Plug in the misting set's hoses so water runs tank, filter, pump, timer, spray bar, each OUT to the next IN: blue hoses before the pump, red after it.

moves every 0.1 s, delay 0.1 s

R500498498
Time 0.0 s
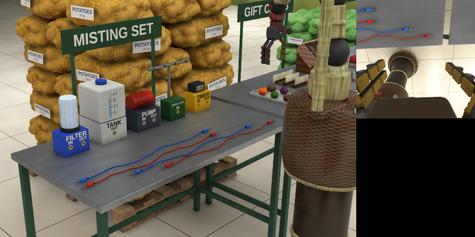C520 R621652864500600501570500571132e644515787

B502503500
B507510500
B515520500
R496499498 B522529500
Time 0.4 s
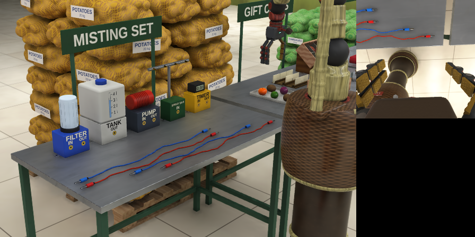C520 R618652864499600500571500571132e639515786

B529538500
B533544499
B537549499
B539551500
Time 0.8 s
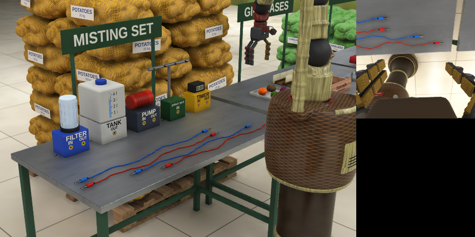C520 R595652861500600500571500571132e617515783

B539552500
B537549500
B533545500
B529539500
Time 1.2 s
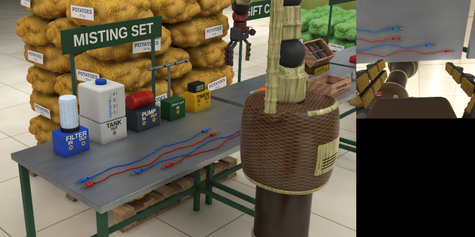C520 R568652856500600500571499571132e593515780

B523531500
B516521500
B508510500
hold
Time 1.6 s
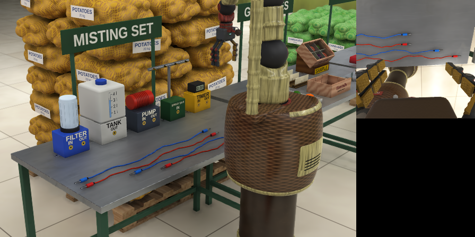C520 R558652855501600501571499571132e581515778

hold
hold
hold
hold
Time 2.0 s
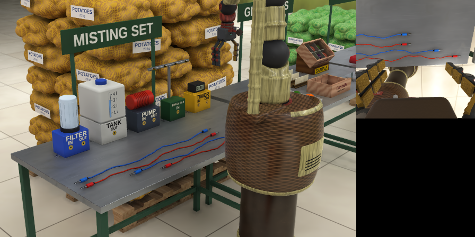C520 R560652855500600500571500571132e581515778

hold
hold
hold
hold
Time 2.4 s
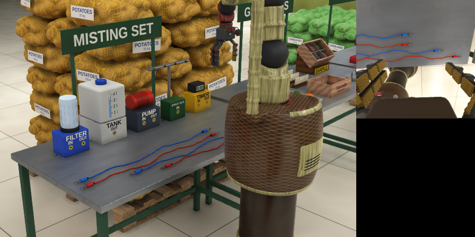C520 R559652855500600500571500571132e581515778

R500501499
R500506499e498510504
R499514498e498517503
R500521498e498523503
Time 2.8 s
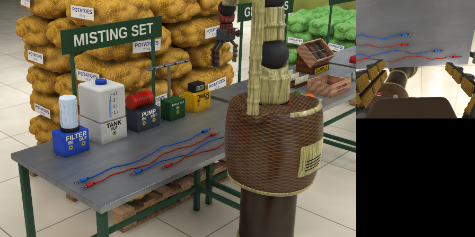C520 R559656855500600500571500571132e581518779

R500525498e498525505
R501525498e498525505
R501522498e498524504
R500517499e499522502
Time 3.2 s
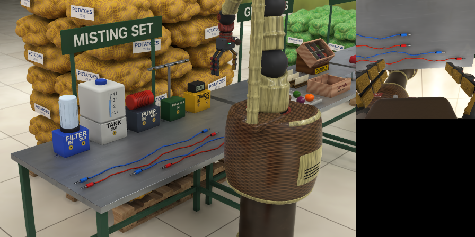C520 R559666855500600500571500571132e581527779

R500517498e499522502
R500518498e498522502
R500520498e498523503
R500519499e498523503
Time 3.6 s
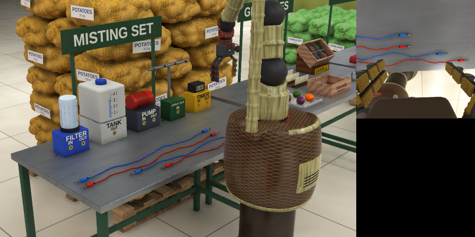C520 R559674855500600500571500571132e581536779

R500519499e498523503
R500519499e499522503
R500519498e499522503
R500516498e499521501
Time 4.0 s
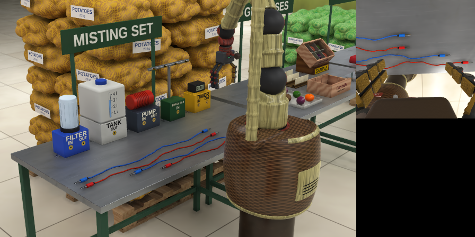C520 R559684855500600500571500571132e581544779

R500511498e500519499
R500504499
hold
hold
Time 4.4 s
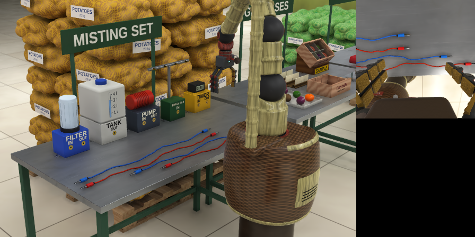C520 R559686855500600501571500571132e581549778

hold
hold
R498504496500502500460
R495508493500504500460
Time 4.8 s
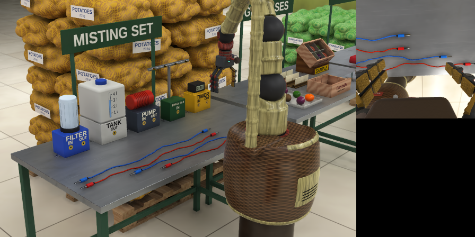C520 R559686855500600500571500570132e581549778

R493512490501510501460
R492513490502516501500
R492513491502519501460
R493512492502519501460
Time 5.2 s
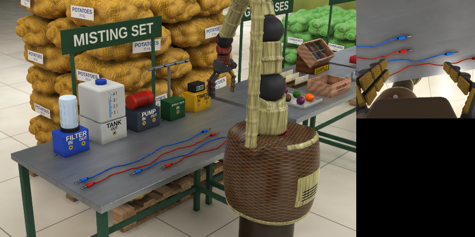C520 R556692852499600502584499555117e579550779

R493512492502519502460
R493512491503519502460
R493512492503519501460
R494513492502519500460
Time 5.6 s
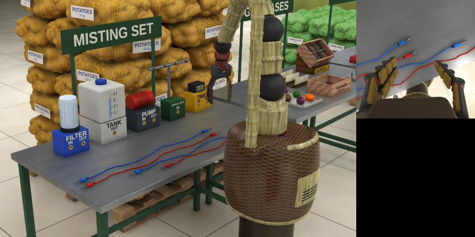C520 R553698849499600506595500530081e577551779

R494513492502519500461
R494513493502520501500
R494513493503520501500
R495513493503519500500
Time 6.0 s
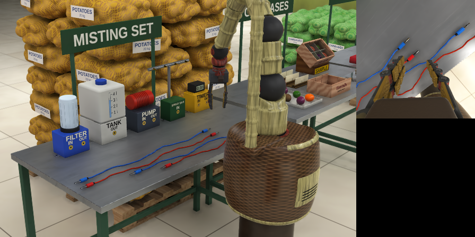C520 R550704847500600509600500502044e575553780

R495513493502519500500
R495514493502519500500
R495514494502520500500
R495514493502520499500
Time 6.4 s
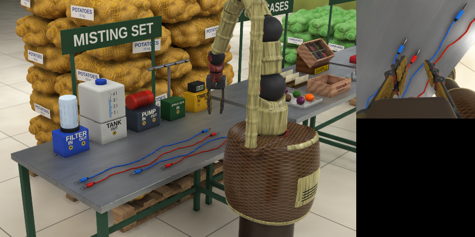C520 R548710844503599511597500475042e571556782

R496514494503519499500
R496514494503519499500
R496514494502520499500
R496515495502520499500
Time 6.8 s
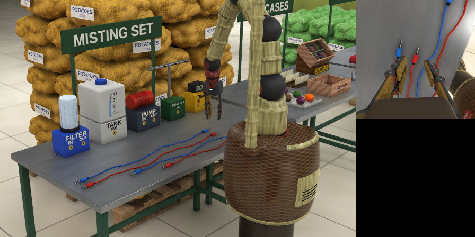C520 R546717842508599513586500449042e567560784

R497518495502518499500
R497520494502515499500
R497518495501510500500
R498514496
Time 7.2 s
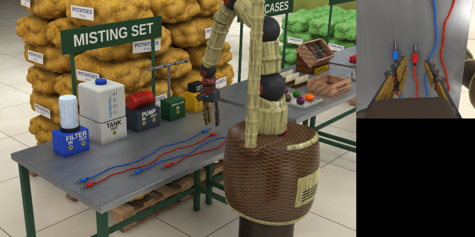C520 R544725840512598513573500432042e562566787

R500507498
hold
hold
hold
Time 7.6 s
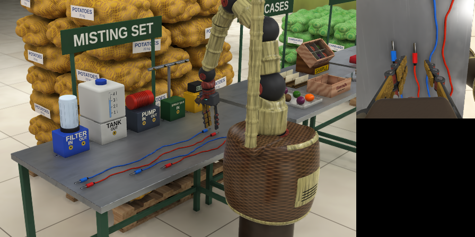C520 R544727840512599513573500432042e562567788

hold
hold
R500498499
hold
R501497499
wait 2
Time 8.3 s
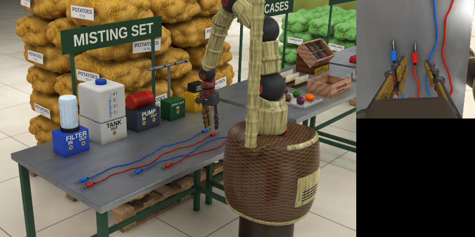C520 R544727840512599513573500432042e562567787

hold
R500502500500500500484
R499507500500501500500
R499514500500502500500
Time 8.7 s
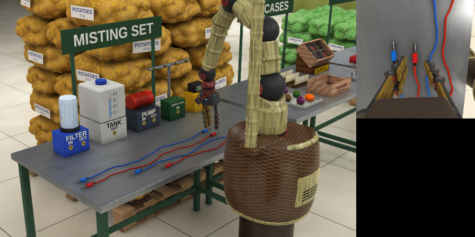C520 R544728840512599512573500431042e561568788

R500519500501502500500
R500520500
R500517499
R500511499
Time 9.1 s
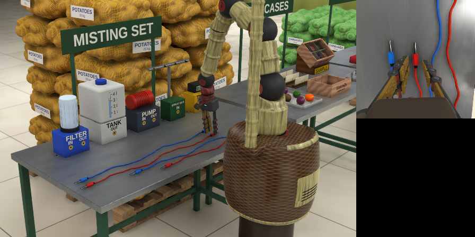C520 R543736840512598513571500430026e559574792

R501506499500500500500
R501502499
hold
hold
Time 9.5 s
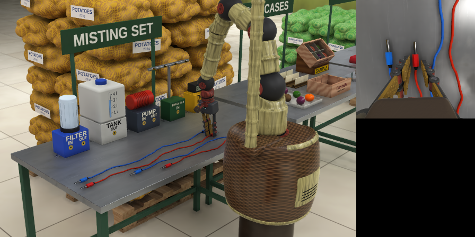C520 R543738840512598513571500430026e558576793

R501499499500500500474
hold
hold
hold
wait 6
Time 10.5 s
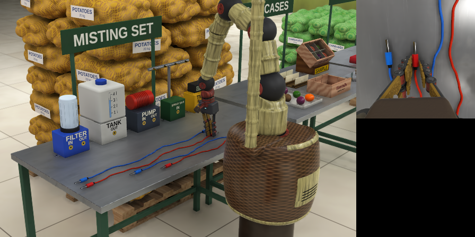C520 R543738840512598512571500430015e558576793

hold
hold
hold
hold
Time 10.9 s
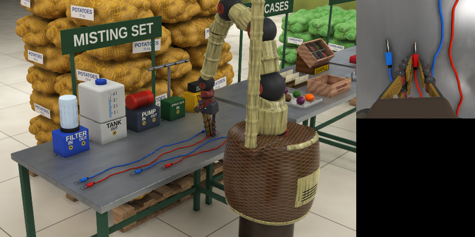C520 R543738840512598512571500430014e558576793

R501493501
R502487504
R504476510500499500500
R507469515500496500500
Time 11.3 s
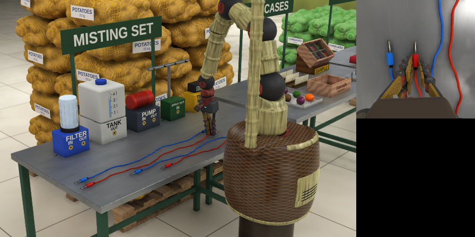C520 R544735841512598512571500430014e560573792

R509466523500490500500
R511471528500484500500
R512478533500481500500
R513485535500481500500
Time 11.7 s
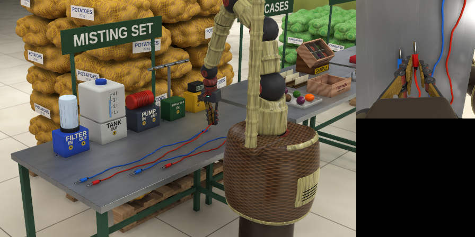C520 R547723851510598514582500443014e566566792

R514490536500481500500
R514494536500481500500
R514496536501480500500
R514498535501480500500
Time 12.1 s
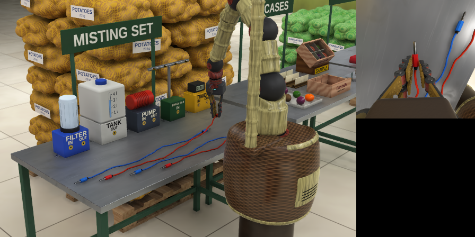C520 R553720868505599516595500470014e571567799

R514498536501480500500
R514498535501481500500
R513498535501481500500
R513498536501481500500
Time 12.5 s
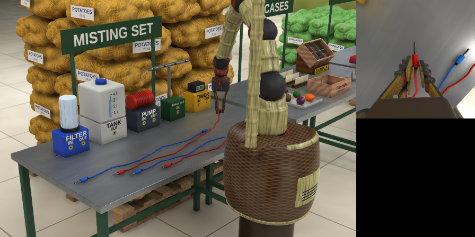C520 R558720882501599517600500493014e575571806

R513498536500480500500
R514497536501480500500
R513498535501481500500
R513498535501481500500
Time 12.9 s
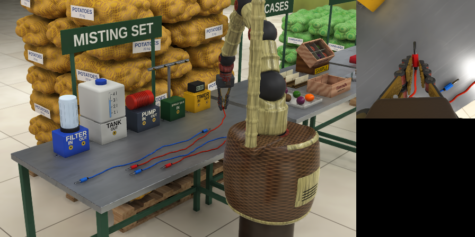C520 R564720899496599516597500524014e580577814

R511499535501481500500
R509501536501480500500
R506503537501480500500
R502506536501481500500
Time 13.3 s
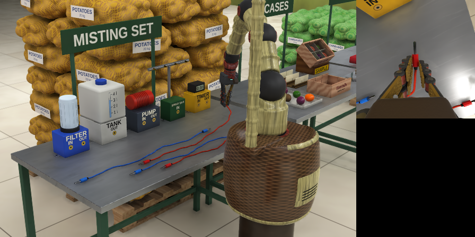C520 R568721912492599515588500547014e584587823

R494510532501482500500
R486514528501483500500
R479514526501487500500
R477510524501492500500
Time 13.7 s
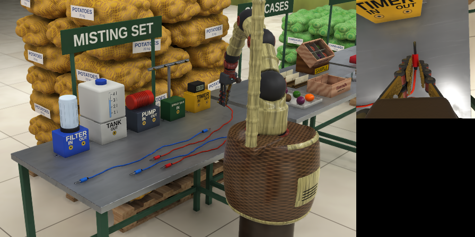C520 R564726926489599512574500567014e582600831

R481505517501496500500
R487500510
R495497504
hold
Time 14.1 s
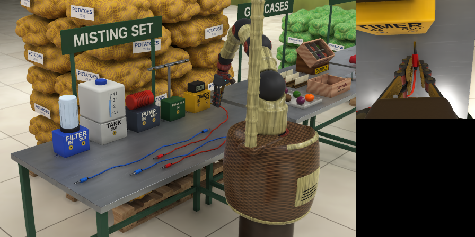C520 R557729933488599512570500571014e579607834

hold
hold
hold
hold
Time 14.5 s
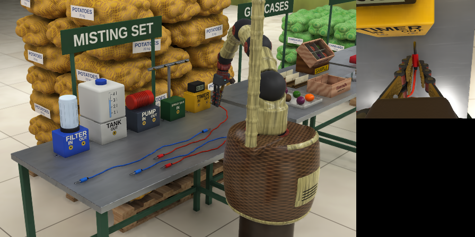C520 R557729933488599512570500571014e579607834

R499497498
hold
hold
hold
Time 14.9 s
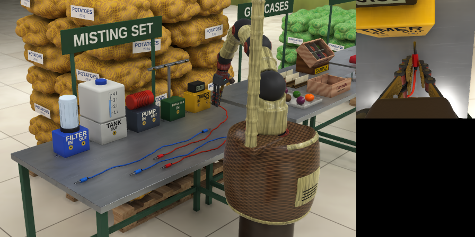C520 R557729933488599512570500571014e579607834

R498498500
R495498501
R493498503
R491498505
R491498506500499500500
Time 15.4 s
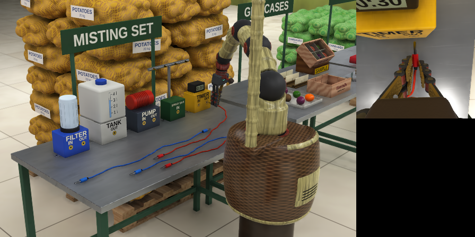C520 R555728934488599512570500571014e578609835

R491498507
R492497507
R491497507
R491498507
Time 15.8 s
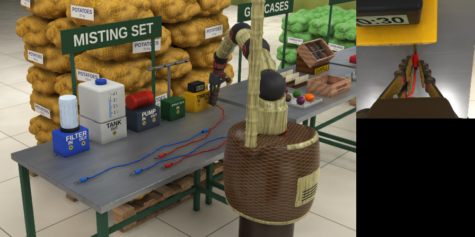C520 R551729938488599511570500572014e576613837

R489496509
R488496511
R487496511
R485496513
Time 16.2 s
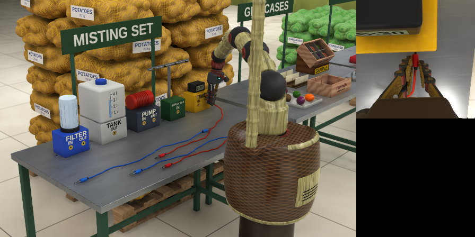C520 R550728939489599509570501572014e574619838

R482496516
R483495515
R486495512
R486494512
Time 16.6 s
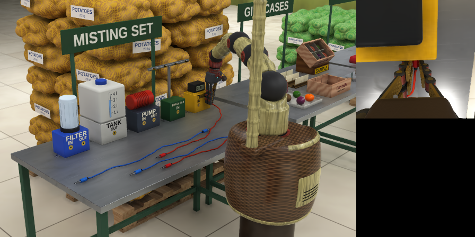C520 R548729941491599508570501571015e573625840

R488494511
R492495506
R497496502
R500497499
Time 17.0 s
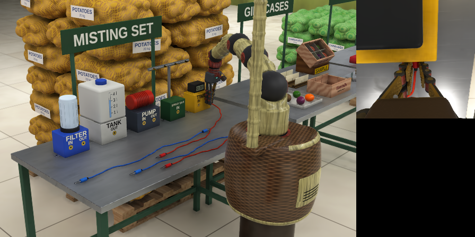C520 R547729942491599509570500572014e573623839

R501497496
R501497496
hold
hold
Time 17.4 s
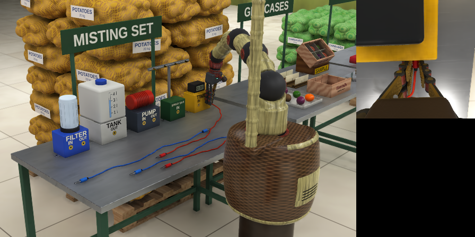C520 R547729941489599511570500571014e574618838

R501497496501499501527
hold
hold
hold
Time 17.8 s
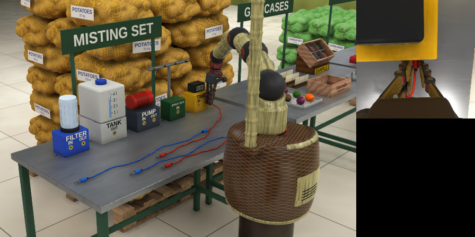C520 R548729941488599512570500572015e574617838

hold
hold
hold
R499498499
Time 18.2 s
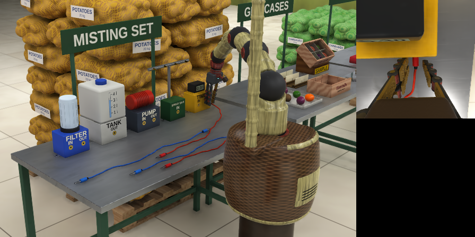C520 R548729941488599512570500572042e574617838

hold
hold
R501495497
R503491495
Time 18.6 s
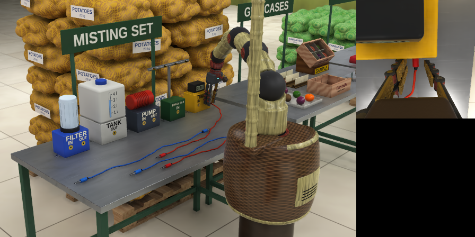C520 R548729941488599512569500572041e574617838

R505483490
R507474483
R504470473500499500500
R498471462500497500500
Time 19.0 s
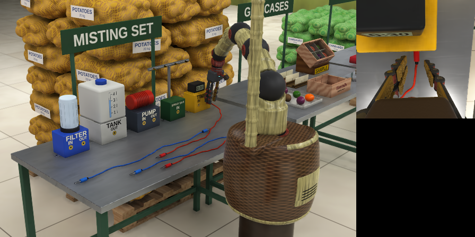C520 R550720935488598513569500572041e576604833

R490480452500494500500
R483490449499489500500
R479498448499486499500
R477501449499484500500
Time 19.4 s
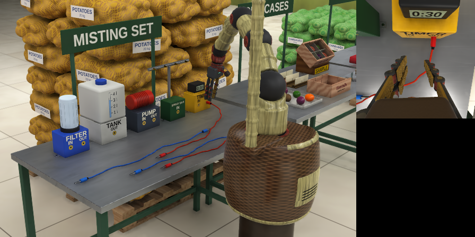C520 R546715918486598511561499579041e574588823

R477500448499483500500
R478499447499482500500
R477499447499482500500
R477500448499483500500
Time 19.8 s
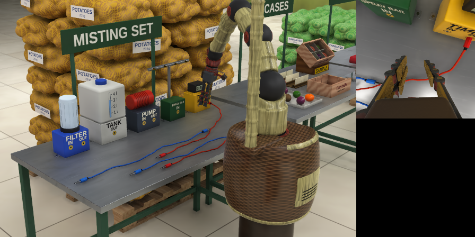C520 R536716897485598508540499591041e569579813

R477500448499483500500
R477500448499482500500
R478500448499482501500
R478500448499483501500
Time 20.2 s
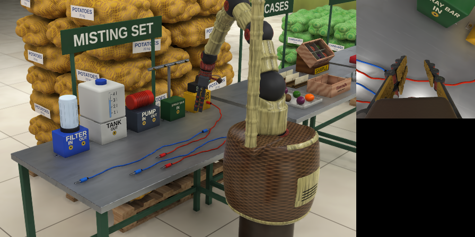C520 R526717873483599503513499599041e565573804

R478500448500483500500
R477500448500483500500
R477500448499483500500
R477500448499482500500
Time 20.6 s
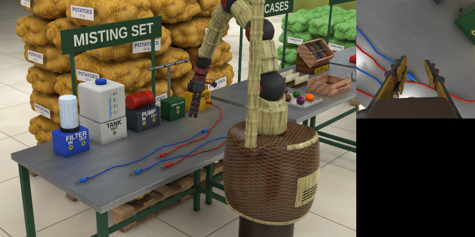C520 R518718855483599500492499600041e560568795

R478500448499482500500
R478500448499483501500
R478500449499483501500
R478500449499483501500
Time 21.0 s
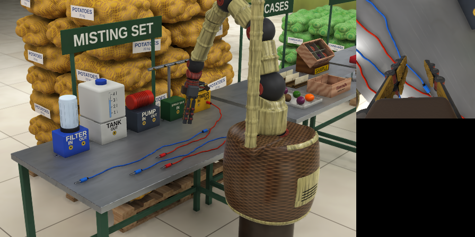C520 R509719834484599495468499595041e555565785

R478501449499483500500
R478500449499483500500
R478500449499482500500
R479501449499482501500
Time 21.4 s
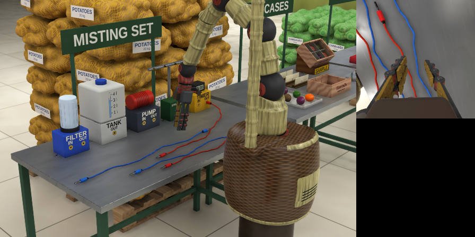C520 R498719810487599491443500582041e549564776

R479504450499483501500
R479507450499485501500
R481510454499489501500
R483512461499493501500
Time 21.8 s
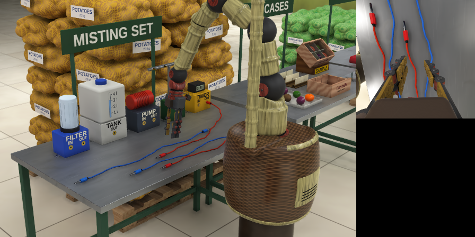C520 R490723790489599488427500569041e543565767

R488511471
R492508481
R497505490
R500501497500500500500
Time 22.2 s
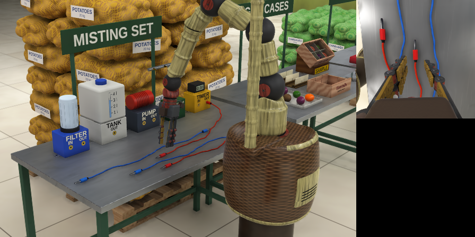C520 R486727781489599488425500567041e538567764

hold
hold
hold
hold
hold
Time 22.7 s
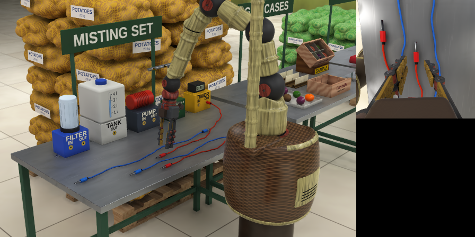C520 R486727780489599488425500566041e538567764

R502499501
hold
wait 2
R501501500500500501484
R501506500
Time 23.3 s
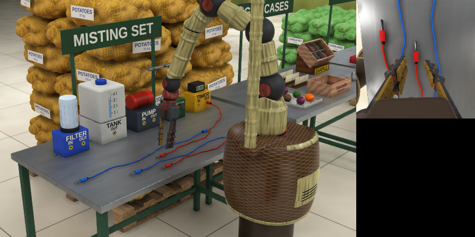C520 R486727781489599488425500566041e538568764

R501513500500501500500
R500518500
R500519499
R501517499
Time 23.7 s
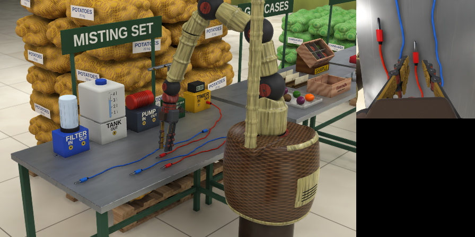C520 R485734781489599488426500567025e534573766

R501511500500501501500
R502506500
hold
hold
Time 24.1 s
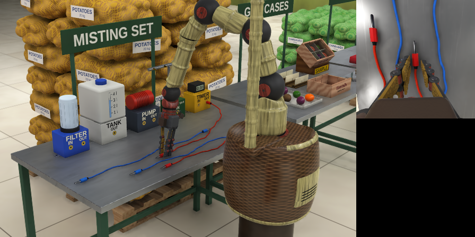C520 R485738781488599487426500568025e533575767

R501499500500499500474
hold
hold
hold
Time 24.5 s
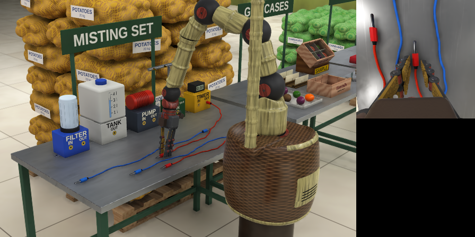C520 R485738781489599487426500567025e532576767

R501499500
hold
hold
hold
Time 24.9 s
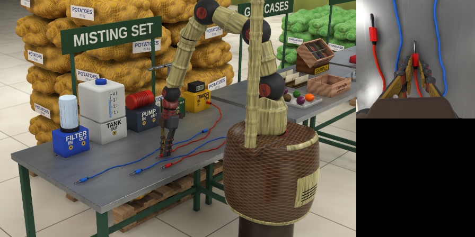C520 R485738781489599487426500567015e532576767

hold
hold
hold
hold
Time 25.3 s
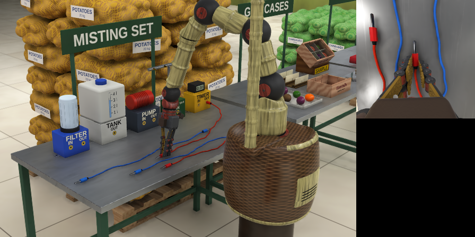C520 R485738781488599487426500567014e533576767

R502493501
R502486504500501500500
R503474511500502501500
R504466518500505500500
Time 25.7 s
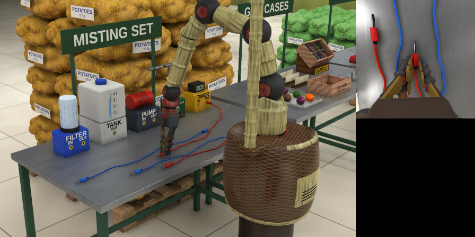C520 R485735782488599487426500568014e535572767

R506464528500510500500
R507469536500515499500
R508478541500519500500
R508486544500520500500
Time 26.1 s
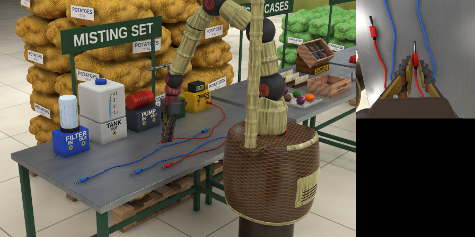C520 R487722794486598489438500579014e543565770

R509494544500520500500
R509497545500520499500
R508499545501520499500
R508498545501520500500
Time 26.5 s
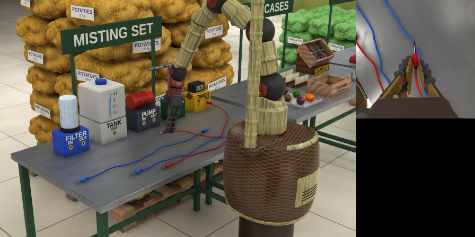C520 R490720812484598493463501593014e546566778

R509499544501520500500
R510498545501520500500
R511499545501520499500
R511499545501520500500
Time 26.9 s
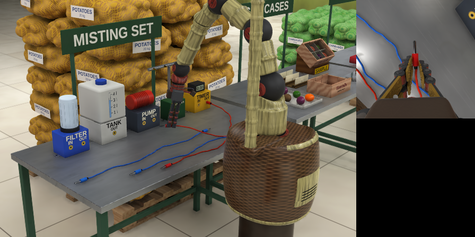C520 R493720831483598498491501600014e548569786

R511499545501520500500
R513499543500520500500
R514499543500520500500
R516500543501520500500
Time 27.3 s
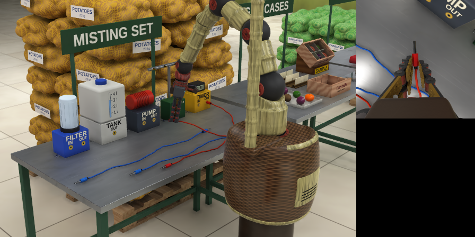C520 R498720849483598502519501598014e550572794

R519501541501520499500
R521501540501520499500
R525502538501520500500
R528504535500519500500
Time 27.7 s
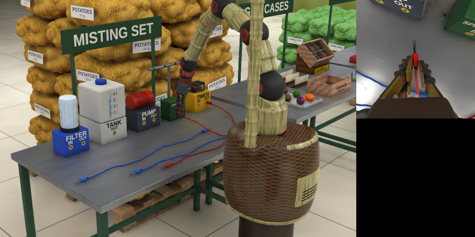C520 R506722869485599508549501587014e553576802

R528506536500519500500
R526510536501517499500
R517514534501513499500
R506514529501507500500
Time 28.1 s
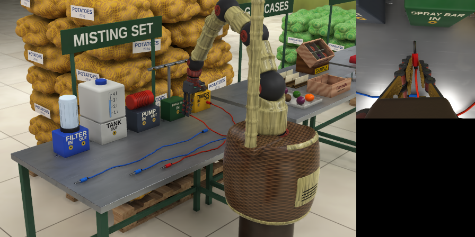C520 R516725882487599510567501574014e557582810

R497509521501503500500
R493502512
R494498504
hold
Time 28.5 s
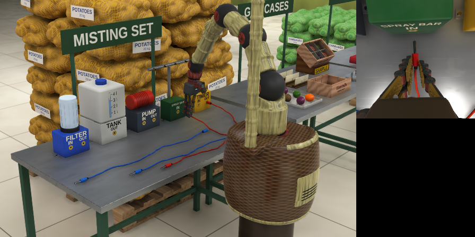C520 R515729890488599511570500571014e556587814

hold
hold
hold
hold
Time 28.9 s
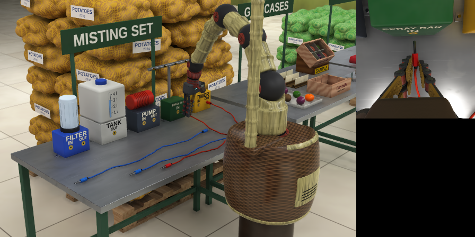C520 R515729890488599512570501571014e556587814

R499498498
hold
R499498498
hold
hold
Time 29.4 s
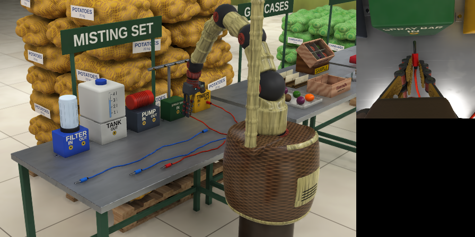C520 R514729890488599512570500571014e556587814

hold
R499498500
R497498502
R494498504
R492498506
R491498507
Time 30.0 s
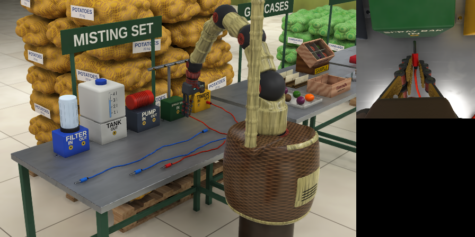C520 R512729892488599512570500571014e554589814

R492498507
R492498507
R491497508
R492497508
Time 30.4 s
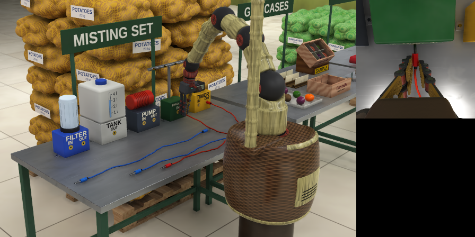C520 R509729895488599511570501571014e553592816

R489495510501501501500
R488495512
R487494513
R485494516
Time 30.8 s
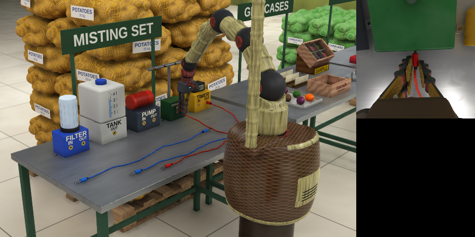C520 R508729896489599509571501571014e551595818

R482494518
R481493519
R480493520
hold
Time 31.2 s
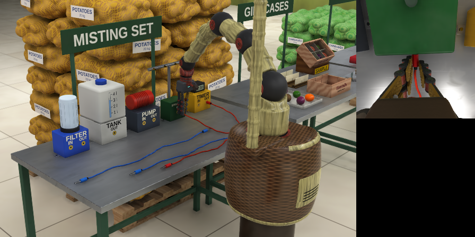C520 R507729897492599506570502571014e550598819

R481493519
R490495510
R496496503
R500497500
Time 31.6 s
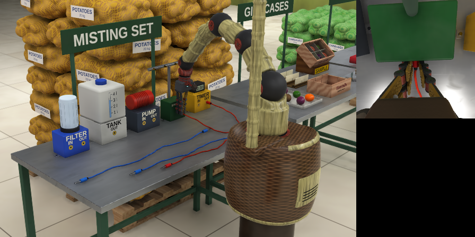C520 R505729899490599508571501571014e550597819

R502497497
hold
R501497497
hold
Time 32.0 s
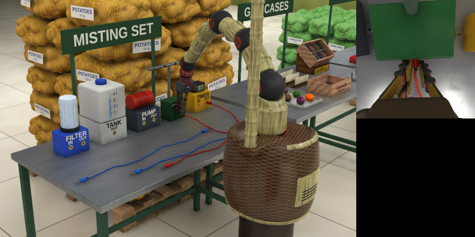C520 R505729899488599511571501571014e551594817

R501497497
R501497497500500500528
Re496499505
hold
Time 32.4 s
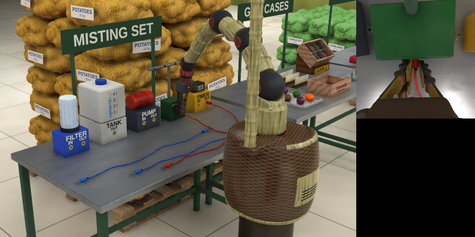C520 R505729899488599511571501571014e551594818

hold
hold
hold
hold
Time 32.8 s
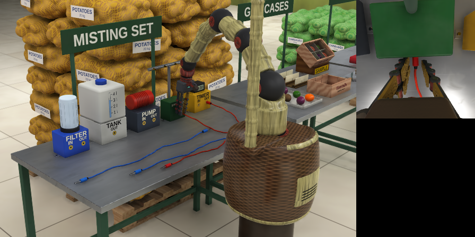C520 R506729898488599511571501571037e551593818

hold
hold
hold
R501497498
R502493496
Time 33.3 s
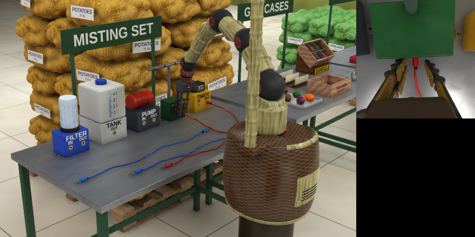C520 R506729898488599511571501571042e551593818

R504487493
R505477485
R505470477
R497469465501498500500
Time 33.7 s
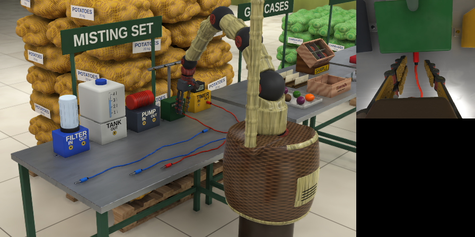C520 R508721893487599511571501571042e553585813

R487477456500496500500
R477488450500493500500
R471496450499490500500
R469500449499487499500
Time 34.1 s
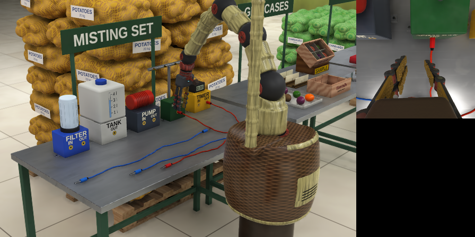C520 R502715877486598512565500576042e550575802

R469500450499485500500
R469499450500485500500
R470500449500485500500
R470500449500485500500
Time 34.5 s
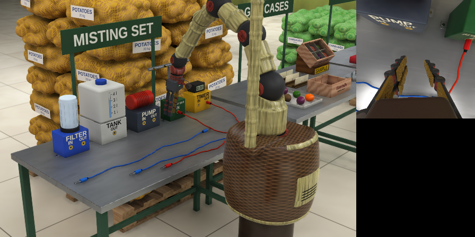C520 R487716854485599509546499589042e544572792

R470500449499485501500
R470500450499485501500
R470500450499485501500
R470500451499485501500
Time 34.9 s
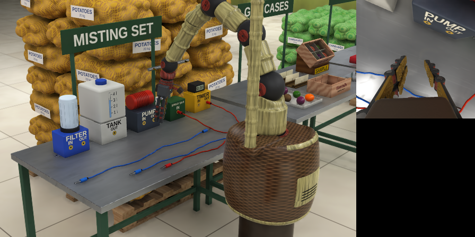C520 R474717833484599505527499596042e538570783

R471500450499485500500
R471500450499485500500
R470500450499485500500
R471500451499485501500
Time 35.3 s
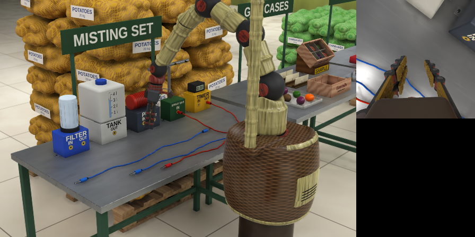C520 R463718815483599502508500600042e531570773

R471500451499485501500
R471499451500485501500
R470499451500485501500
R470500451499485501500
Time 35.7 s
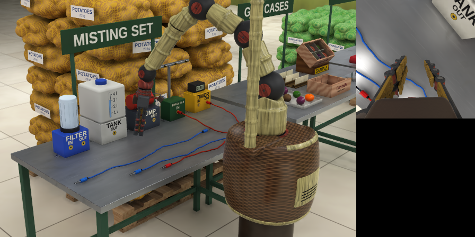C520 R451718794483599499487499599042e525571764

R470500450499485500500
R470500451499486501500
R471499451499485501500
R471500451499485501500
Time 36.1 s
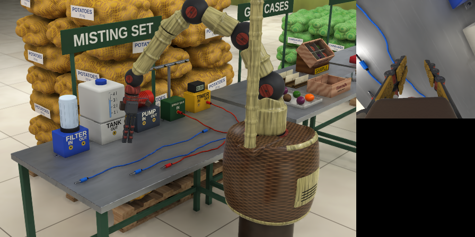C520 R438719774484599495467500594042e518575755

R470499451499485501500
R470500451500485501500
R470499451500485501500
R471500450499485500500
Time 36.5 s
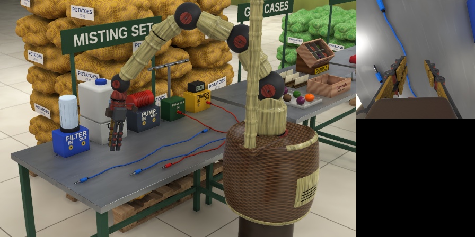C520 R424720751486599492445499584042e511579745

R471501450499486500500
R471503451499487501500
R472507453499489501500
R475510457499493501500
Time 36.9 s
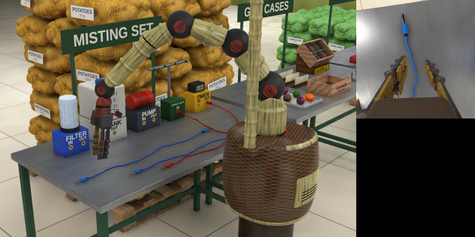C520 R414721732488599489432500573042e503588735

R479512464500496501500
R486510475
R492506486
R497502495499500501500
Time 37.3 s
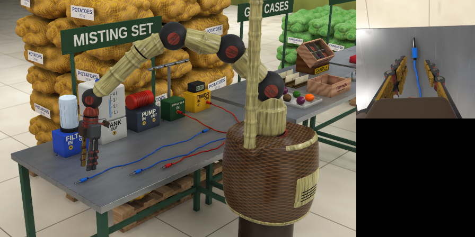C520 R405727719488599488428500569042e498595729

hold
R501498500
hold
hold
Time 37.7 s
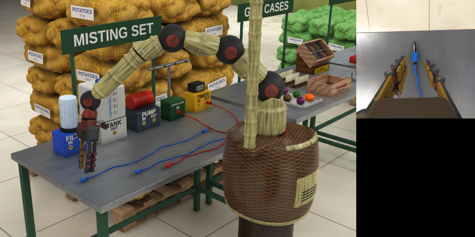C520 R405727718488599488428500569042e498595729

hold
R503498501
hold
R503497501
hold
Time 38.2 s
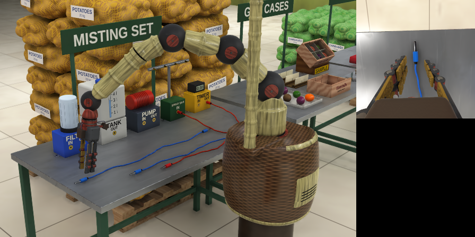C520 R405727718488599488428500569042e498595729

hold
R501498500
R501500500500500500484
R501502499
R500508499
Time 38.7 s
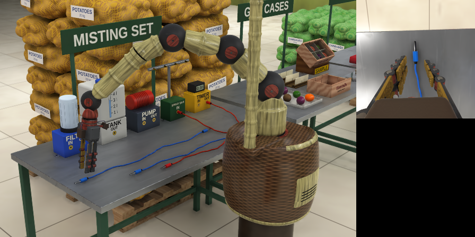C520 R405727718488599488428500569042e498596729

R500515498
R500519499
R501518499
R501512500
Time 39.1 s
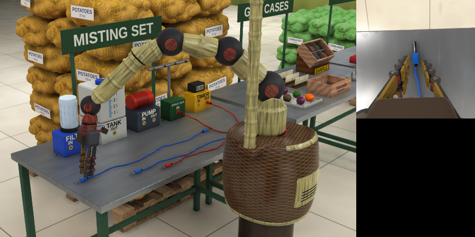C520 R404734718488599488428500569026e495601729

R503508500
R502503500
hold
hold
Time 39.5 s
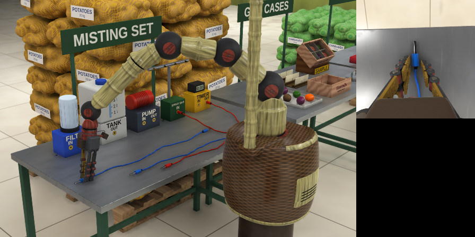C520 R405738718488599488428500569026e495603729

R501498500500500501474
hold
hold
hold
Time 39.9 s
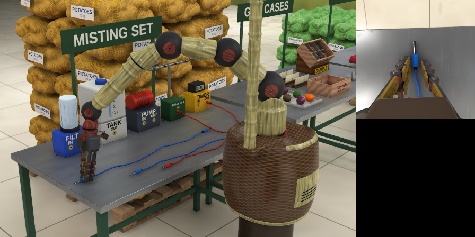C520 R404738718487598488428499569022e495602729

hold
hold
hold
hold
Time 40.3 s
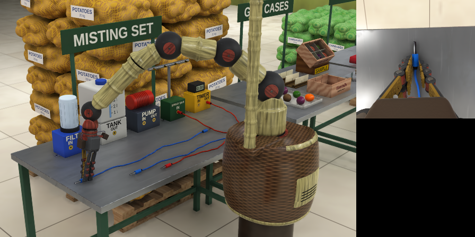C520 R404738718487598488428500569015e495602729

hold
hold
hold
hold
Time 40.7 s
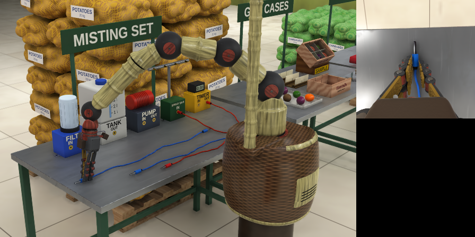C520 R404738718487598488428499569014e495602729

R502492502
R503485504500501500500
R504475510500504500500
R506471515500509499500
R506471518500514500500
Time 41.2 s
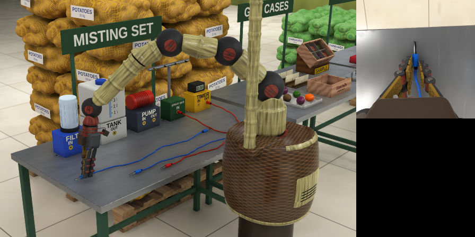C520 R405732721487598488431499572014e498596731

R507477519500518500500
R507482520500519500500
R507485522500520499500
R508488523500520499500
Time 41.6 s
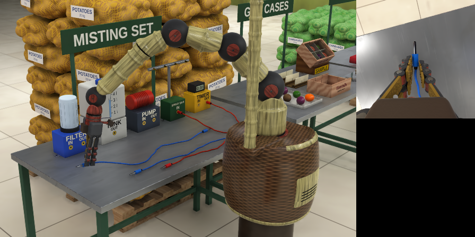C520 R407723729484598491450500587014e502589734

R509490525501520500500
R509493525501519500500
R508494525501519500500
R509497525500520500500
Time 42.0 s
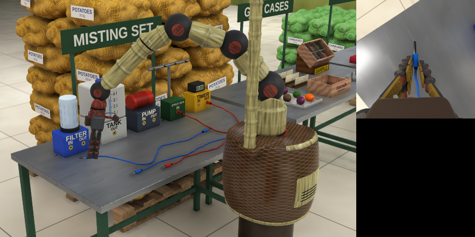C520 R410720739483598496477500597014e505586737

R508498526500520500500
R508498526500520500500
R508499526501520500500
R507499526501520500500
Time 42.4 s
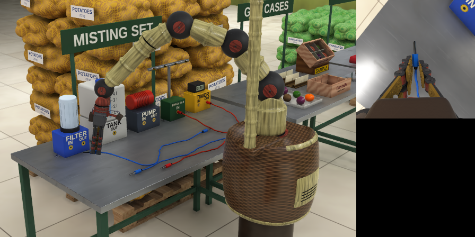C520 R413720750482598501505500600014e506584741

R506500526501519500500
R504501526500519500500
R503503526500520500500
R499505525500520500500
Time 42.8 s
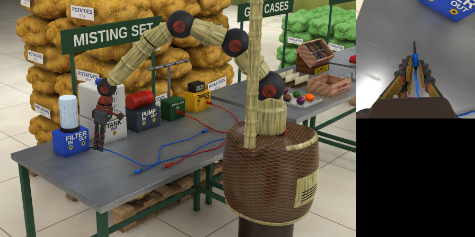C520 R414721760483598506532500595014e506585745

R496507524501520500500
R491508521501520500500
R488510518501519500500
R483510519500517501500
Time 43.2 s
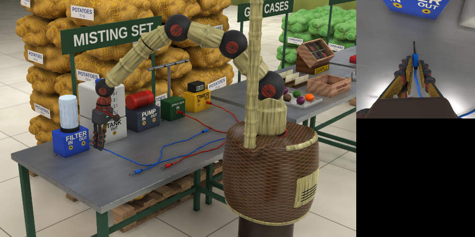C520 R410726770487599511561499580014e502592748

R481509521500513501500
R484504519500508501500
R490500513
R496497506
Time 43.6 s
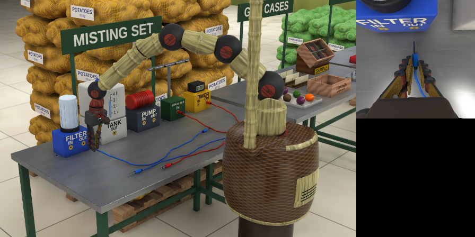C520 R404729777488599512570500571014e497600752

Re491505501
hold
hold
hold
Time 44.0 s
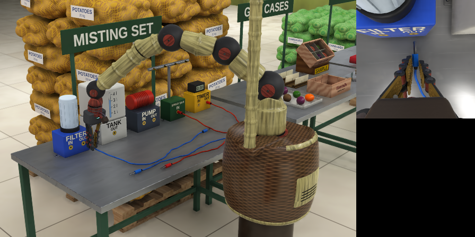C520 R403729778487598512570500571014e497600752

R500499501
R498499503
R495499505
R493498507
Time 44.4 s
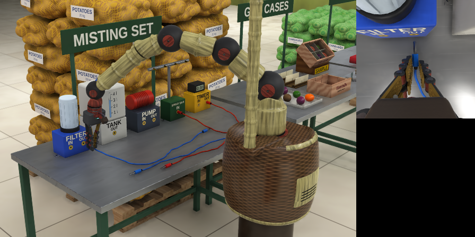C520 R402729779488598512570500571014e496601753

R492498508
R492498509
R493497509
R490498511
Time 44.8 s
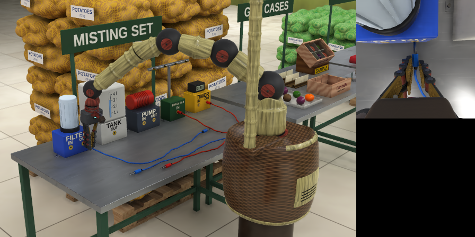C520 R398729782488598512570500571014e494605754

R493499510
R491496511
R490496514
R489496515
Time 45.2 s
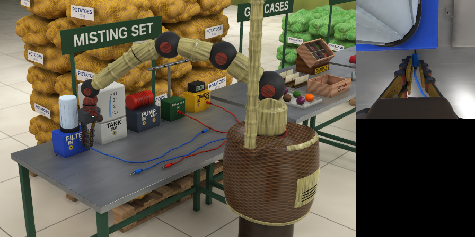C520 R396729784490599511570500572014e493609756

R486496517
R484495519
R485495519
R486495518
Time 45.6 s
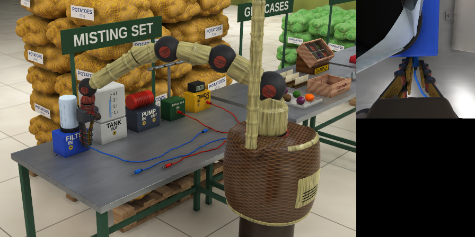C520 R394729786491599509569499572014e491614758

hold
R488495515
R492497511
R496498506
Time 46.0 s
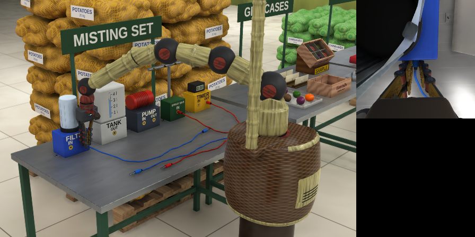C520 R394729786491599509570500572014e491614758

R499499502
R501499500
hold
R501499501
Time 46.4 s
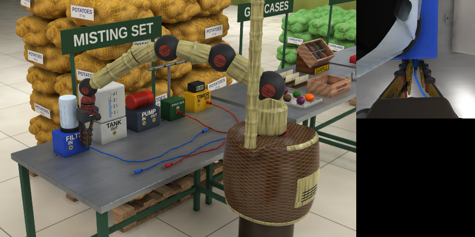C520 R394729786489599511570500571014e492610757

hold
hold
R501499501501501501527
hold
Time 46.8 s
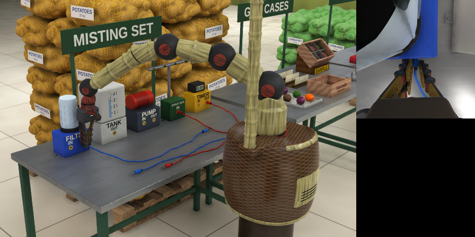C520 R394729786488599512570500571014e492610757

hold
hold
hold
hold
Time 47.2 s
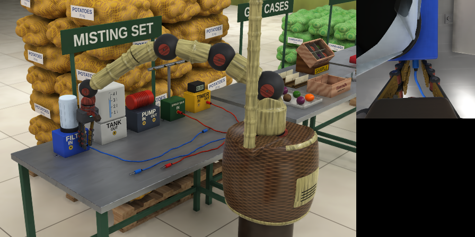C520 R394730786488599512571500571036e493610756

hold
hold
hold
hold
R503495499
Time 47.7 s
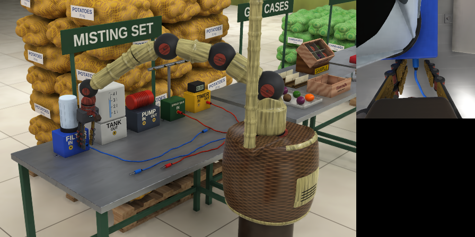C520 R394729786488598512571500571041e493609756

R505490497
R510482495
R519473493
R529469497500501500500
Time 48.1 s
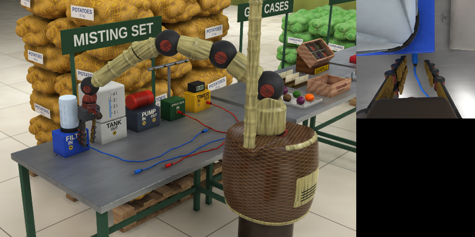C520 R398724785488598512571500571041e496602755

R540472505500504500500
R548482514500508499500
R551492522499513499500
R552499525499516499500
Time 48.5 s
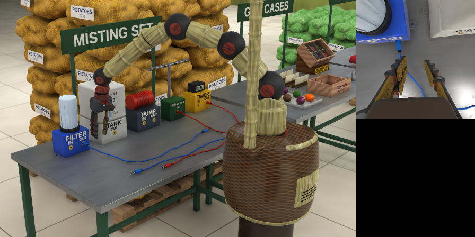C520 R415716789488598513577501563041e506586757

R552501527500518499500
R552500526501519499500
R553500526500519499500
R553500526500519500500
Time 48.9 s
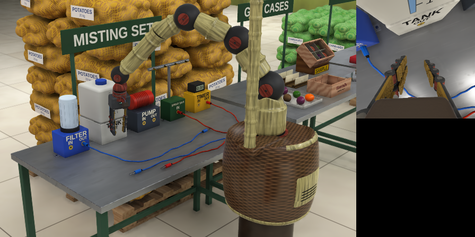C520 R436717800492598516591501541041e515579762

R553500527500519500500
R552500526500519499500
R552500526500518499500
R552500526501518499500
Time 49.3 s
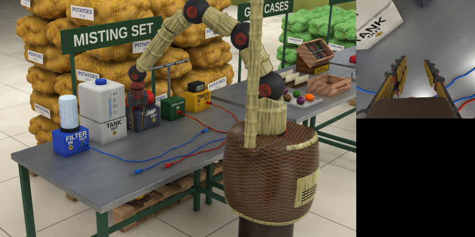C520 R457718812496599517599501516041e524573767

R553500526501519499500
R552500526500519499500
R551500527500519499500
R552501526500518499500
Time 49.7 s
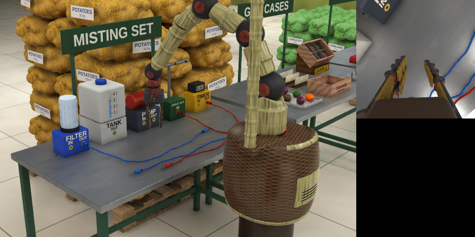C520 R477718823501599517599501489041e533570773

R552501526501518499500
R552500526501518500500
R552500526500519500500
R552500526500519499500
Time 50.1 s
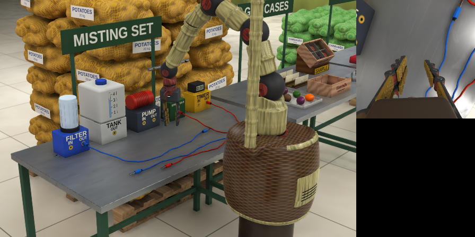C520 R498719834505599516593501464041e542568780

R552502526500519499500
R552504526501518499500
R551506526501516499500
R548509524500513499500
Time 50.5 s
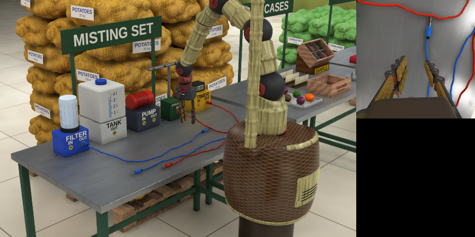C520 R522722846510599514580500439041e551568787

R542512521500509499500
R532512516501505499500
R520509510
R510505505501500500500
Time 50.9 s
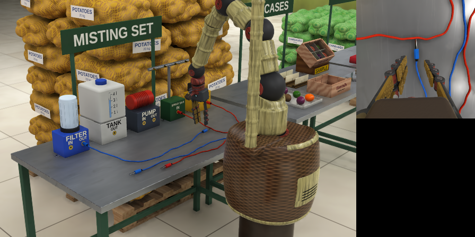C520 R533727852511599513575500434041e556571793

hold
R501499499
hold
hold
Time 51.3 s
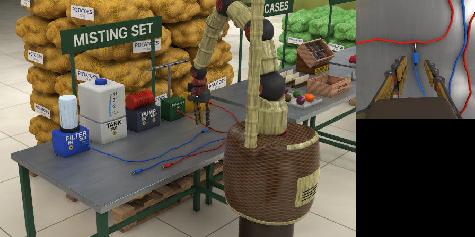C520 R534727853511599513575500434041e556572794

hold
hold
R500499499
hold
R500499499
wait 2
R500502499500500500484
R500506499
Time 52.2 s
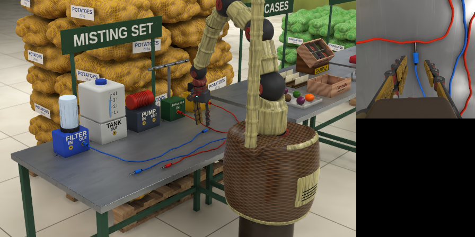C520 R533728852511598513575500434041e556572794

R500513499
R500517499
R501518499
R501516499
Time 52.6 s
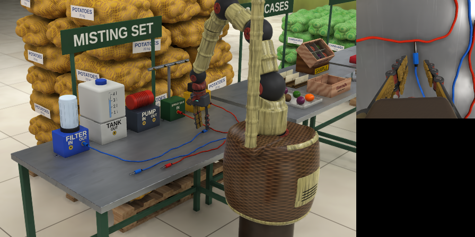C520 R533735852511599513575500434032e554577797

R501510500
R501506499
hold
R500500499
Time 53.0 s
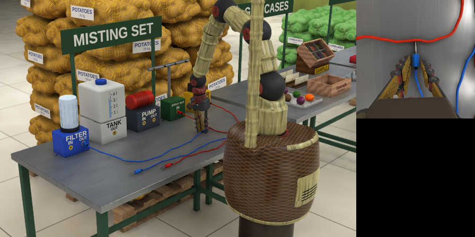C520 R533738852511599513575500434025e553579799

hold
R500499499500500500475
hold
hold
hold
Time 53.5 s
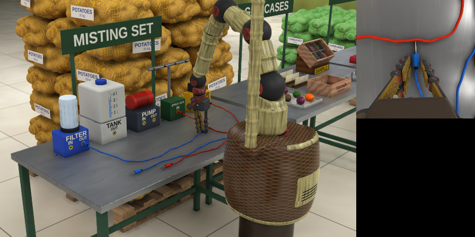C520 R533738852511599513575500434024e553579799

R501499499
hold
hold
hold
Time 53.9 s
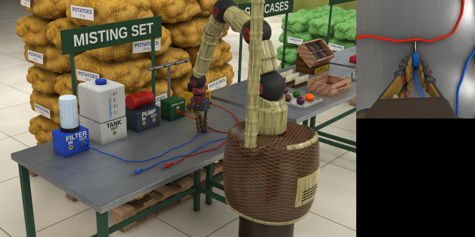C520 R533738852511599513575500434015e553579799

hold
hold
hold
hold
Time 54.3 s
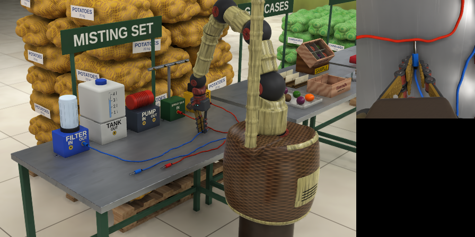C520 R533738852511599513575500434014e553579799

R499493499
R497487499
R491477499500497500500
R487471499500492500500
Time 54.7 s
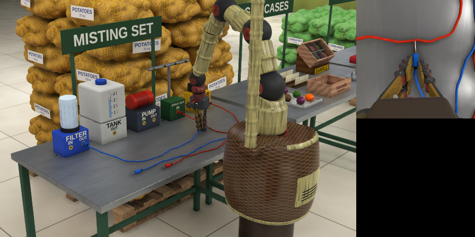C520 R532734852511598513576500435014e554576796

R482470499500487500500
R481476498500483500500
R479482499500481500500
R477485500500481500500
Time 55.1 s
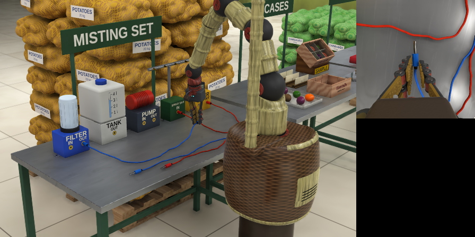C520 R524724852508598516589500454014e553570791

R476488499499481500500
R475491498499481500500
R474493499500481501500
R474496499500481501500
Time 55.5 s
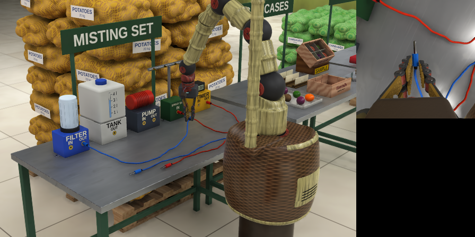C520 R512721851503598517598500483014e550569789

R473497498500480501500
R473498498500480500500
R473499498500481500500
R474499498500481501500
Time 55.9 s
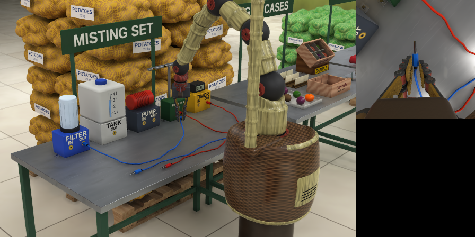C520 R502720851500598517600499507014e545571789

R474500497500481501500
R474500496500480501500
R474500495500481501500
R475501493499481501500
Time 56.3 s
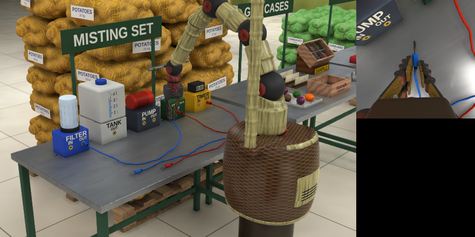C520 R490721849494598517594500534014e541573788

R476503490500481500500
R478505488500480500500
R479508488500480501500
R479510490499481501500
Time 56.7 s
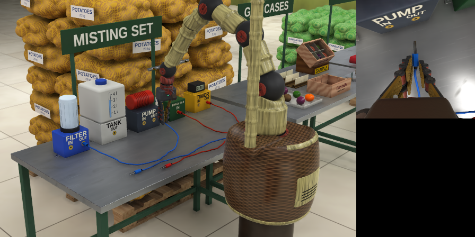C520 R480724845490598514581499559014e536575788

R478513495499485501500
R476513499500489501500
R481508504500494501500
R488502507
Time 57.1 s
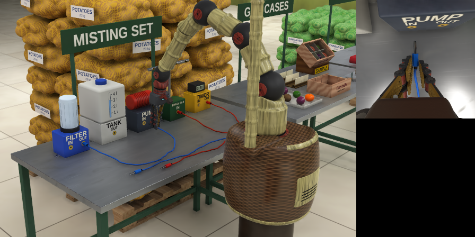C520 R471729844488599512570500571014e531582789

hold
R500497502
hold
hold
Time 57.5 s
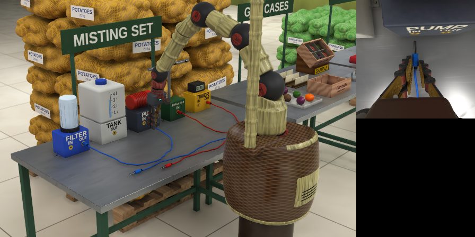C520 R469729845487598512570501572014e530582790

R500499502
R498498504
R496498506
R494497508
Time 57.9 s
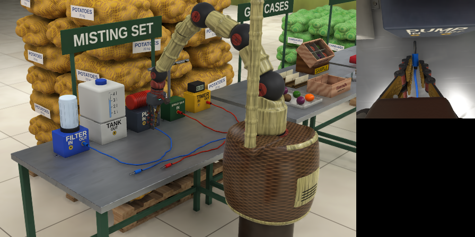C520 R468729847487599512570500571014e530583791

R494498509500499500500
R493498508
R493498508
R493497508
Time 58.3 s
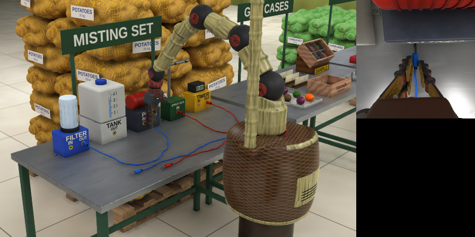C520 R465729850488599511569500572014e528586792

R493497509
R490496512
R489495513
R488494514
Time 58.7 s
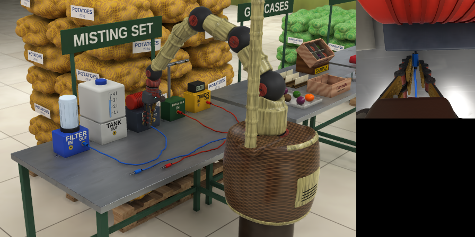C520 R463729852490599510569500572014e527589794

R486494517
R483494519
R484494519
R487493515
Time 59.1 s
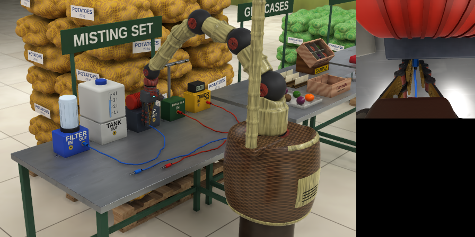C520 R461729854491599508569500572014e525592796

R487493515
R488493514
R492495510
R496497505
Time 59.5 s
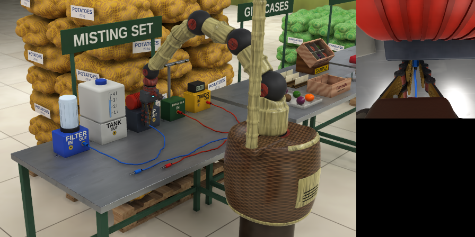C520 R461729854491599508569501572014e525592796

R499497502
R501498499
R502498499
hold
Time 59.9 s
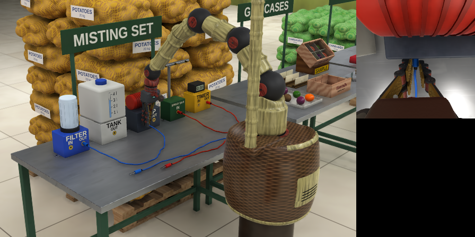C520 R461729854488599511569500572014e526589794

hold
R501498500501500501528
hold
hold
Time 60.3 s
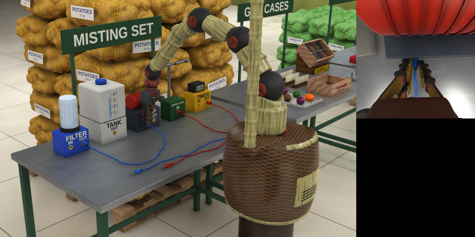C520 R461729854488599511569500572014e527589794

hold
R502498499
hold
hold
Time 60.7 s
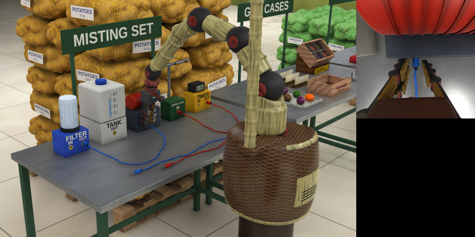C520 R461729854487598512569500572040e527588794

hold
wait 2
R502496499
R504492497
R507484492
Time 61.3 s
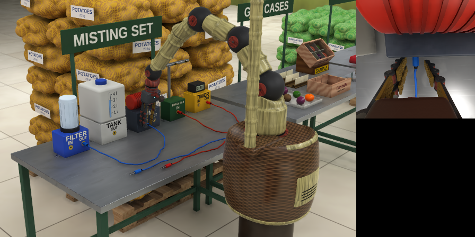C520 R462728853487598512569500572042e527587793

R510475484
R510470474500498500500
R509473461499493500500
R506481454499488499500
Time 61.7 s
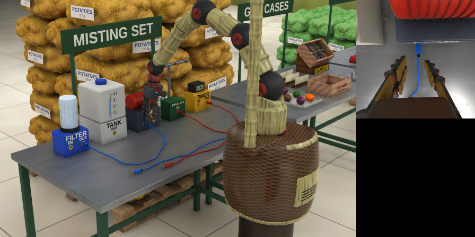C520 R466717841486598511565501576042e532576786

R501490454500484499500
R499498455500482500500
R498501456499481500500
R498501457499481500500
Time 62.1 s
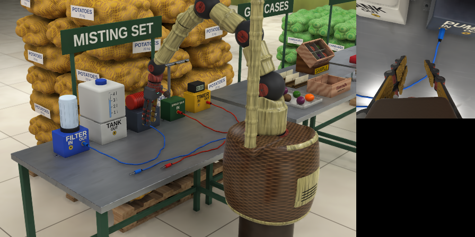C520 R465717822485598508544500590042e533571777

R498500456499481500500
R498500456499481500500
R498500455499481500500
R498501456500481500500
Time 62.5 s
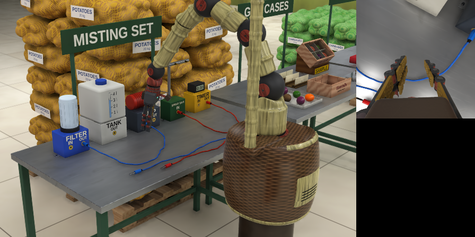C520 R464717806484599504521500598042e533568769

R498501456500481500500
R498500457499481501500
R499501456499481500500
R499501456499481500500
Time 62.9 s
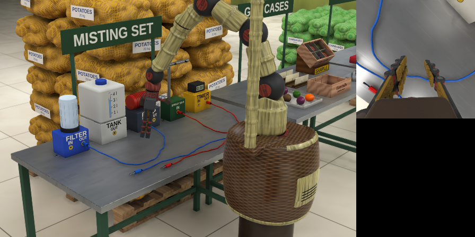C520 R463718788483599500494500600042e532566762

R498500456499481500500
R498500456499481501500
R498500456499481501500
R498501456499481500500
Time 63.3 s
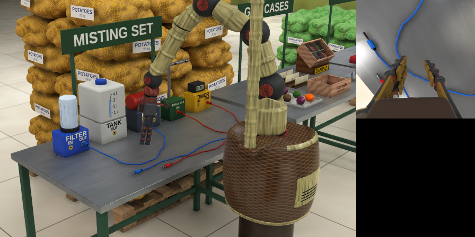C520 R462719770484599495468499595042e531566754

R498503457499481500500
R498505457499481500500
R498506456499481500500
R498509457500484500500
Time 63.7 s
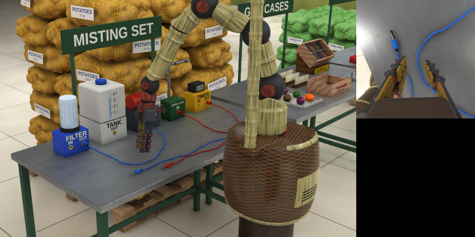C520 R460722752486599491444500583042e528567746

R499512460500488501500
R500512469499493501500
R500508480
R500503490
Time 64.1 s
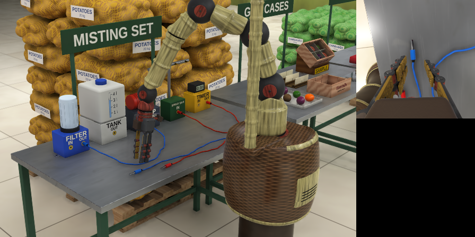C520 R460727739487599489434500575042e525570740

R501500496
hold
hold
R501499500500500500500
hold
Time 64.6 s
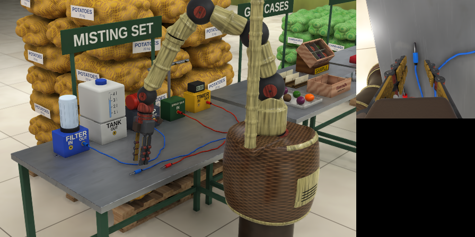C520 R460727737487598489434500575042e525571739

hold
R502501500500500500484
R502505500
R502513500
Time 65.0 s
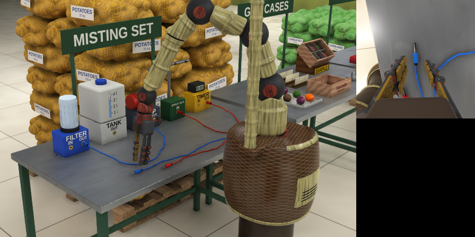C520 R460728737487599489434500575042e524571739

R501518500e484515501
R501519500e484516502
R501515500e488514502
R502511500e491512501
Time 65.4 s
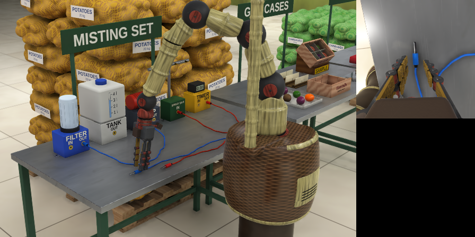C520 R459736737487599489434500575031e519577740

R502505500e494507501
R501501500e495505501
Re496504501
R501500500500500501474
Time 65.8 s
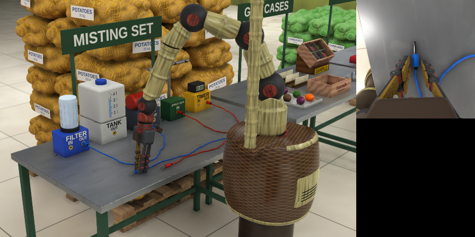C520 R460738737487599489434500575026e518578740

hold
hold
hold
hold
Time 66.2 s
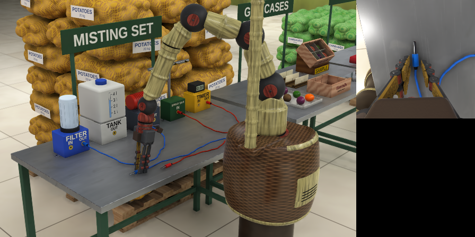C520 R460738737487598488434500576020e518578740

R501499501
hold
hold
hold
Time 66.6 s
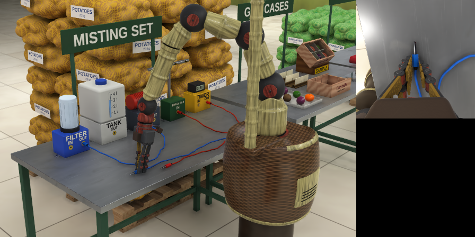C520 R460738737487598489434500575015e518578740

hold
hold
hold
hold
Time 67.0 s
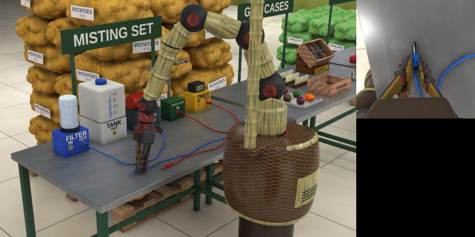C520 R460738737486598489434500575014e519578740

hold
R502499500
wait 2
R501494501
R498487502
R491476503500502500500
R486469504500506499500
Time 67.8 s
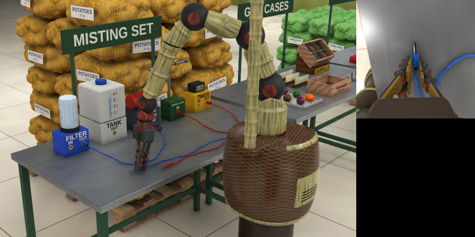C520 R458734738486598489435500576014e520575740

R481469505500512500500
R478474506500517500500
R475480507500519500500
R473484507500519500500
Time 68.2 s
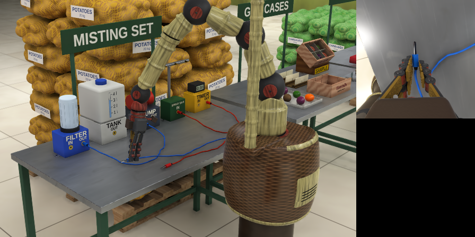C520 R448723741485599492455500589014e521571740

R472489508500519500500
R471491508501519500500
R471494508501520501500
R471497508500520501500
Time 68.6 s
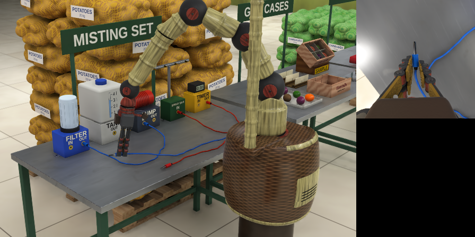C520 R437721744484599496478500598014e517573739

R471498508500519501500
R470498508500519501500
R470498508501519501500
R471499509500520500500
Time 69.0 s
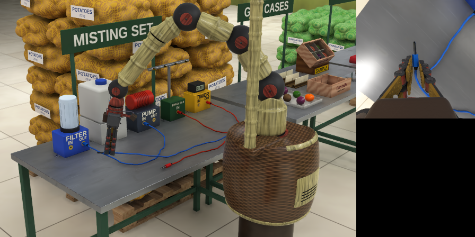C520 R424721747483599501505500600014e511578739

R471499509500520500500
R472500510500519501500
R472500510501519501500
R472501511501519501500
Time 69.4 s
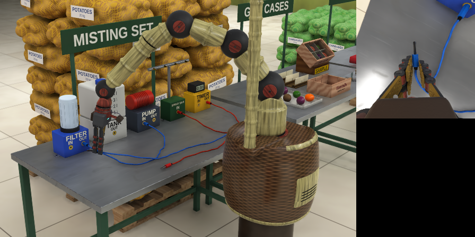C520 R412722751484599505532500595014e504586740

R472503512500519501500
R474506514500519501500
R477509516500520501500
R480512518501519501500
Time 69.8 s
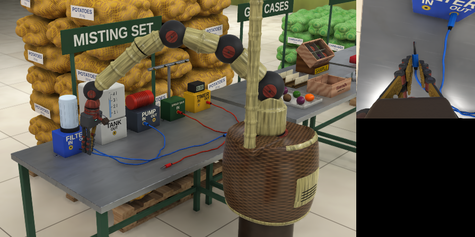C520 R400724756486599510557500582014e497597741

R480512521500515501500
R479510523500511501500
R483504519500506501500
R490501513
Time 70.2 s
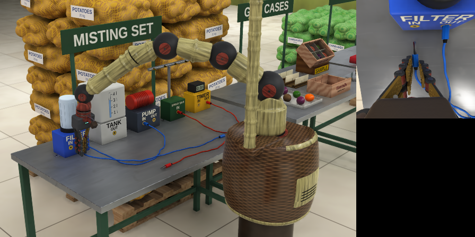C520 R391730765488599512570500571014e491609745

R496497505
hold
hold
hold
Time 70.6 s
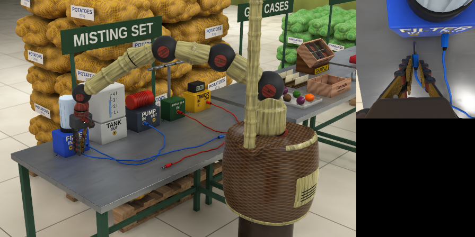C520 R390729766487598512570500571014e491610746

R500498502
R498497504
R495496506
R494496507
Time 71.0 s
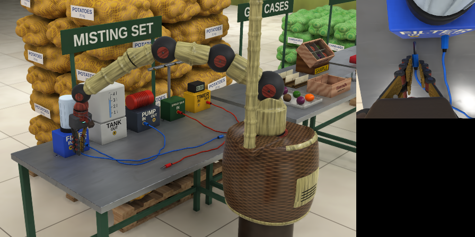C520 R388729767488599512570500571014e490611746

R494497508500501500500
R494497508
R494497508
R493497508
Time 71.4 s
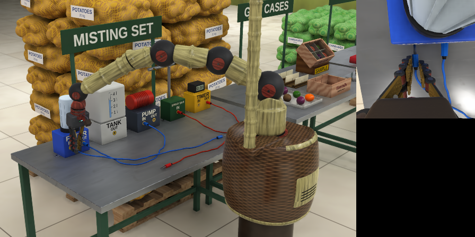C520 R385729770488599512571500571014e489615748

R493497509
R491497512
R491496513
R490496514
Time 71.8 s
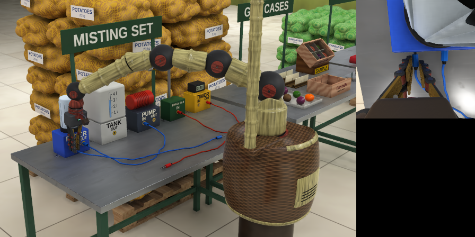C520 R384729772490599511570500571014e487621749

R487496516
R485496519
R487495517
R489494515
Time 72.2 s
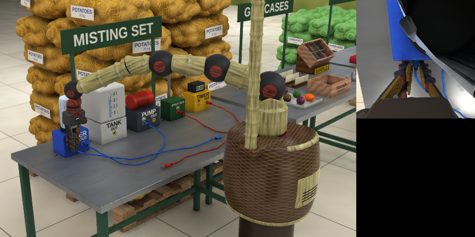C520 R381729774491599509570499571015e486627751

R490494515
R491494514
R495495509
R499496504
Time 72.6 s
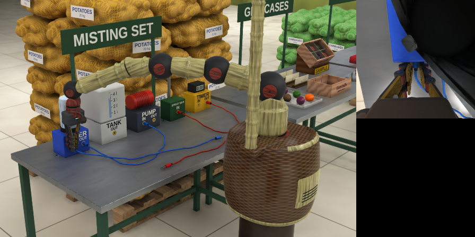C520 R381729774491599509570500571014e486628752

R501497500
R504497498
hold
hold
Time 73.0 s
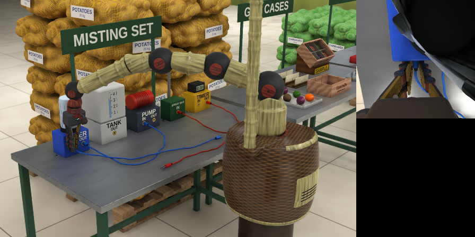C520 R381729774489599511570500571014e487622750

R504497500
hold
R504497499501501501527
hold
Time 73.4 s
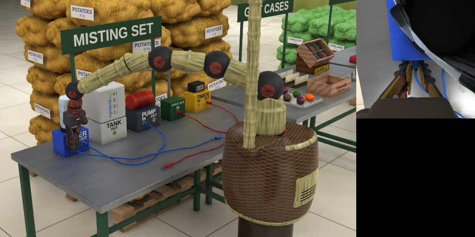C520 R381729774488599511571500571014e487621750

hold
hold
hold
hold
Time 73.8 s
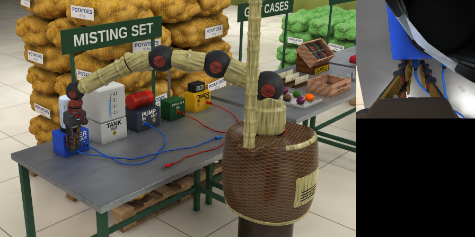C520 R382728774488599512571500571028e487620750

hold
hold
hold
hold
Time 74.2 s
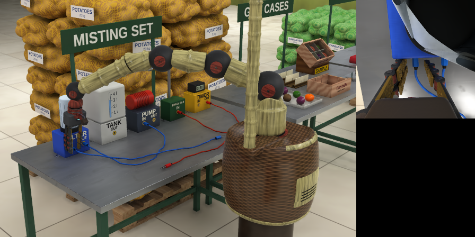C520 R382729774488599512571500570041e487620750

hold
hold
R502497500
R503493498
R507487496
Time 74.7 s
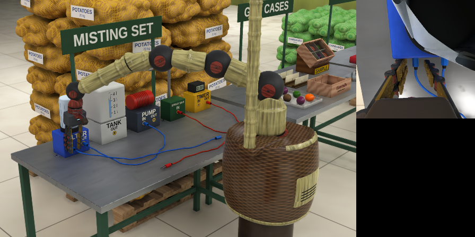C520 R382728774488599512571500570042e488620750

R514477493
R523470493
R535469497500502500500
R546475504500505500500
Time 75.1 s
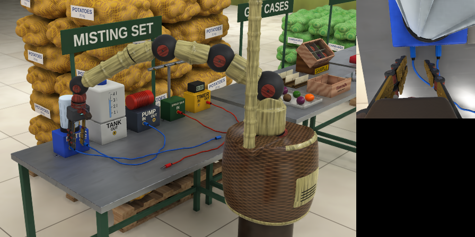C520 R390719771487598512571501570042e493603748

R552486512500510499500
R554494517500514499500
R555500520500517499500
R554500520501518500500
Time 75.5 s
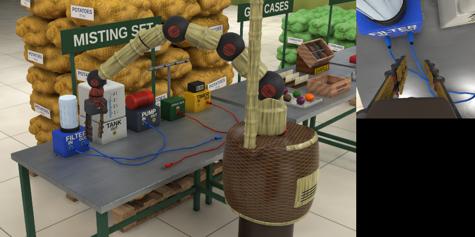C520 R411716778489598514583501556042e504587750

R555500520501518500500
R555500519501518499500
R555499519501519499500
R554500520501519499500
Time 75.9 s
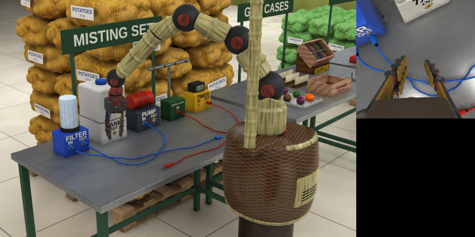C520 R433716786493598518594501533042e514578754

R554500520501518499500
R555500520501518499500
R555499519501519500500
R555499519501519500500
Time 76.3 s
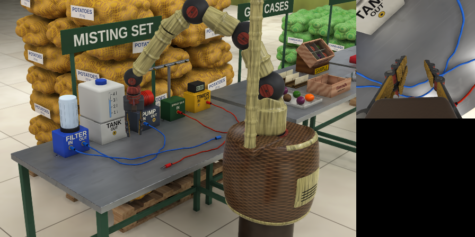C520 R455717794498598520600501508042e524571757

R555500519501518499500
R554500519501518499500
R554500520501518499500
R554500520501519499500
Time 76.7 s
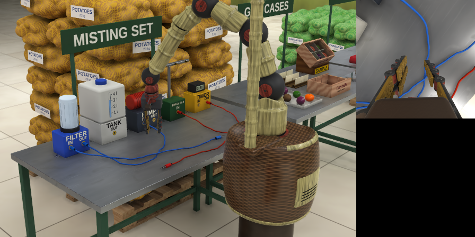C520 R477718803503598520598501482042e533567761

R554500519501519499500
R554500519501518499500
R554500519501518499500
R554500519501519499500
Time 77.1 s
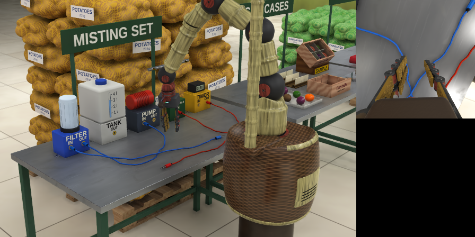C520 R498719811508598520590501457042e542564766

R555500519501519499500
R554500520501518499500
R554501520500518499500
R554502519500518498500
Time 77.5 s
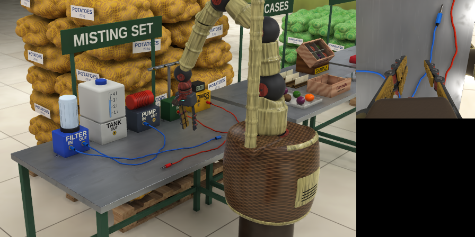C520 R520719819514598517576501435042e551562771

R553504519501517498500
R552508519501514499500
R546511517501510499500
R539512514501506499500
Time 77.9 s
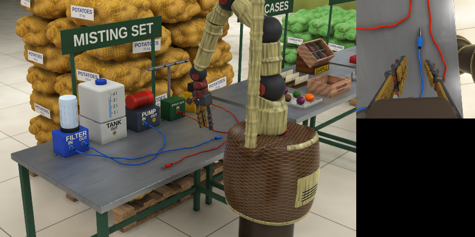C520 R541723827518597514561500421041e559564778

R526510510
R516507506
R507503503
hold
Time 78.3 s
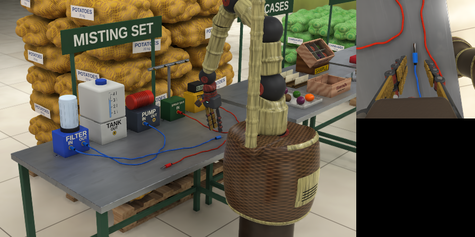C520 R549727830519597514559500419041e562566781

R500498500
hold
hold
hold
hold
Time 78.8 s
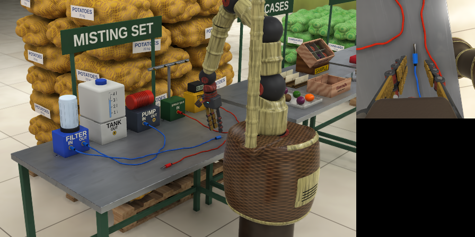C520 R549727830519597514559500419042e562566781

R500499499
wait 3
R500502500500500500484
R500506500
R501513500
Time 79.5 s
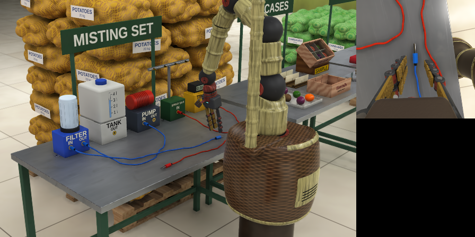C520 R548728830519597514559500419042e561567782

R501519500
R501520500
R501517500
R501511499
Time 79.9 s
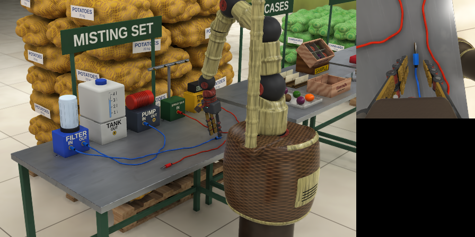C520 R548736830519597514559500419026e559573786

R501506499
R500501500
hold
R501499499500500500474
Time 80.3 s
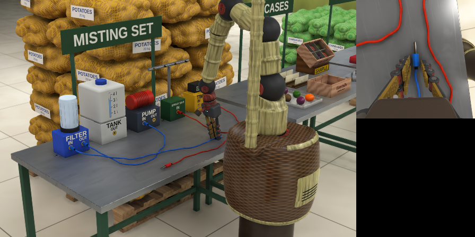C520 R548738830519597514559500419025e558575786

hold
hold
hold
hold
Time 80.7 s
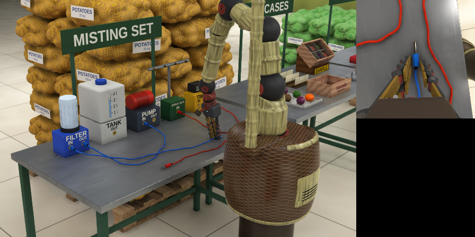C520 R548738830519597514559500419016e558575786

hold
hold
hold
hold
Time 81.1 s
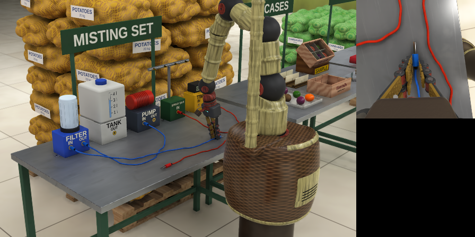C520 R548738830519597514559500419014e558575786

hold
hold
hold
R499494500
R496487500
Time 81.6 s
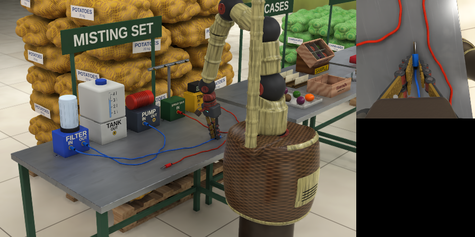C520 R548738830519597514559500419014e558574786

R490475499500499500500
R483467498500496500500
R474465498500490500500
R466469499499484500500
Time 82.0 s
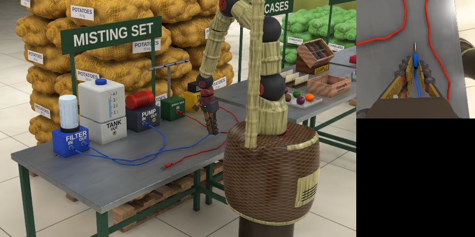C520 R543728830518597515562500422014e559567780

R462478499499481500500
R459487499499481500500
R459494499500481501500
R458496499500480501500
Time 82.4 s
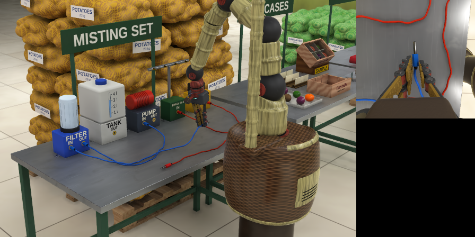C520 R527720829515597519580499441014e553564775

R459498498500480501500
R459498498500480501500
R459498499500480501500
R459499499499481501500
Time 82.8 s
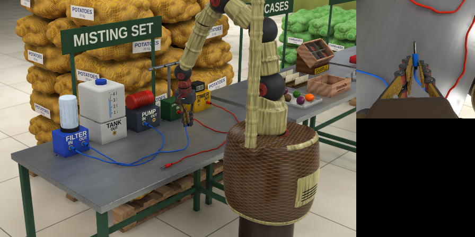C520 R507720828508597523595499469014e546566774

R458499499499481501500
R458499498500480501500
R459499497500480501500
R459499496500480501500
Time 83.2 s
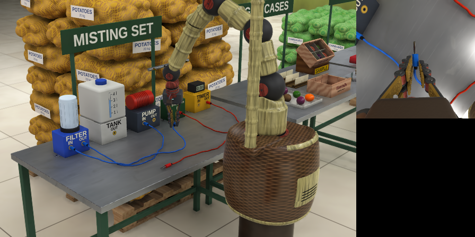C520 R491720828502597524600499493014e539568774

R459499495500481501500
R459499494500481501500
R460499492500480501500
R460499491499480501500
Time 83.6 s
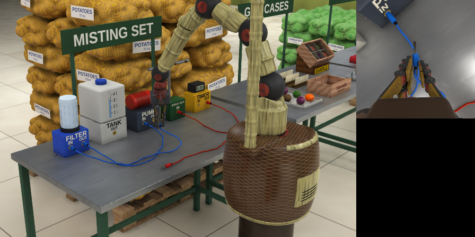C520 R474720825496597523598499520014e532572773

R461500487499480501500
R462501484500481501500
R465502479500481501500
R467503475500480501500
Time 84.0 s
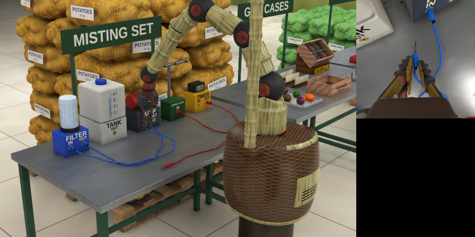C520 R457721820489597521588499547014e525575770

R467507474499481501500
R466510478500483501500
R468514486500488500500
R471514495500492500500
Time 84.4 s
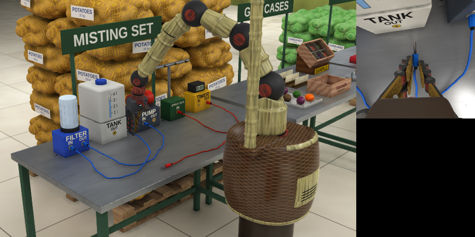C520 R443725810485597518574499568014e517581767

R479509503
R488502507
R496498506
R501497502500500501500
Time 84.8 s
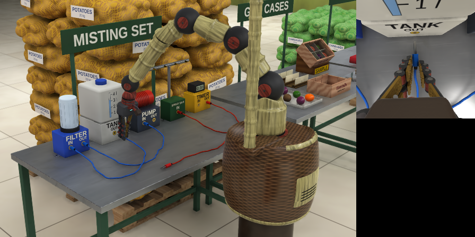C520 R435729811484597517570499571014e513586769

hold
hold
R499498502
R498498504
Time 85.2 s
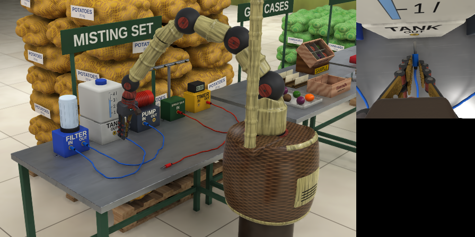C520 R435729811484597517570500571014e513586769

R496497507
R494497508
R493497508
R493498508
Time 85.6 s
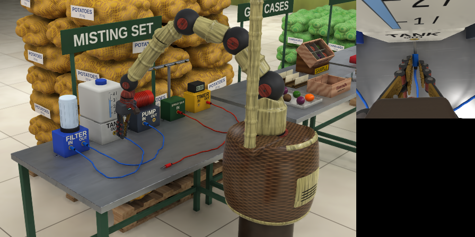C520 R432728814484597517570500571014e512588770

R493498508
R494498508500499500500
R493497509
R490495512
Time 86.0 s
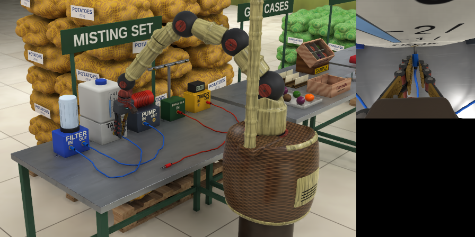C520 R430728816485598516570499572014e511590772

R489495513
R489494514
R486495516
R484495519
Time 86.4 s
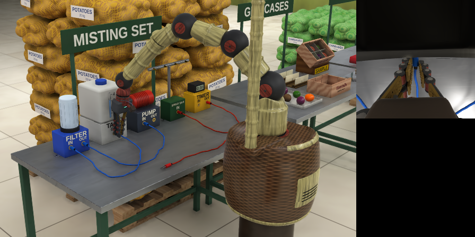C520 R429728818486598514569499572014e509593774

R485494518
R488493516
R487493516
R488493515
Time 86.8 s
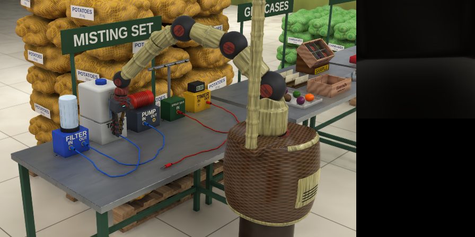C520 R427728819488598513569499572014e508595775

R492495510
R496496505
R499497502
R501498500
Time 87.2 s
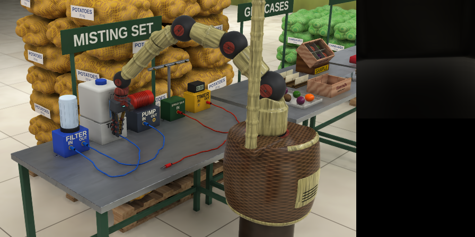C520 R427728819486598514569499572014e509593774

R502498500
hold
hold
R501498501501501501528
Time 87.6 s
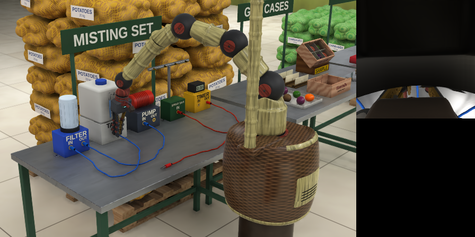C520 R427728819484598516570500572014e510592773

hold
hold
hold
hold
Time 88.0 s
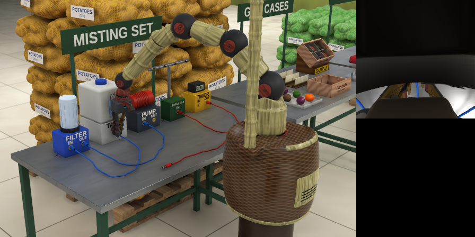C520 R427728819484597516570499572018e510592773

hold
hold
R502497499
hold
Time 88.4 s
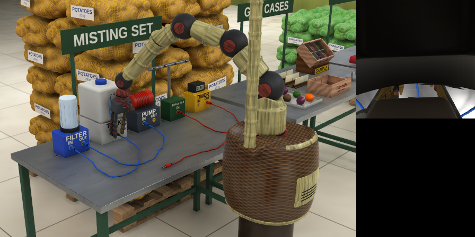C520 R427728819484597517570499571042e510591773

hold
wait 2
R503495499
R505491497
R511482495
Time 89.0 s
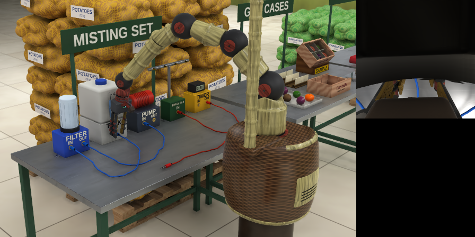C520 R427728819484597517570499571042e511590772

R519473492
R531468495
R543472501500502500500
R552483510499506500500
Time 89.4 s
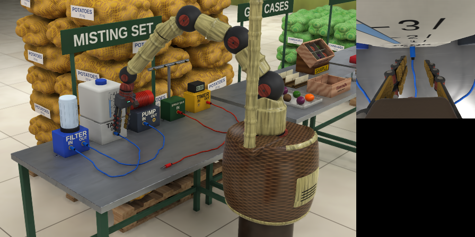C520 R436718817483597517570500571042e520578770

R556493516499509499500
R556499519499512499500
R556501520499514499500
R556500520500515499500
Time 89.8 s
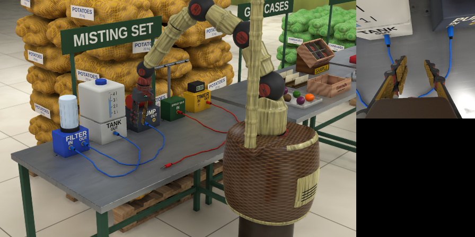C520 R458715823485597518579501561042e531571773

R558500519500515499500
R557499519500515499500
R557499520499515499500
R556500520499515499500
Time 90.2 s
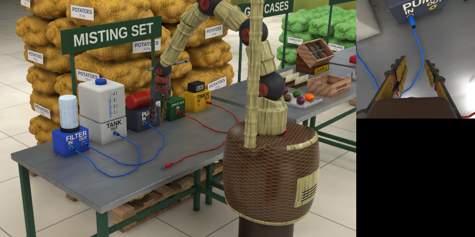C520 R481716831490597520590501543042e541566777

R557501520499515499500
R556500520500515499500
R556500520500515499500
R556500519500514499500
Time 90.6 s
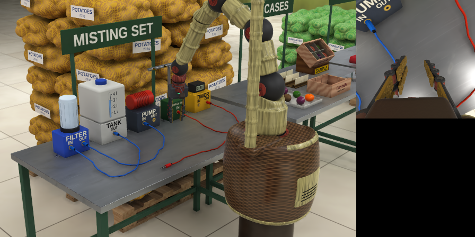C520 R504717840494598520597501523042e551564781

R557500520500514499500
R557500520500515499500
R557500519500515499500
R555499520500515499500
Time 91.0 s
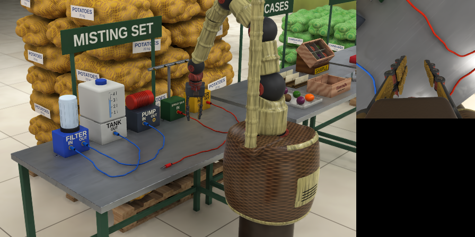C520 R526717848499598520600501503042e561563785

R555500520500515499500
R556500520500515499500
R556500519500515499500
R556500519500515499500
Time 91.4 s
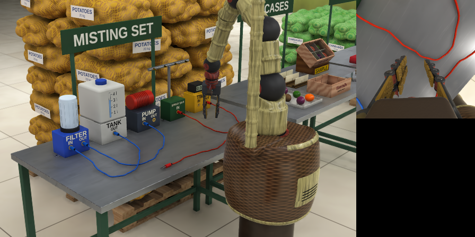C520 R549718857503598519598501482042e571563790

R556500519499515499500
R555500520499515499500
R555500520500515500500
R555500519500514500500
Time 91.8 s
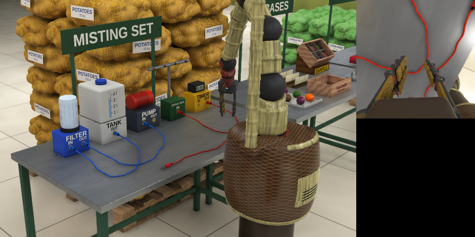C520 R572719865507598516592500462042e582565796

R556499519500514499500
R555499519500515499500
R555500520501515499500
R555503519500514499500
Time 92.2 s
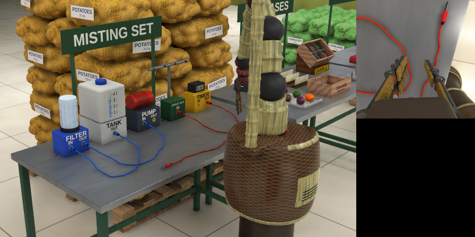C520 R594719873509599514582501443042e592568801

R554506520500512499500
R551509518500509499500
R545512516501506499500
R534512512
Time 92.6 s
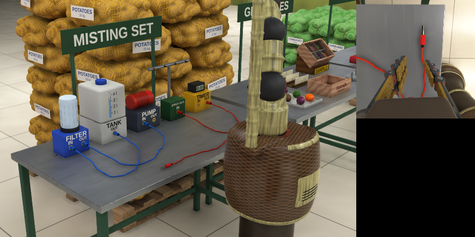C520 R616723881511599512573500431042e603574808

R522510508
R511505504
hold
hold
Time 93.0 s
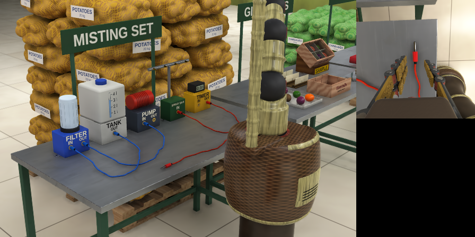C520 R624727884512599512572500430042e606577810

R500498499500500500500
hold
hold
hold
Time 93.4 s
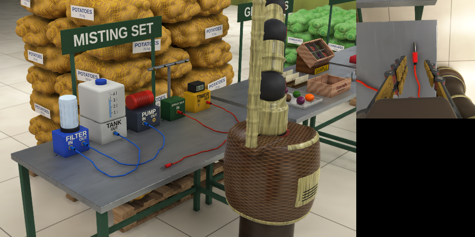C520 R624727885512599512572500430042e606577811

hold
R499498498
R498497498
hold
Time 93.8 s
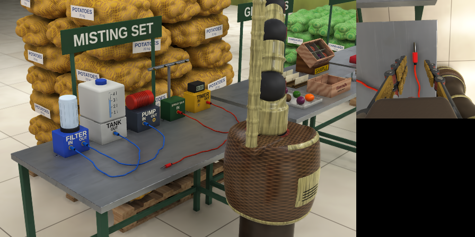C520 R624727884512599512572500430042e606577810

R500498498
hold
hold
R500501499500500500484
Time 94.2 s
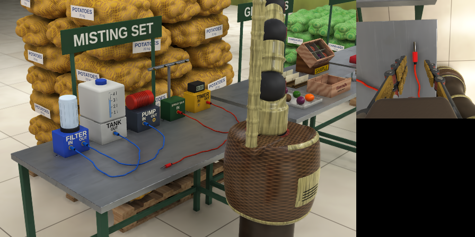C520 R624727884512599512572500430042e606577810

R500505499
R500513500500501500500
R501519500500502500500
R501520499
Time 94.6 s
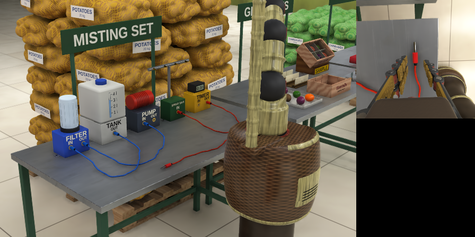C520 R624734885512599511571500429028e606581813

R500516500
R500511499
R500506498
R500501498
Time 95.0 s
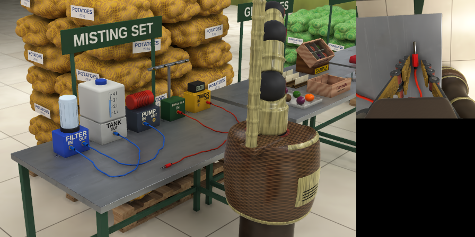C520 R624738885512599512570500429026e607585816

hold
hold
R500499499500500500474
hold
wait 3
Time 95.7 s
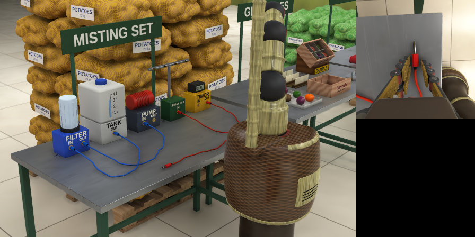C520 R624738885512599512571500429026e607585816

hold
hold
hold
hold
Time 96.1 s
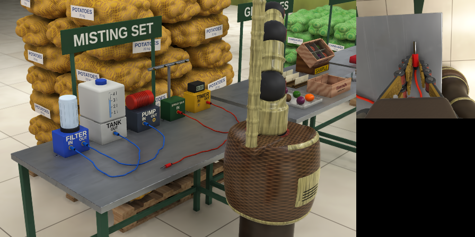C520 R624738885512599512570500429015e607585816

hold
hold
hold
hold
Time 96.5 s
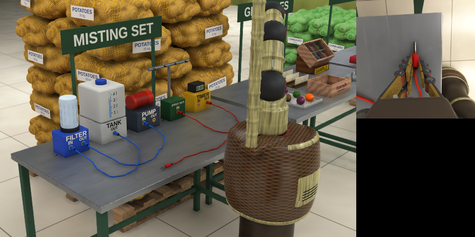C520 R624738885512599512570500429014e607585816

hold
R498493499
R496487500
R491476502501498500500
R486469503500495500500
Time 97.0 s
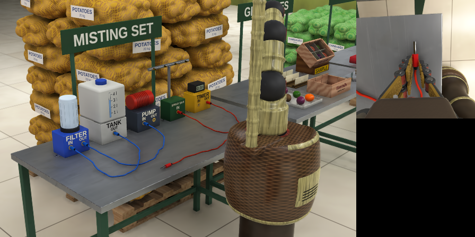C520 R623734885512599512571500430014e606582814

R479467506500489500500
R475472508500484500500
R472479509500482500500
R471484509500481501500
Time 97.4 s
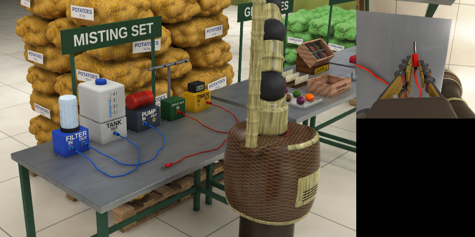C520 R613723889510598515583500445014e600575810

R470488509500481501500
R469492509500481501500
R468496509500481500500
R467498510500481500500
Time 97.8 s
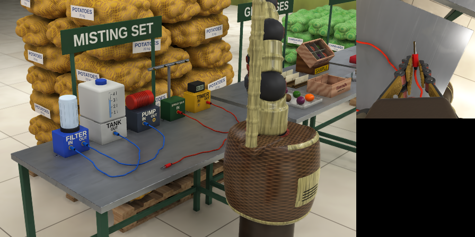C520 R598720893505599516596499473014e595575810

R467497511500481501500
R468497510500481501500
R468498509500481501500
R468499509500481500500
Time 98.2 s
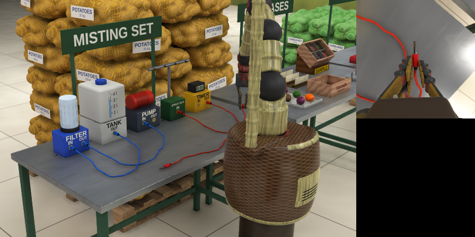C520 R585720898500599517600500499014e590576812

R468498510500481500500
R468499510500481501500
R468498511500481501500
R468499510500481501500
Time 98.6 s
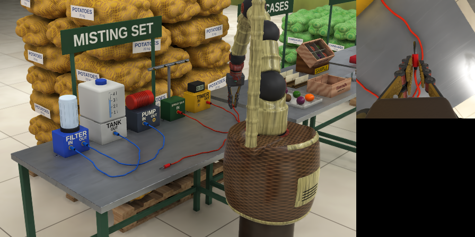C520 R573720902497599516597500523014e585579815

R468500511500481500500
R469502511500481500500
R470503513501481501500
R471506514501481501500
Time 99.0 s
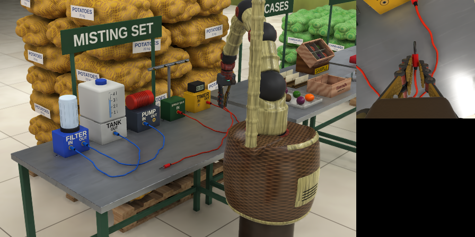C520 R559722908492599514586500551014e579584819

R474509517501481501500
R475513518500482500500
R476513521500486500500
R476510522500490500500
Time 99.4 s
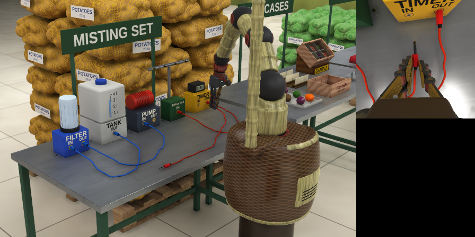C520 R550727915490599511573500568014e574595825

R482504517501495501500
R488500510
R495497504
hold
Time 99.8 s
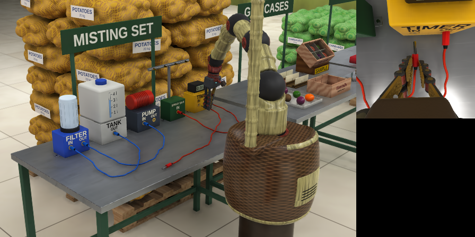C520 R544729920489599511570500571014e572600828

hold
hold
hold
hold
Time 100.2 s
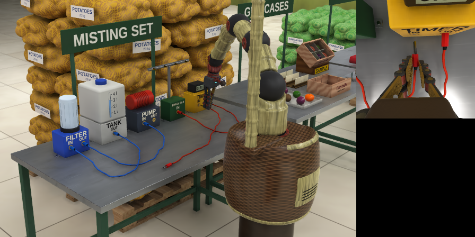C520 R544729921488599511570500571014e572600828

R499498500
R497498502
R495498504
R493499506
R492498507500499500500
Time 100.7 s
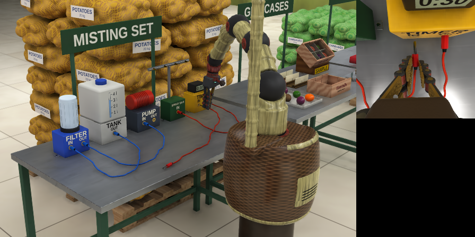C520 R542729922489599511570500571014e571602829

R491498507
R492497507
R489497510
R490498509
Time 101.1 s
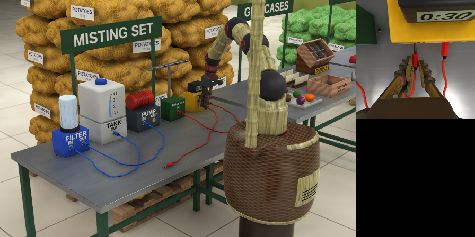C520 R539729925489599510569501572014e569606831

R490496509
R490496510
R488495512
R485495514
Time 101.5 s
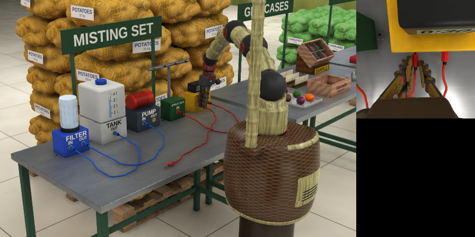C520 R537729927490599508569501572014e567610833

R484495516
R486495514
R487495513
R486494513505500503500
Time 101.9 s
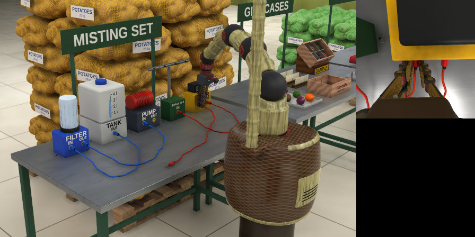C520 R536729929491599507569501572014e566615834

R487495513
R491496509
R496497504
R499498501
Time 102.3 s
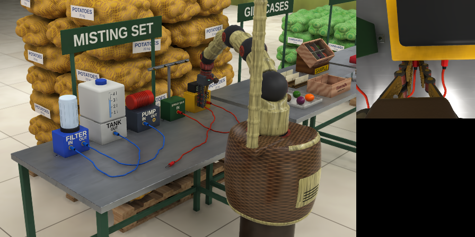C520 R536729929491599508569501572014e566613834

R501498498
R501498498
hold
hold
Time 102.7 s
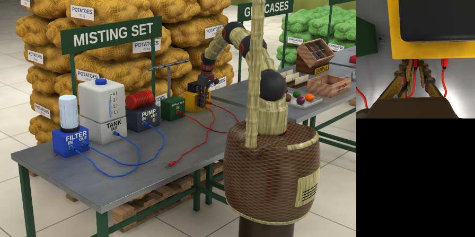C520 R536729929489599510569500572014e567610832

R500498498501500501528
hold
hold
hold
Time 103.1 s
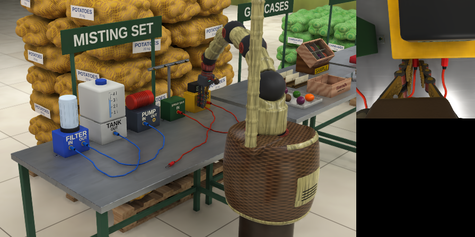C520 R536729929488599510569500572017e568609832

hold
hold
hold
hold
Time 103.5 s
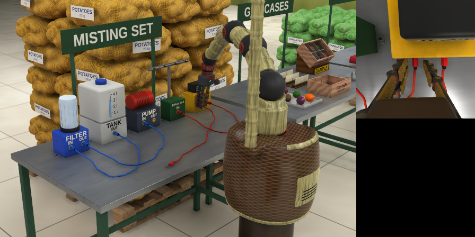C520 R536729928488599511569500572043e568609832

hold
hold
R501495497
R503491496
R505483490
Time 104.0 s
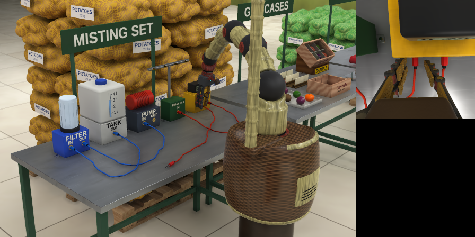C520 R536728928488599511569500572042e568607831

R507474483
R506469471500499500500
R502471459500497500500
R495480449499492499500
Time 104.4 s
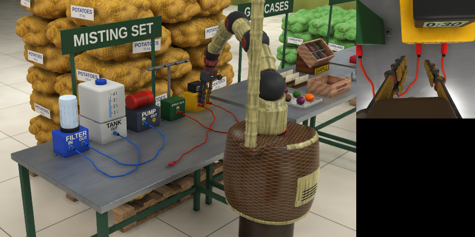C520 R539718918488599511568500573042e570592824

R489490446499488499500
R485498445499484500500
R484501444499482500500
R484500444500481500500
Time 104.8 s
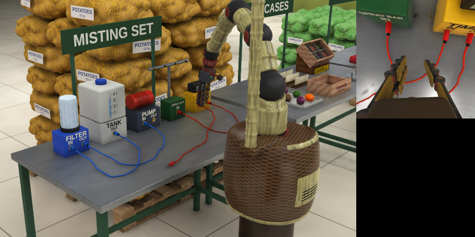C520 R533716893486599508549500587042e568580813

R484500444500481500500
R484500444499481500500
R484500444499481500500
R484500445499481501500
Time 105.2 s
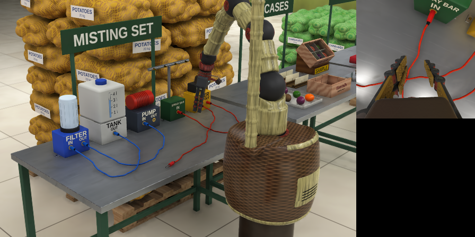C520 R527717873485599505527499596042e566573802

R485500444499481501500
R485500445499481500500
R484500444499481500500
R484500445499481500500
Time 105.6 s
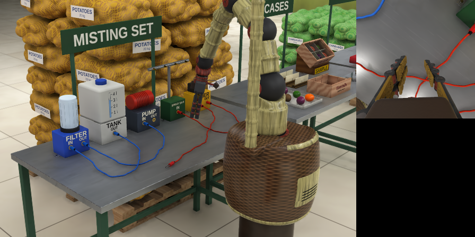C520 R521718851484599501500499600042e563567792

R484500445499481501500
R485500445499481501500
R485500445499481501500
R485500445499481500500
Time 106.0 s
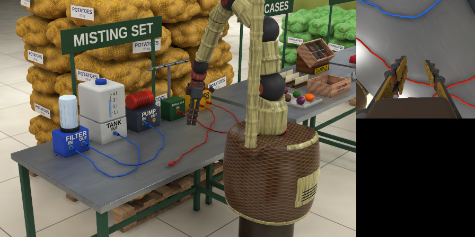C520 R515718828484599496474499597042e560564782

R485500445499481500500
R485500445499482501500
R485500446499482501500
R486500446499481501500
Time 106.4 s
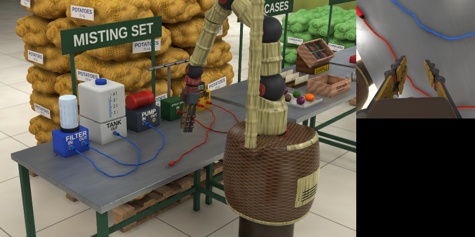C520 R508719806486599492450500586042e556561772

R485500446499481501500
R485501446499481501500
R485501446499481500500
R486503446499482500500e484501481
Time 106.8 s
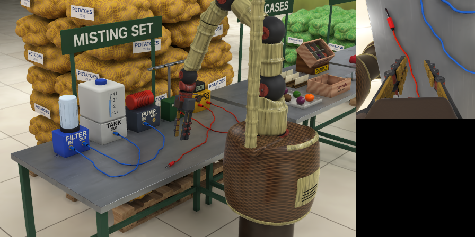C520 R502720783489599489428500570042e552561762

R486506446499484501500e482504482
R487510450499488501500e481507483
R488512458499492501500e482511486
R491511468e484510490
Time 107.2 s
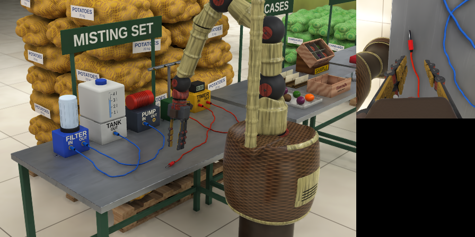C520 R497724763491599487417500555042e545562754

R494508480499499501500
R498505489
hold
R501499499499500500500
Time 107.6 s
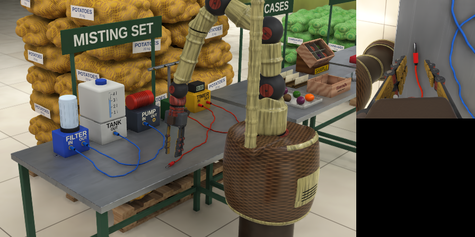C520 R495727757491599486416500554042e543564751

hold
hold
R500502501500500501484
R501506501
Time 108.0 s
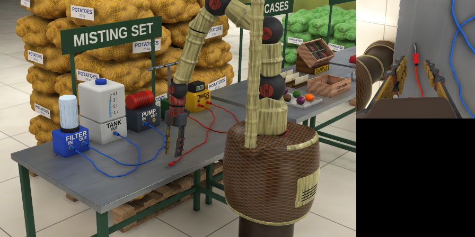C520 R495728757490599486416500554042e542564752

R501512501
R502518501
R501519501
R502516501
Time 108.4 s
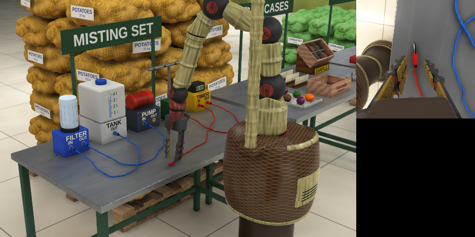C520 R495735757491599485416500554034e539570753

R501510500
R502506500
hold
R502500500
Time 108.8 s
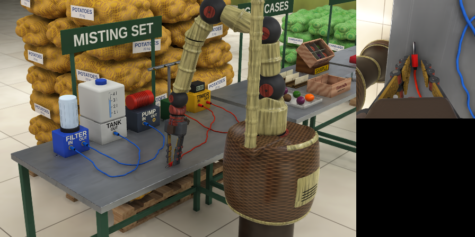C520 R495738758490599486416500554026e537573754

hold
R501498500500500500474
hold
hold
hold
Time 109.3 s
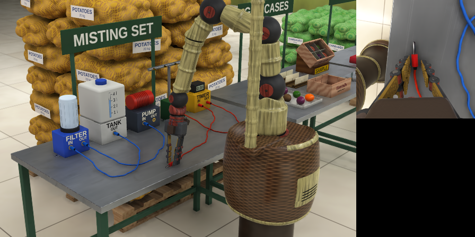C520 R495738758491599486416500554026e537573754

hold
hold
hold
hold
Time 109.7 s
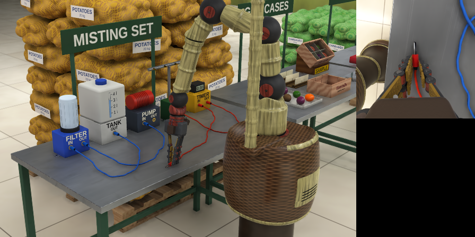C520 R495738758491599486416500554015e537573754

hold
hold
hold
hold
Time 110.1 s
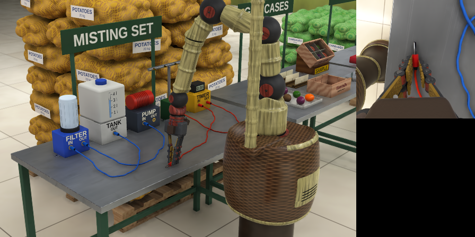C520 R495738758491599486416500554014e537573754

hold
R502499500
R503499501
hold
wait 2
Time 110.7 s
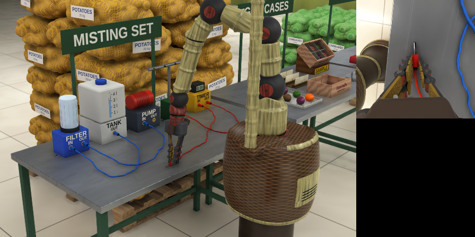C520 R495738758490598486416500554014e538573754

R501494501
R501487504500501500500
R499475511500503500500
R497467518500506500500
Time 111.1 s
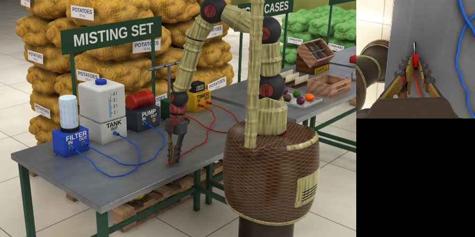C520 R495735759490599486417500555014e540569754

R494466525500511500500
R493471529500516500500
R492479532500519500500
R491485534500520500500
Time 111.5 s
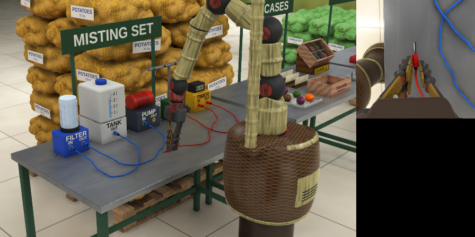C520 R492723769488598487427500569014e545562757

R491491536500520499500
R492495536500520499500
R492497536501520500500
R492498536501520500500
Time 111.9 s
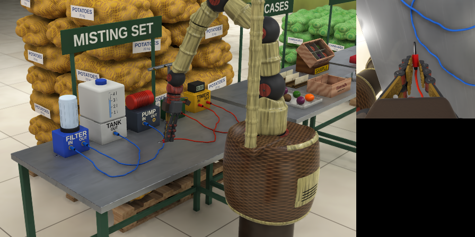C520 R488720784486598490450501586014e544562763

R492498537501520500500
R491498537501519500500
R492499536501519500500
R492499536501520500500
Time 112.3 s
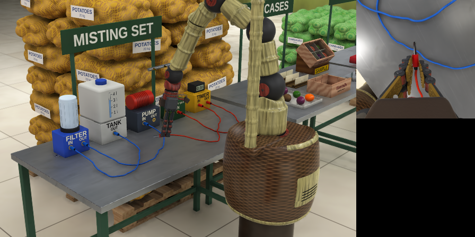C520 R484720799484599495475501597014e542564770

R493499536501520500500
R493498537501520500500
R493498537501520500500
R494499537501520500500
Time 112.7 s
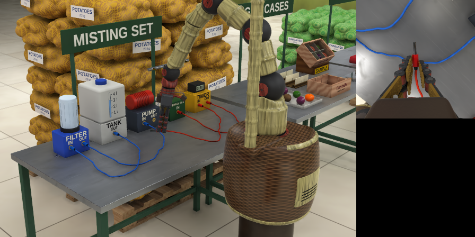C520 R480720816483599501507500600014e540567776

R495499537501520500500
R496499537500520501500
R497500537500520501500
R500500537501520500500
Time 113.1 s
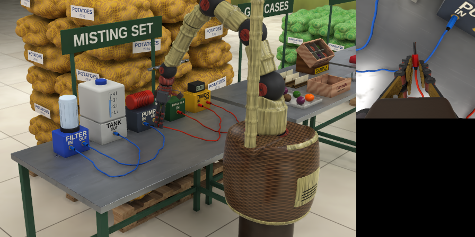C520 R477720830484599505532501595014e538571783

R506501534501519500500
R511503532501518500500
R517507532500518500500
R519511533500518500500
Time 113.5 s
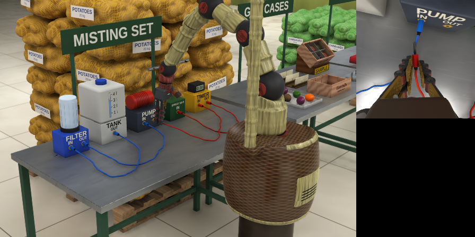C520 R480722844486599509556500583014e538575789

R514514532501514500500
R506515529501509500500
R498510522
R494503514
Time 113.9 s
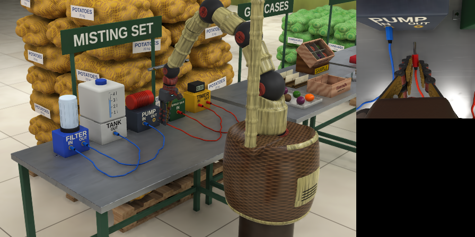C520 R484728856488599511570501572014e538582797

R495498506501500500500
hold
hold
hold
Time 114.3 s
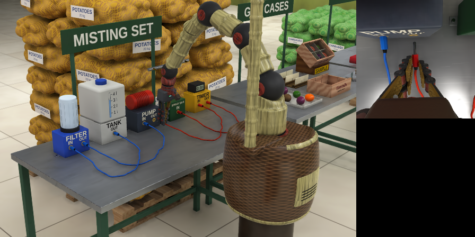C520 R482729859488599512570500571014e537582797

R499498501
R497498503
R494498505
R493498506
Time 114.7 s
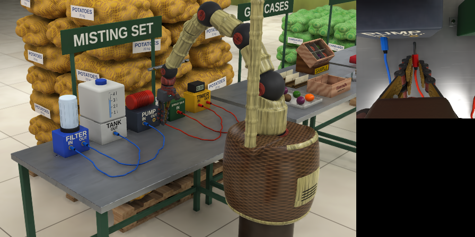C520 R481729860488599512570500571014e536583798

R493498507
R493498508500501500500
R493498508
R492498509
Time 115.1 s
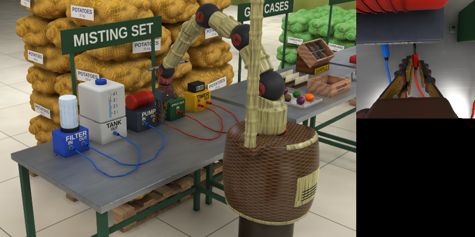C520 R477728863488599512571500571014e535586799

R492497509
R490496512
R490496513
R489495514502500502500
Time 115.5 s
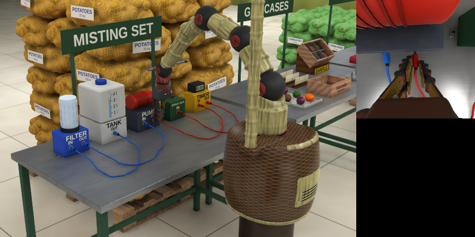C520 R475729865490599510570500571014e533589801

R486495517
R484495519
R485494518
R487493515
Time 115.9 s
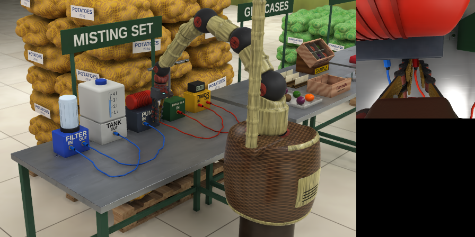C520 R473729867491599508570500571015e532592803

hold
R488493514
R493494510
R497496505
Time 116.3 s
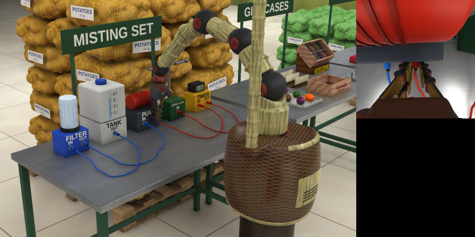C520 R473729867492599508570500571014e531592803

R500497502
R502498499
R503498499
hold
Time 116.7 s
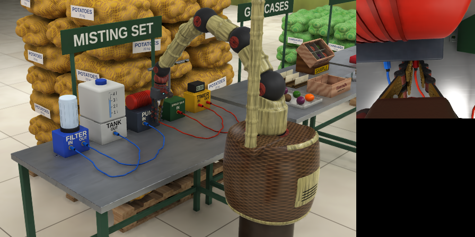C520 R473729867489599511570500571014e533589801

hold
R502498499501500501527
hold
hold
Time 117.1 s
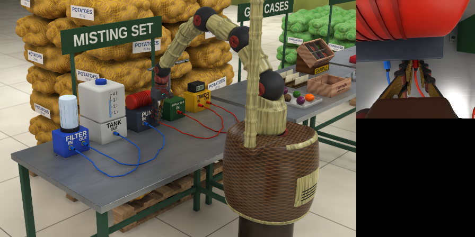C520 R473729867488599511570500571014e533589801

hold
hold
hold
R501498500
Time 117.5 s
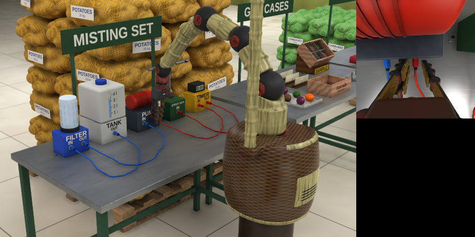C520 R474729867488599512570500571037e533588801

hold
hold
hold
R502495499
R503490498
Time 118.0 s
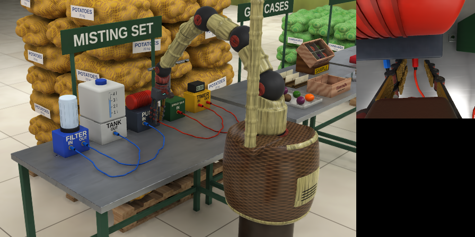C520 R474728867488599512570500571041e534588801

R506480494
R511469490
R516458484
R521452479
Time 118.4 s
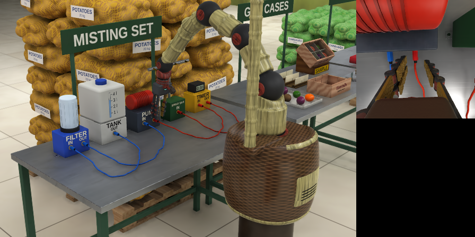C520 R477717863487598512570500571041e538578795

R526453474499500499518
R529456471
R529461471
R527464474
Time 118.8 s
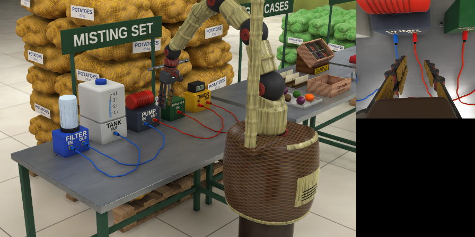C520 R488700852488598512570500571046e549562784

R522472479
R516481485
R509490492
R504495497
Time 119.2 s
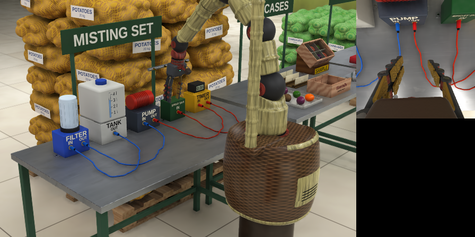C520 R495691846488599512570500571059e556556777

hold
hold
hold
hold
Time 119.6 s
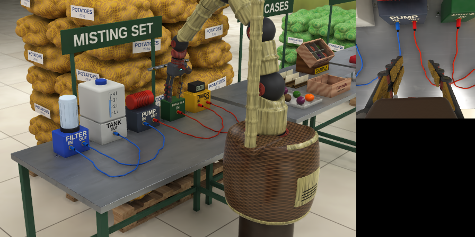C520 R495691845488599511570500571059e556555776

hold
hold
hold
hold
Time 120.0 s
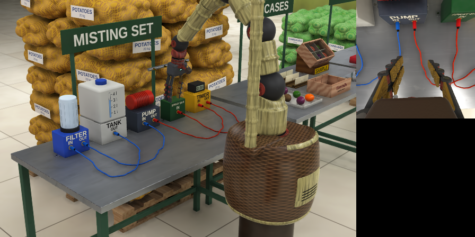C520 R495691845488599511570500571059e556555776

hold
hold
hold
hold
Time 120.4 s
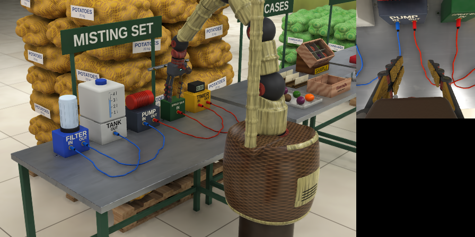C520 R495691845488599511570500571059e556555776

done
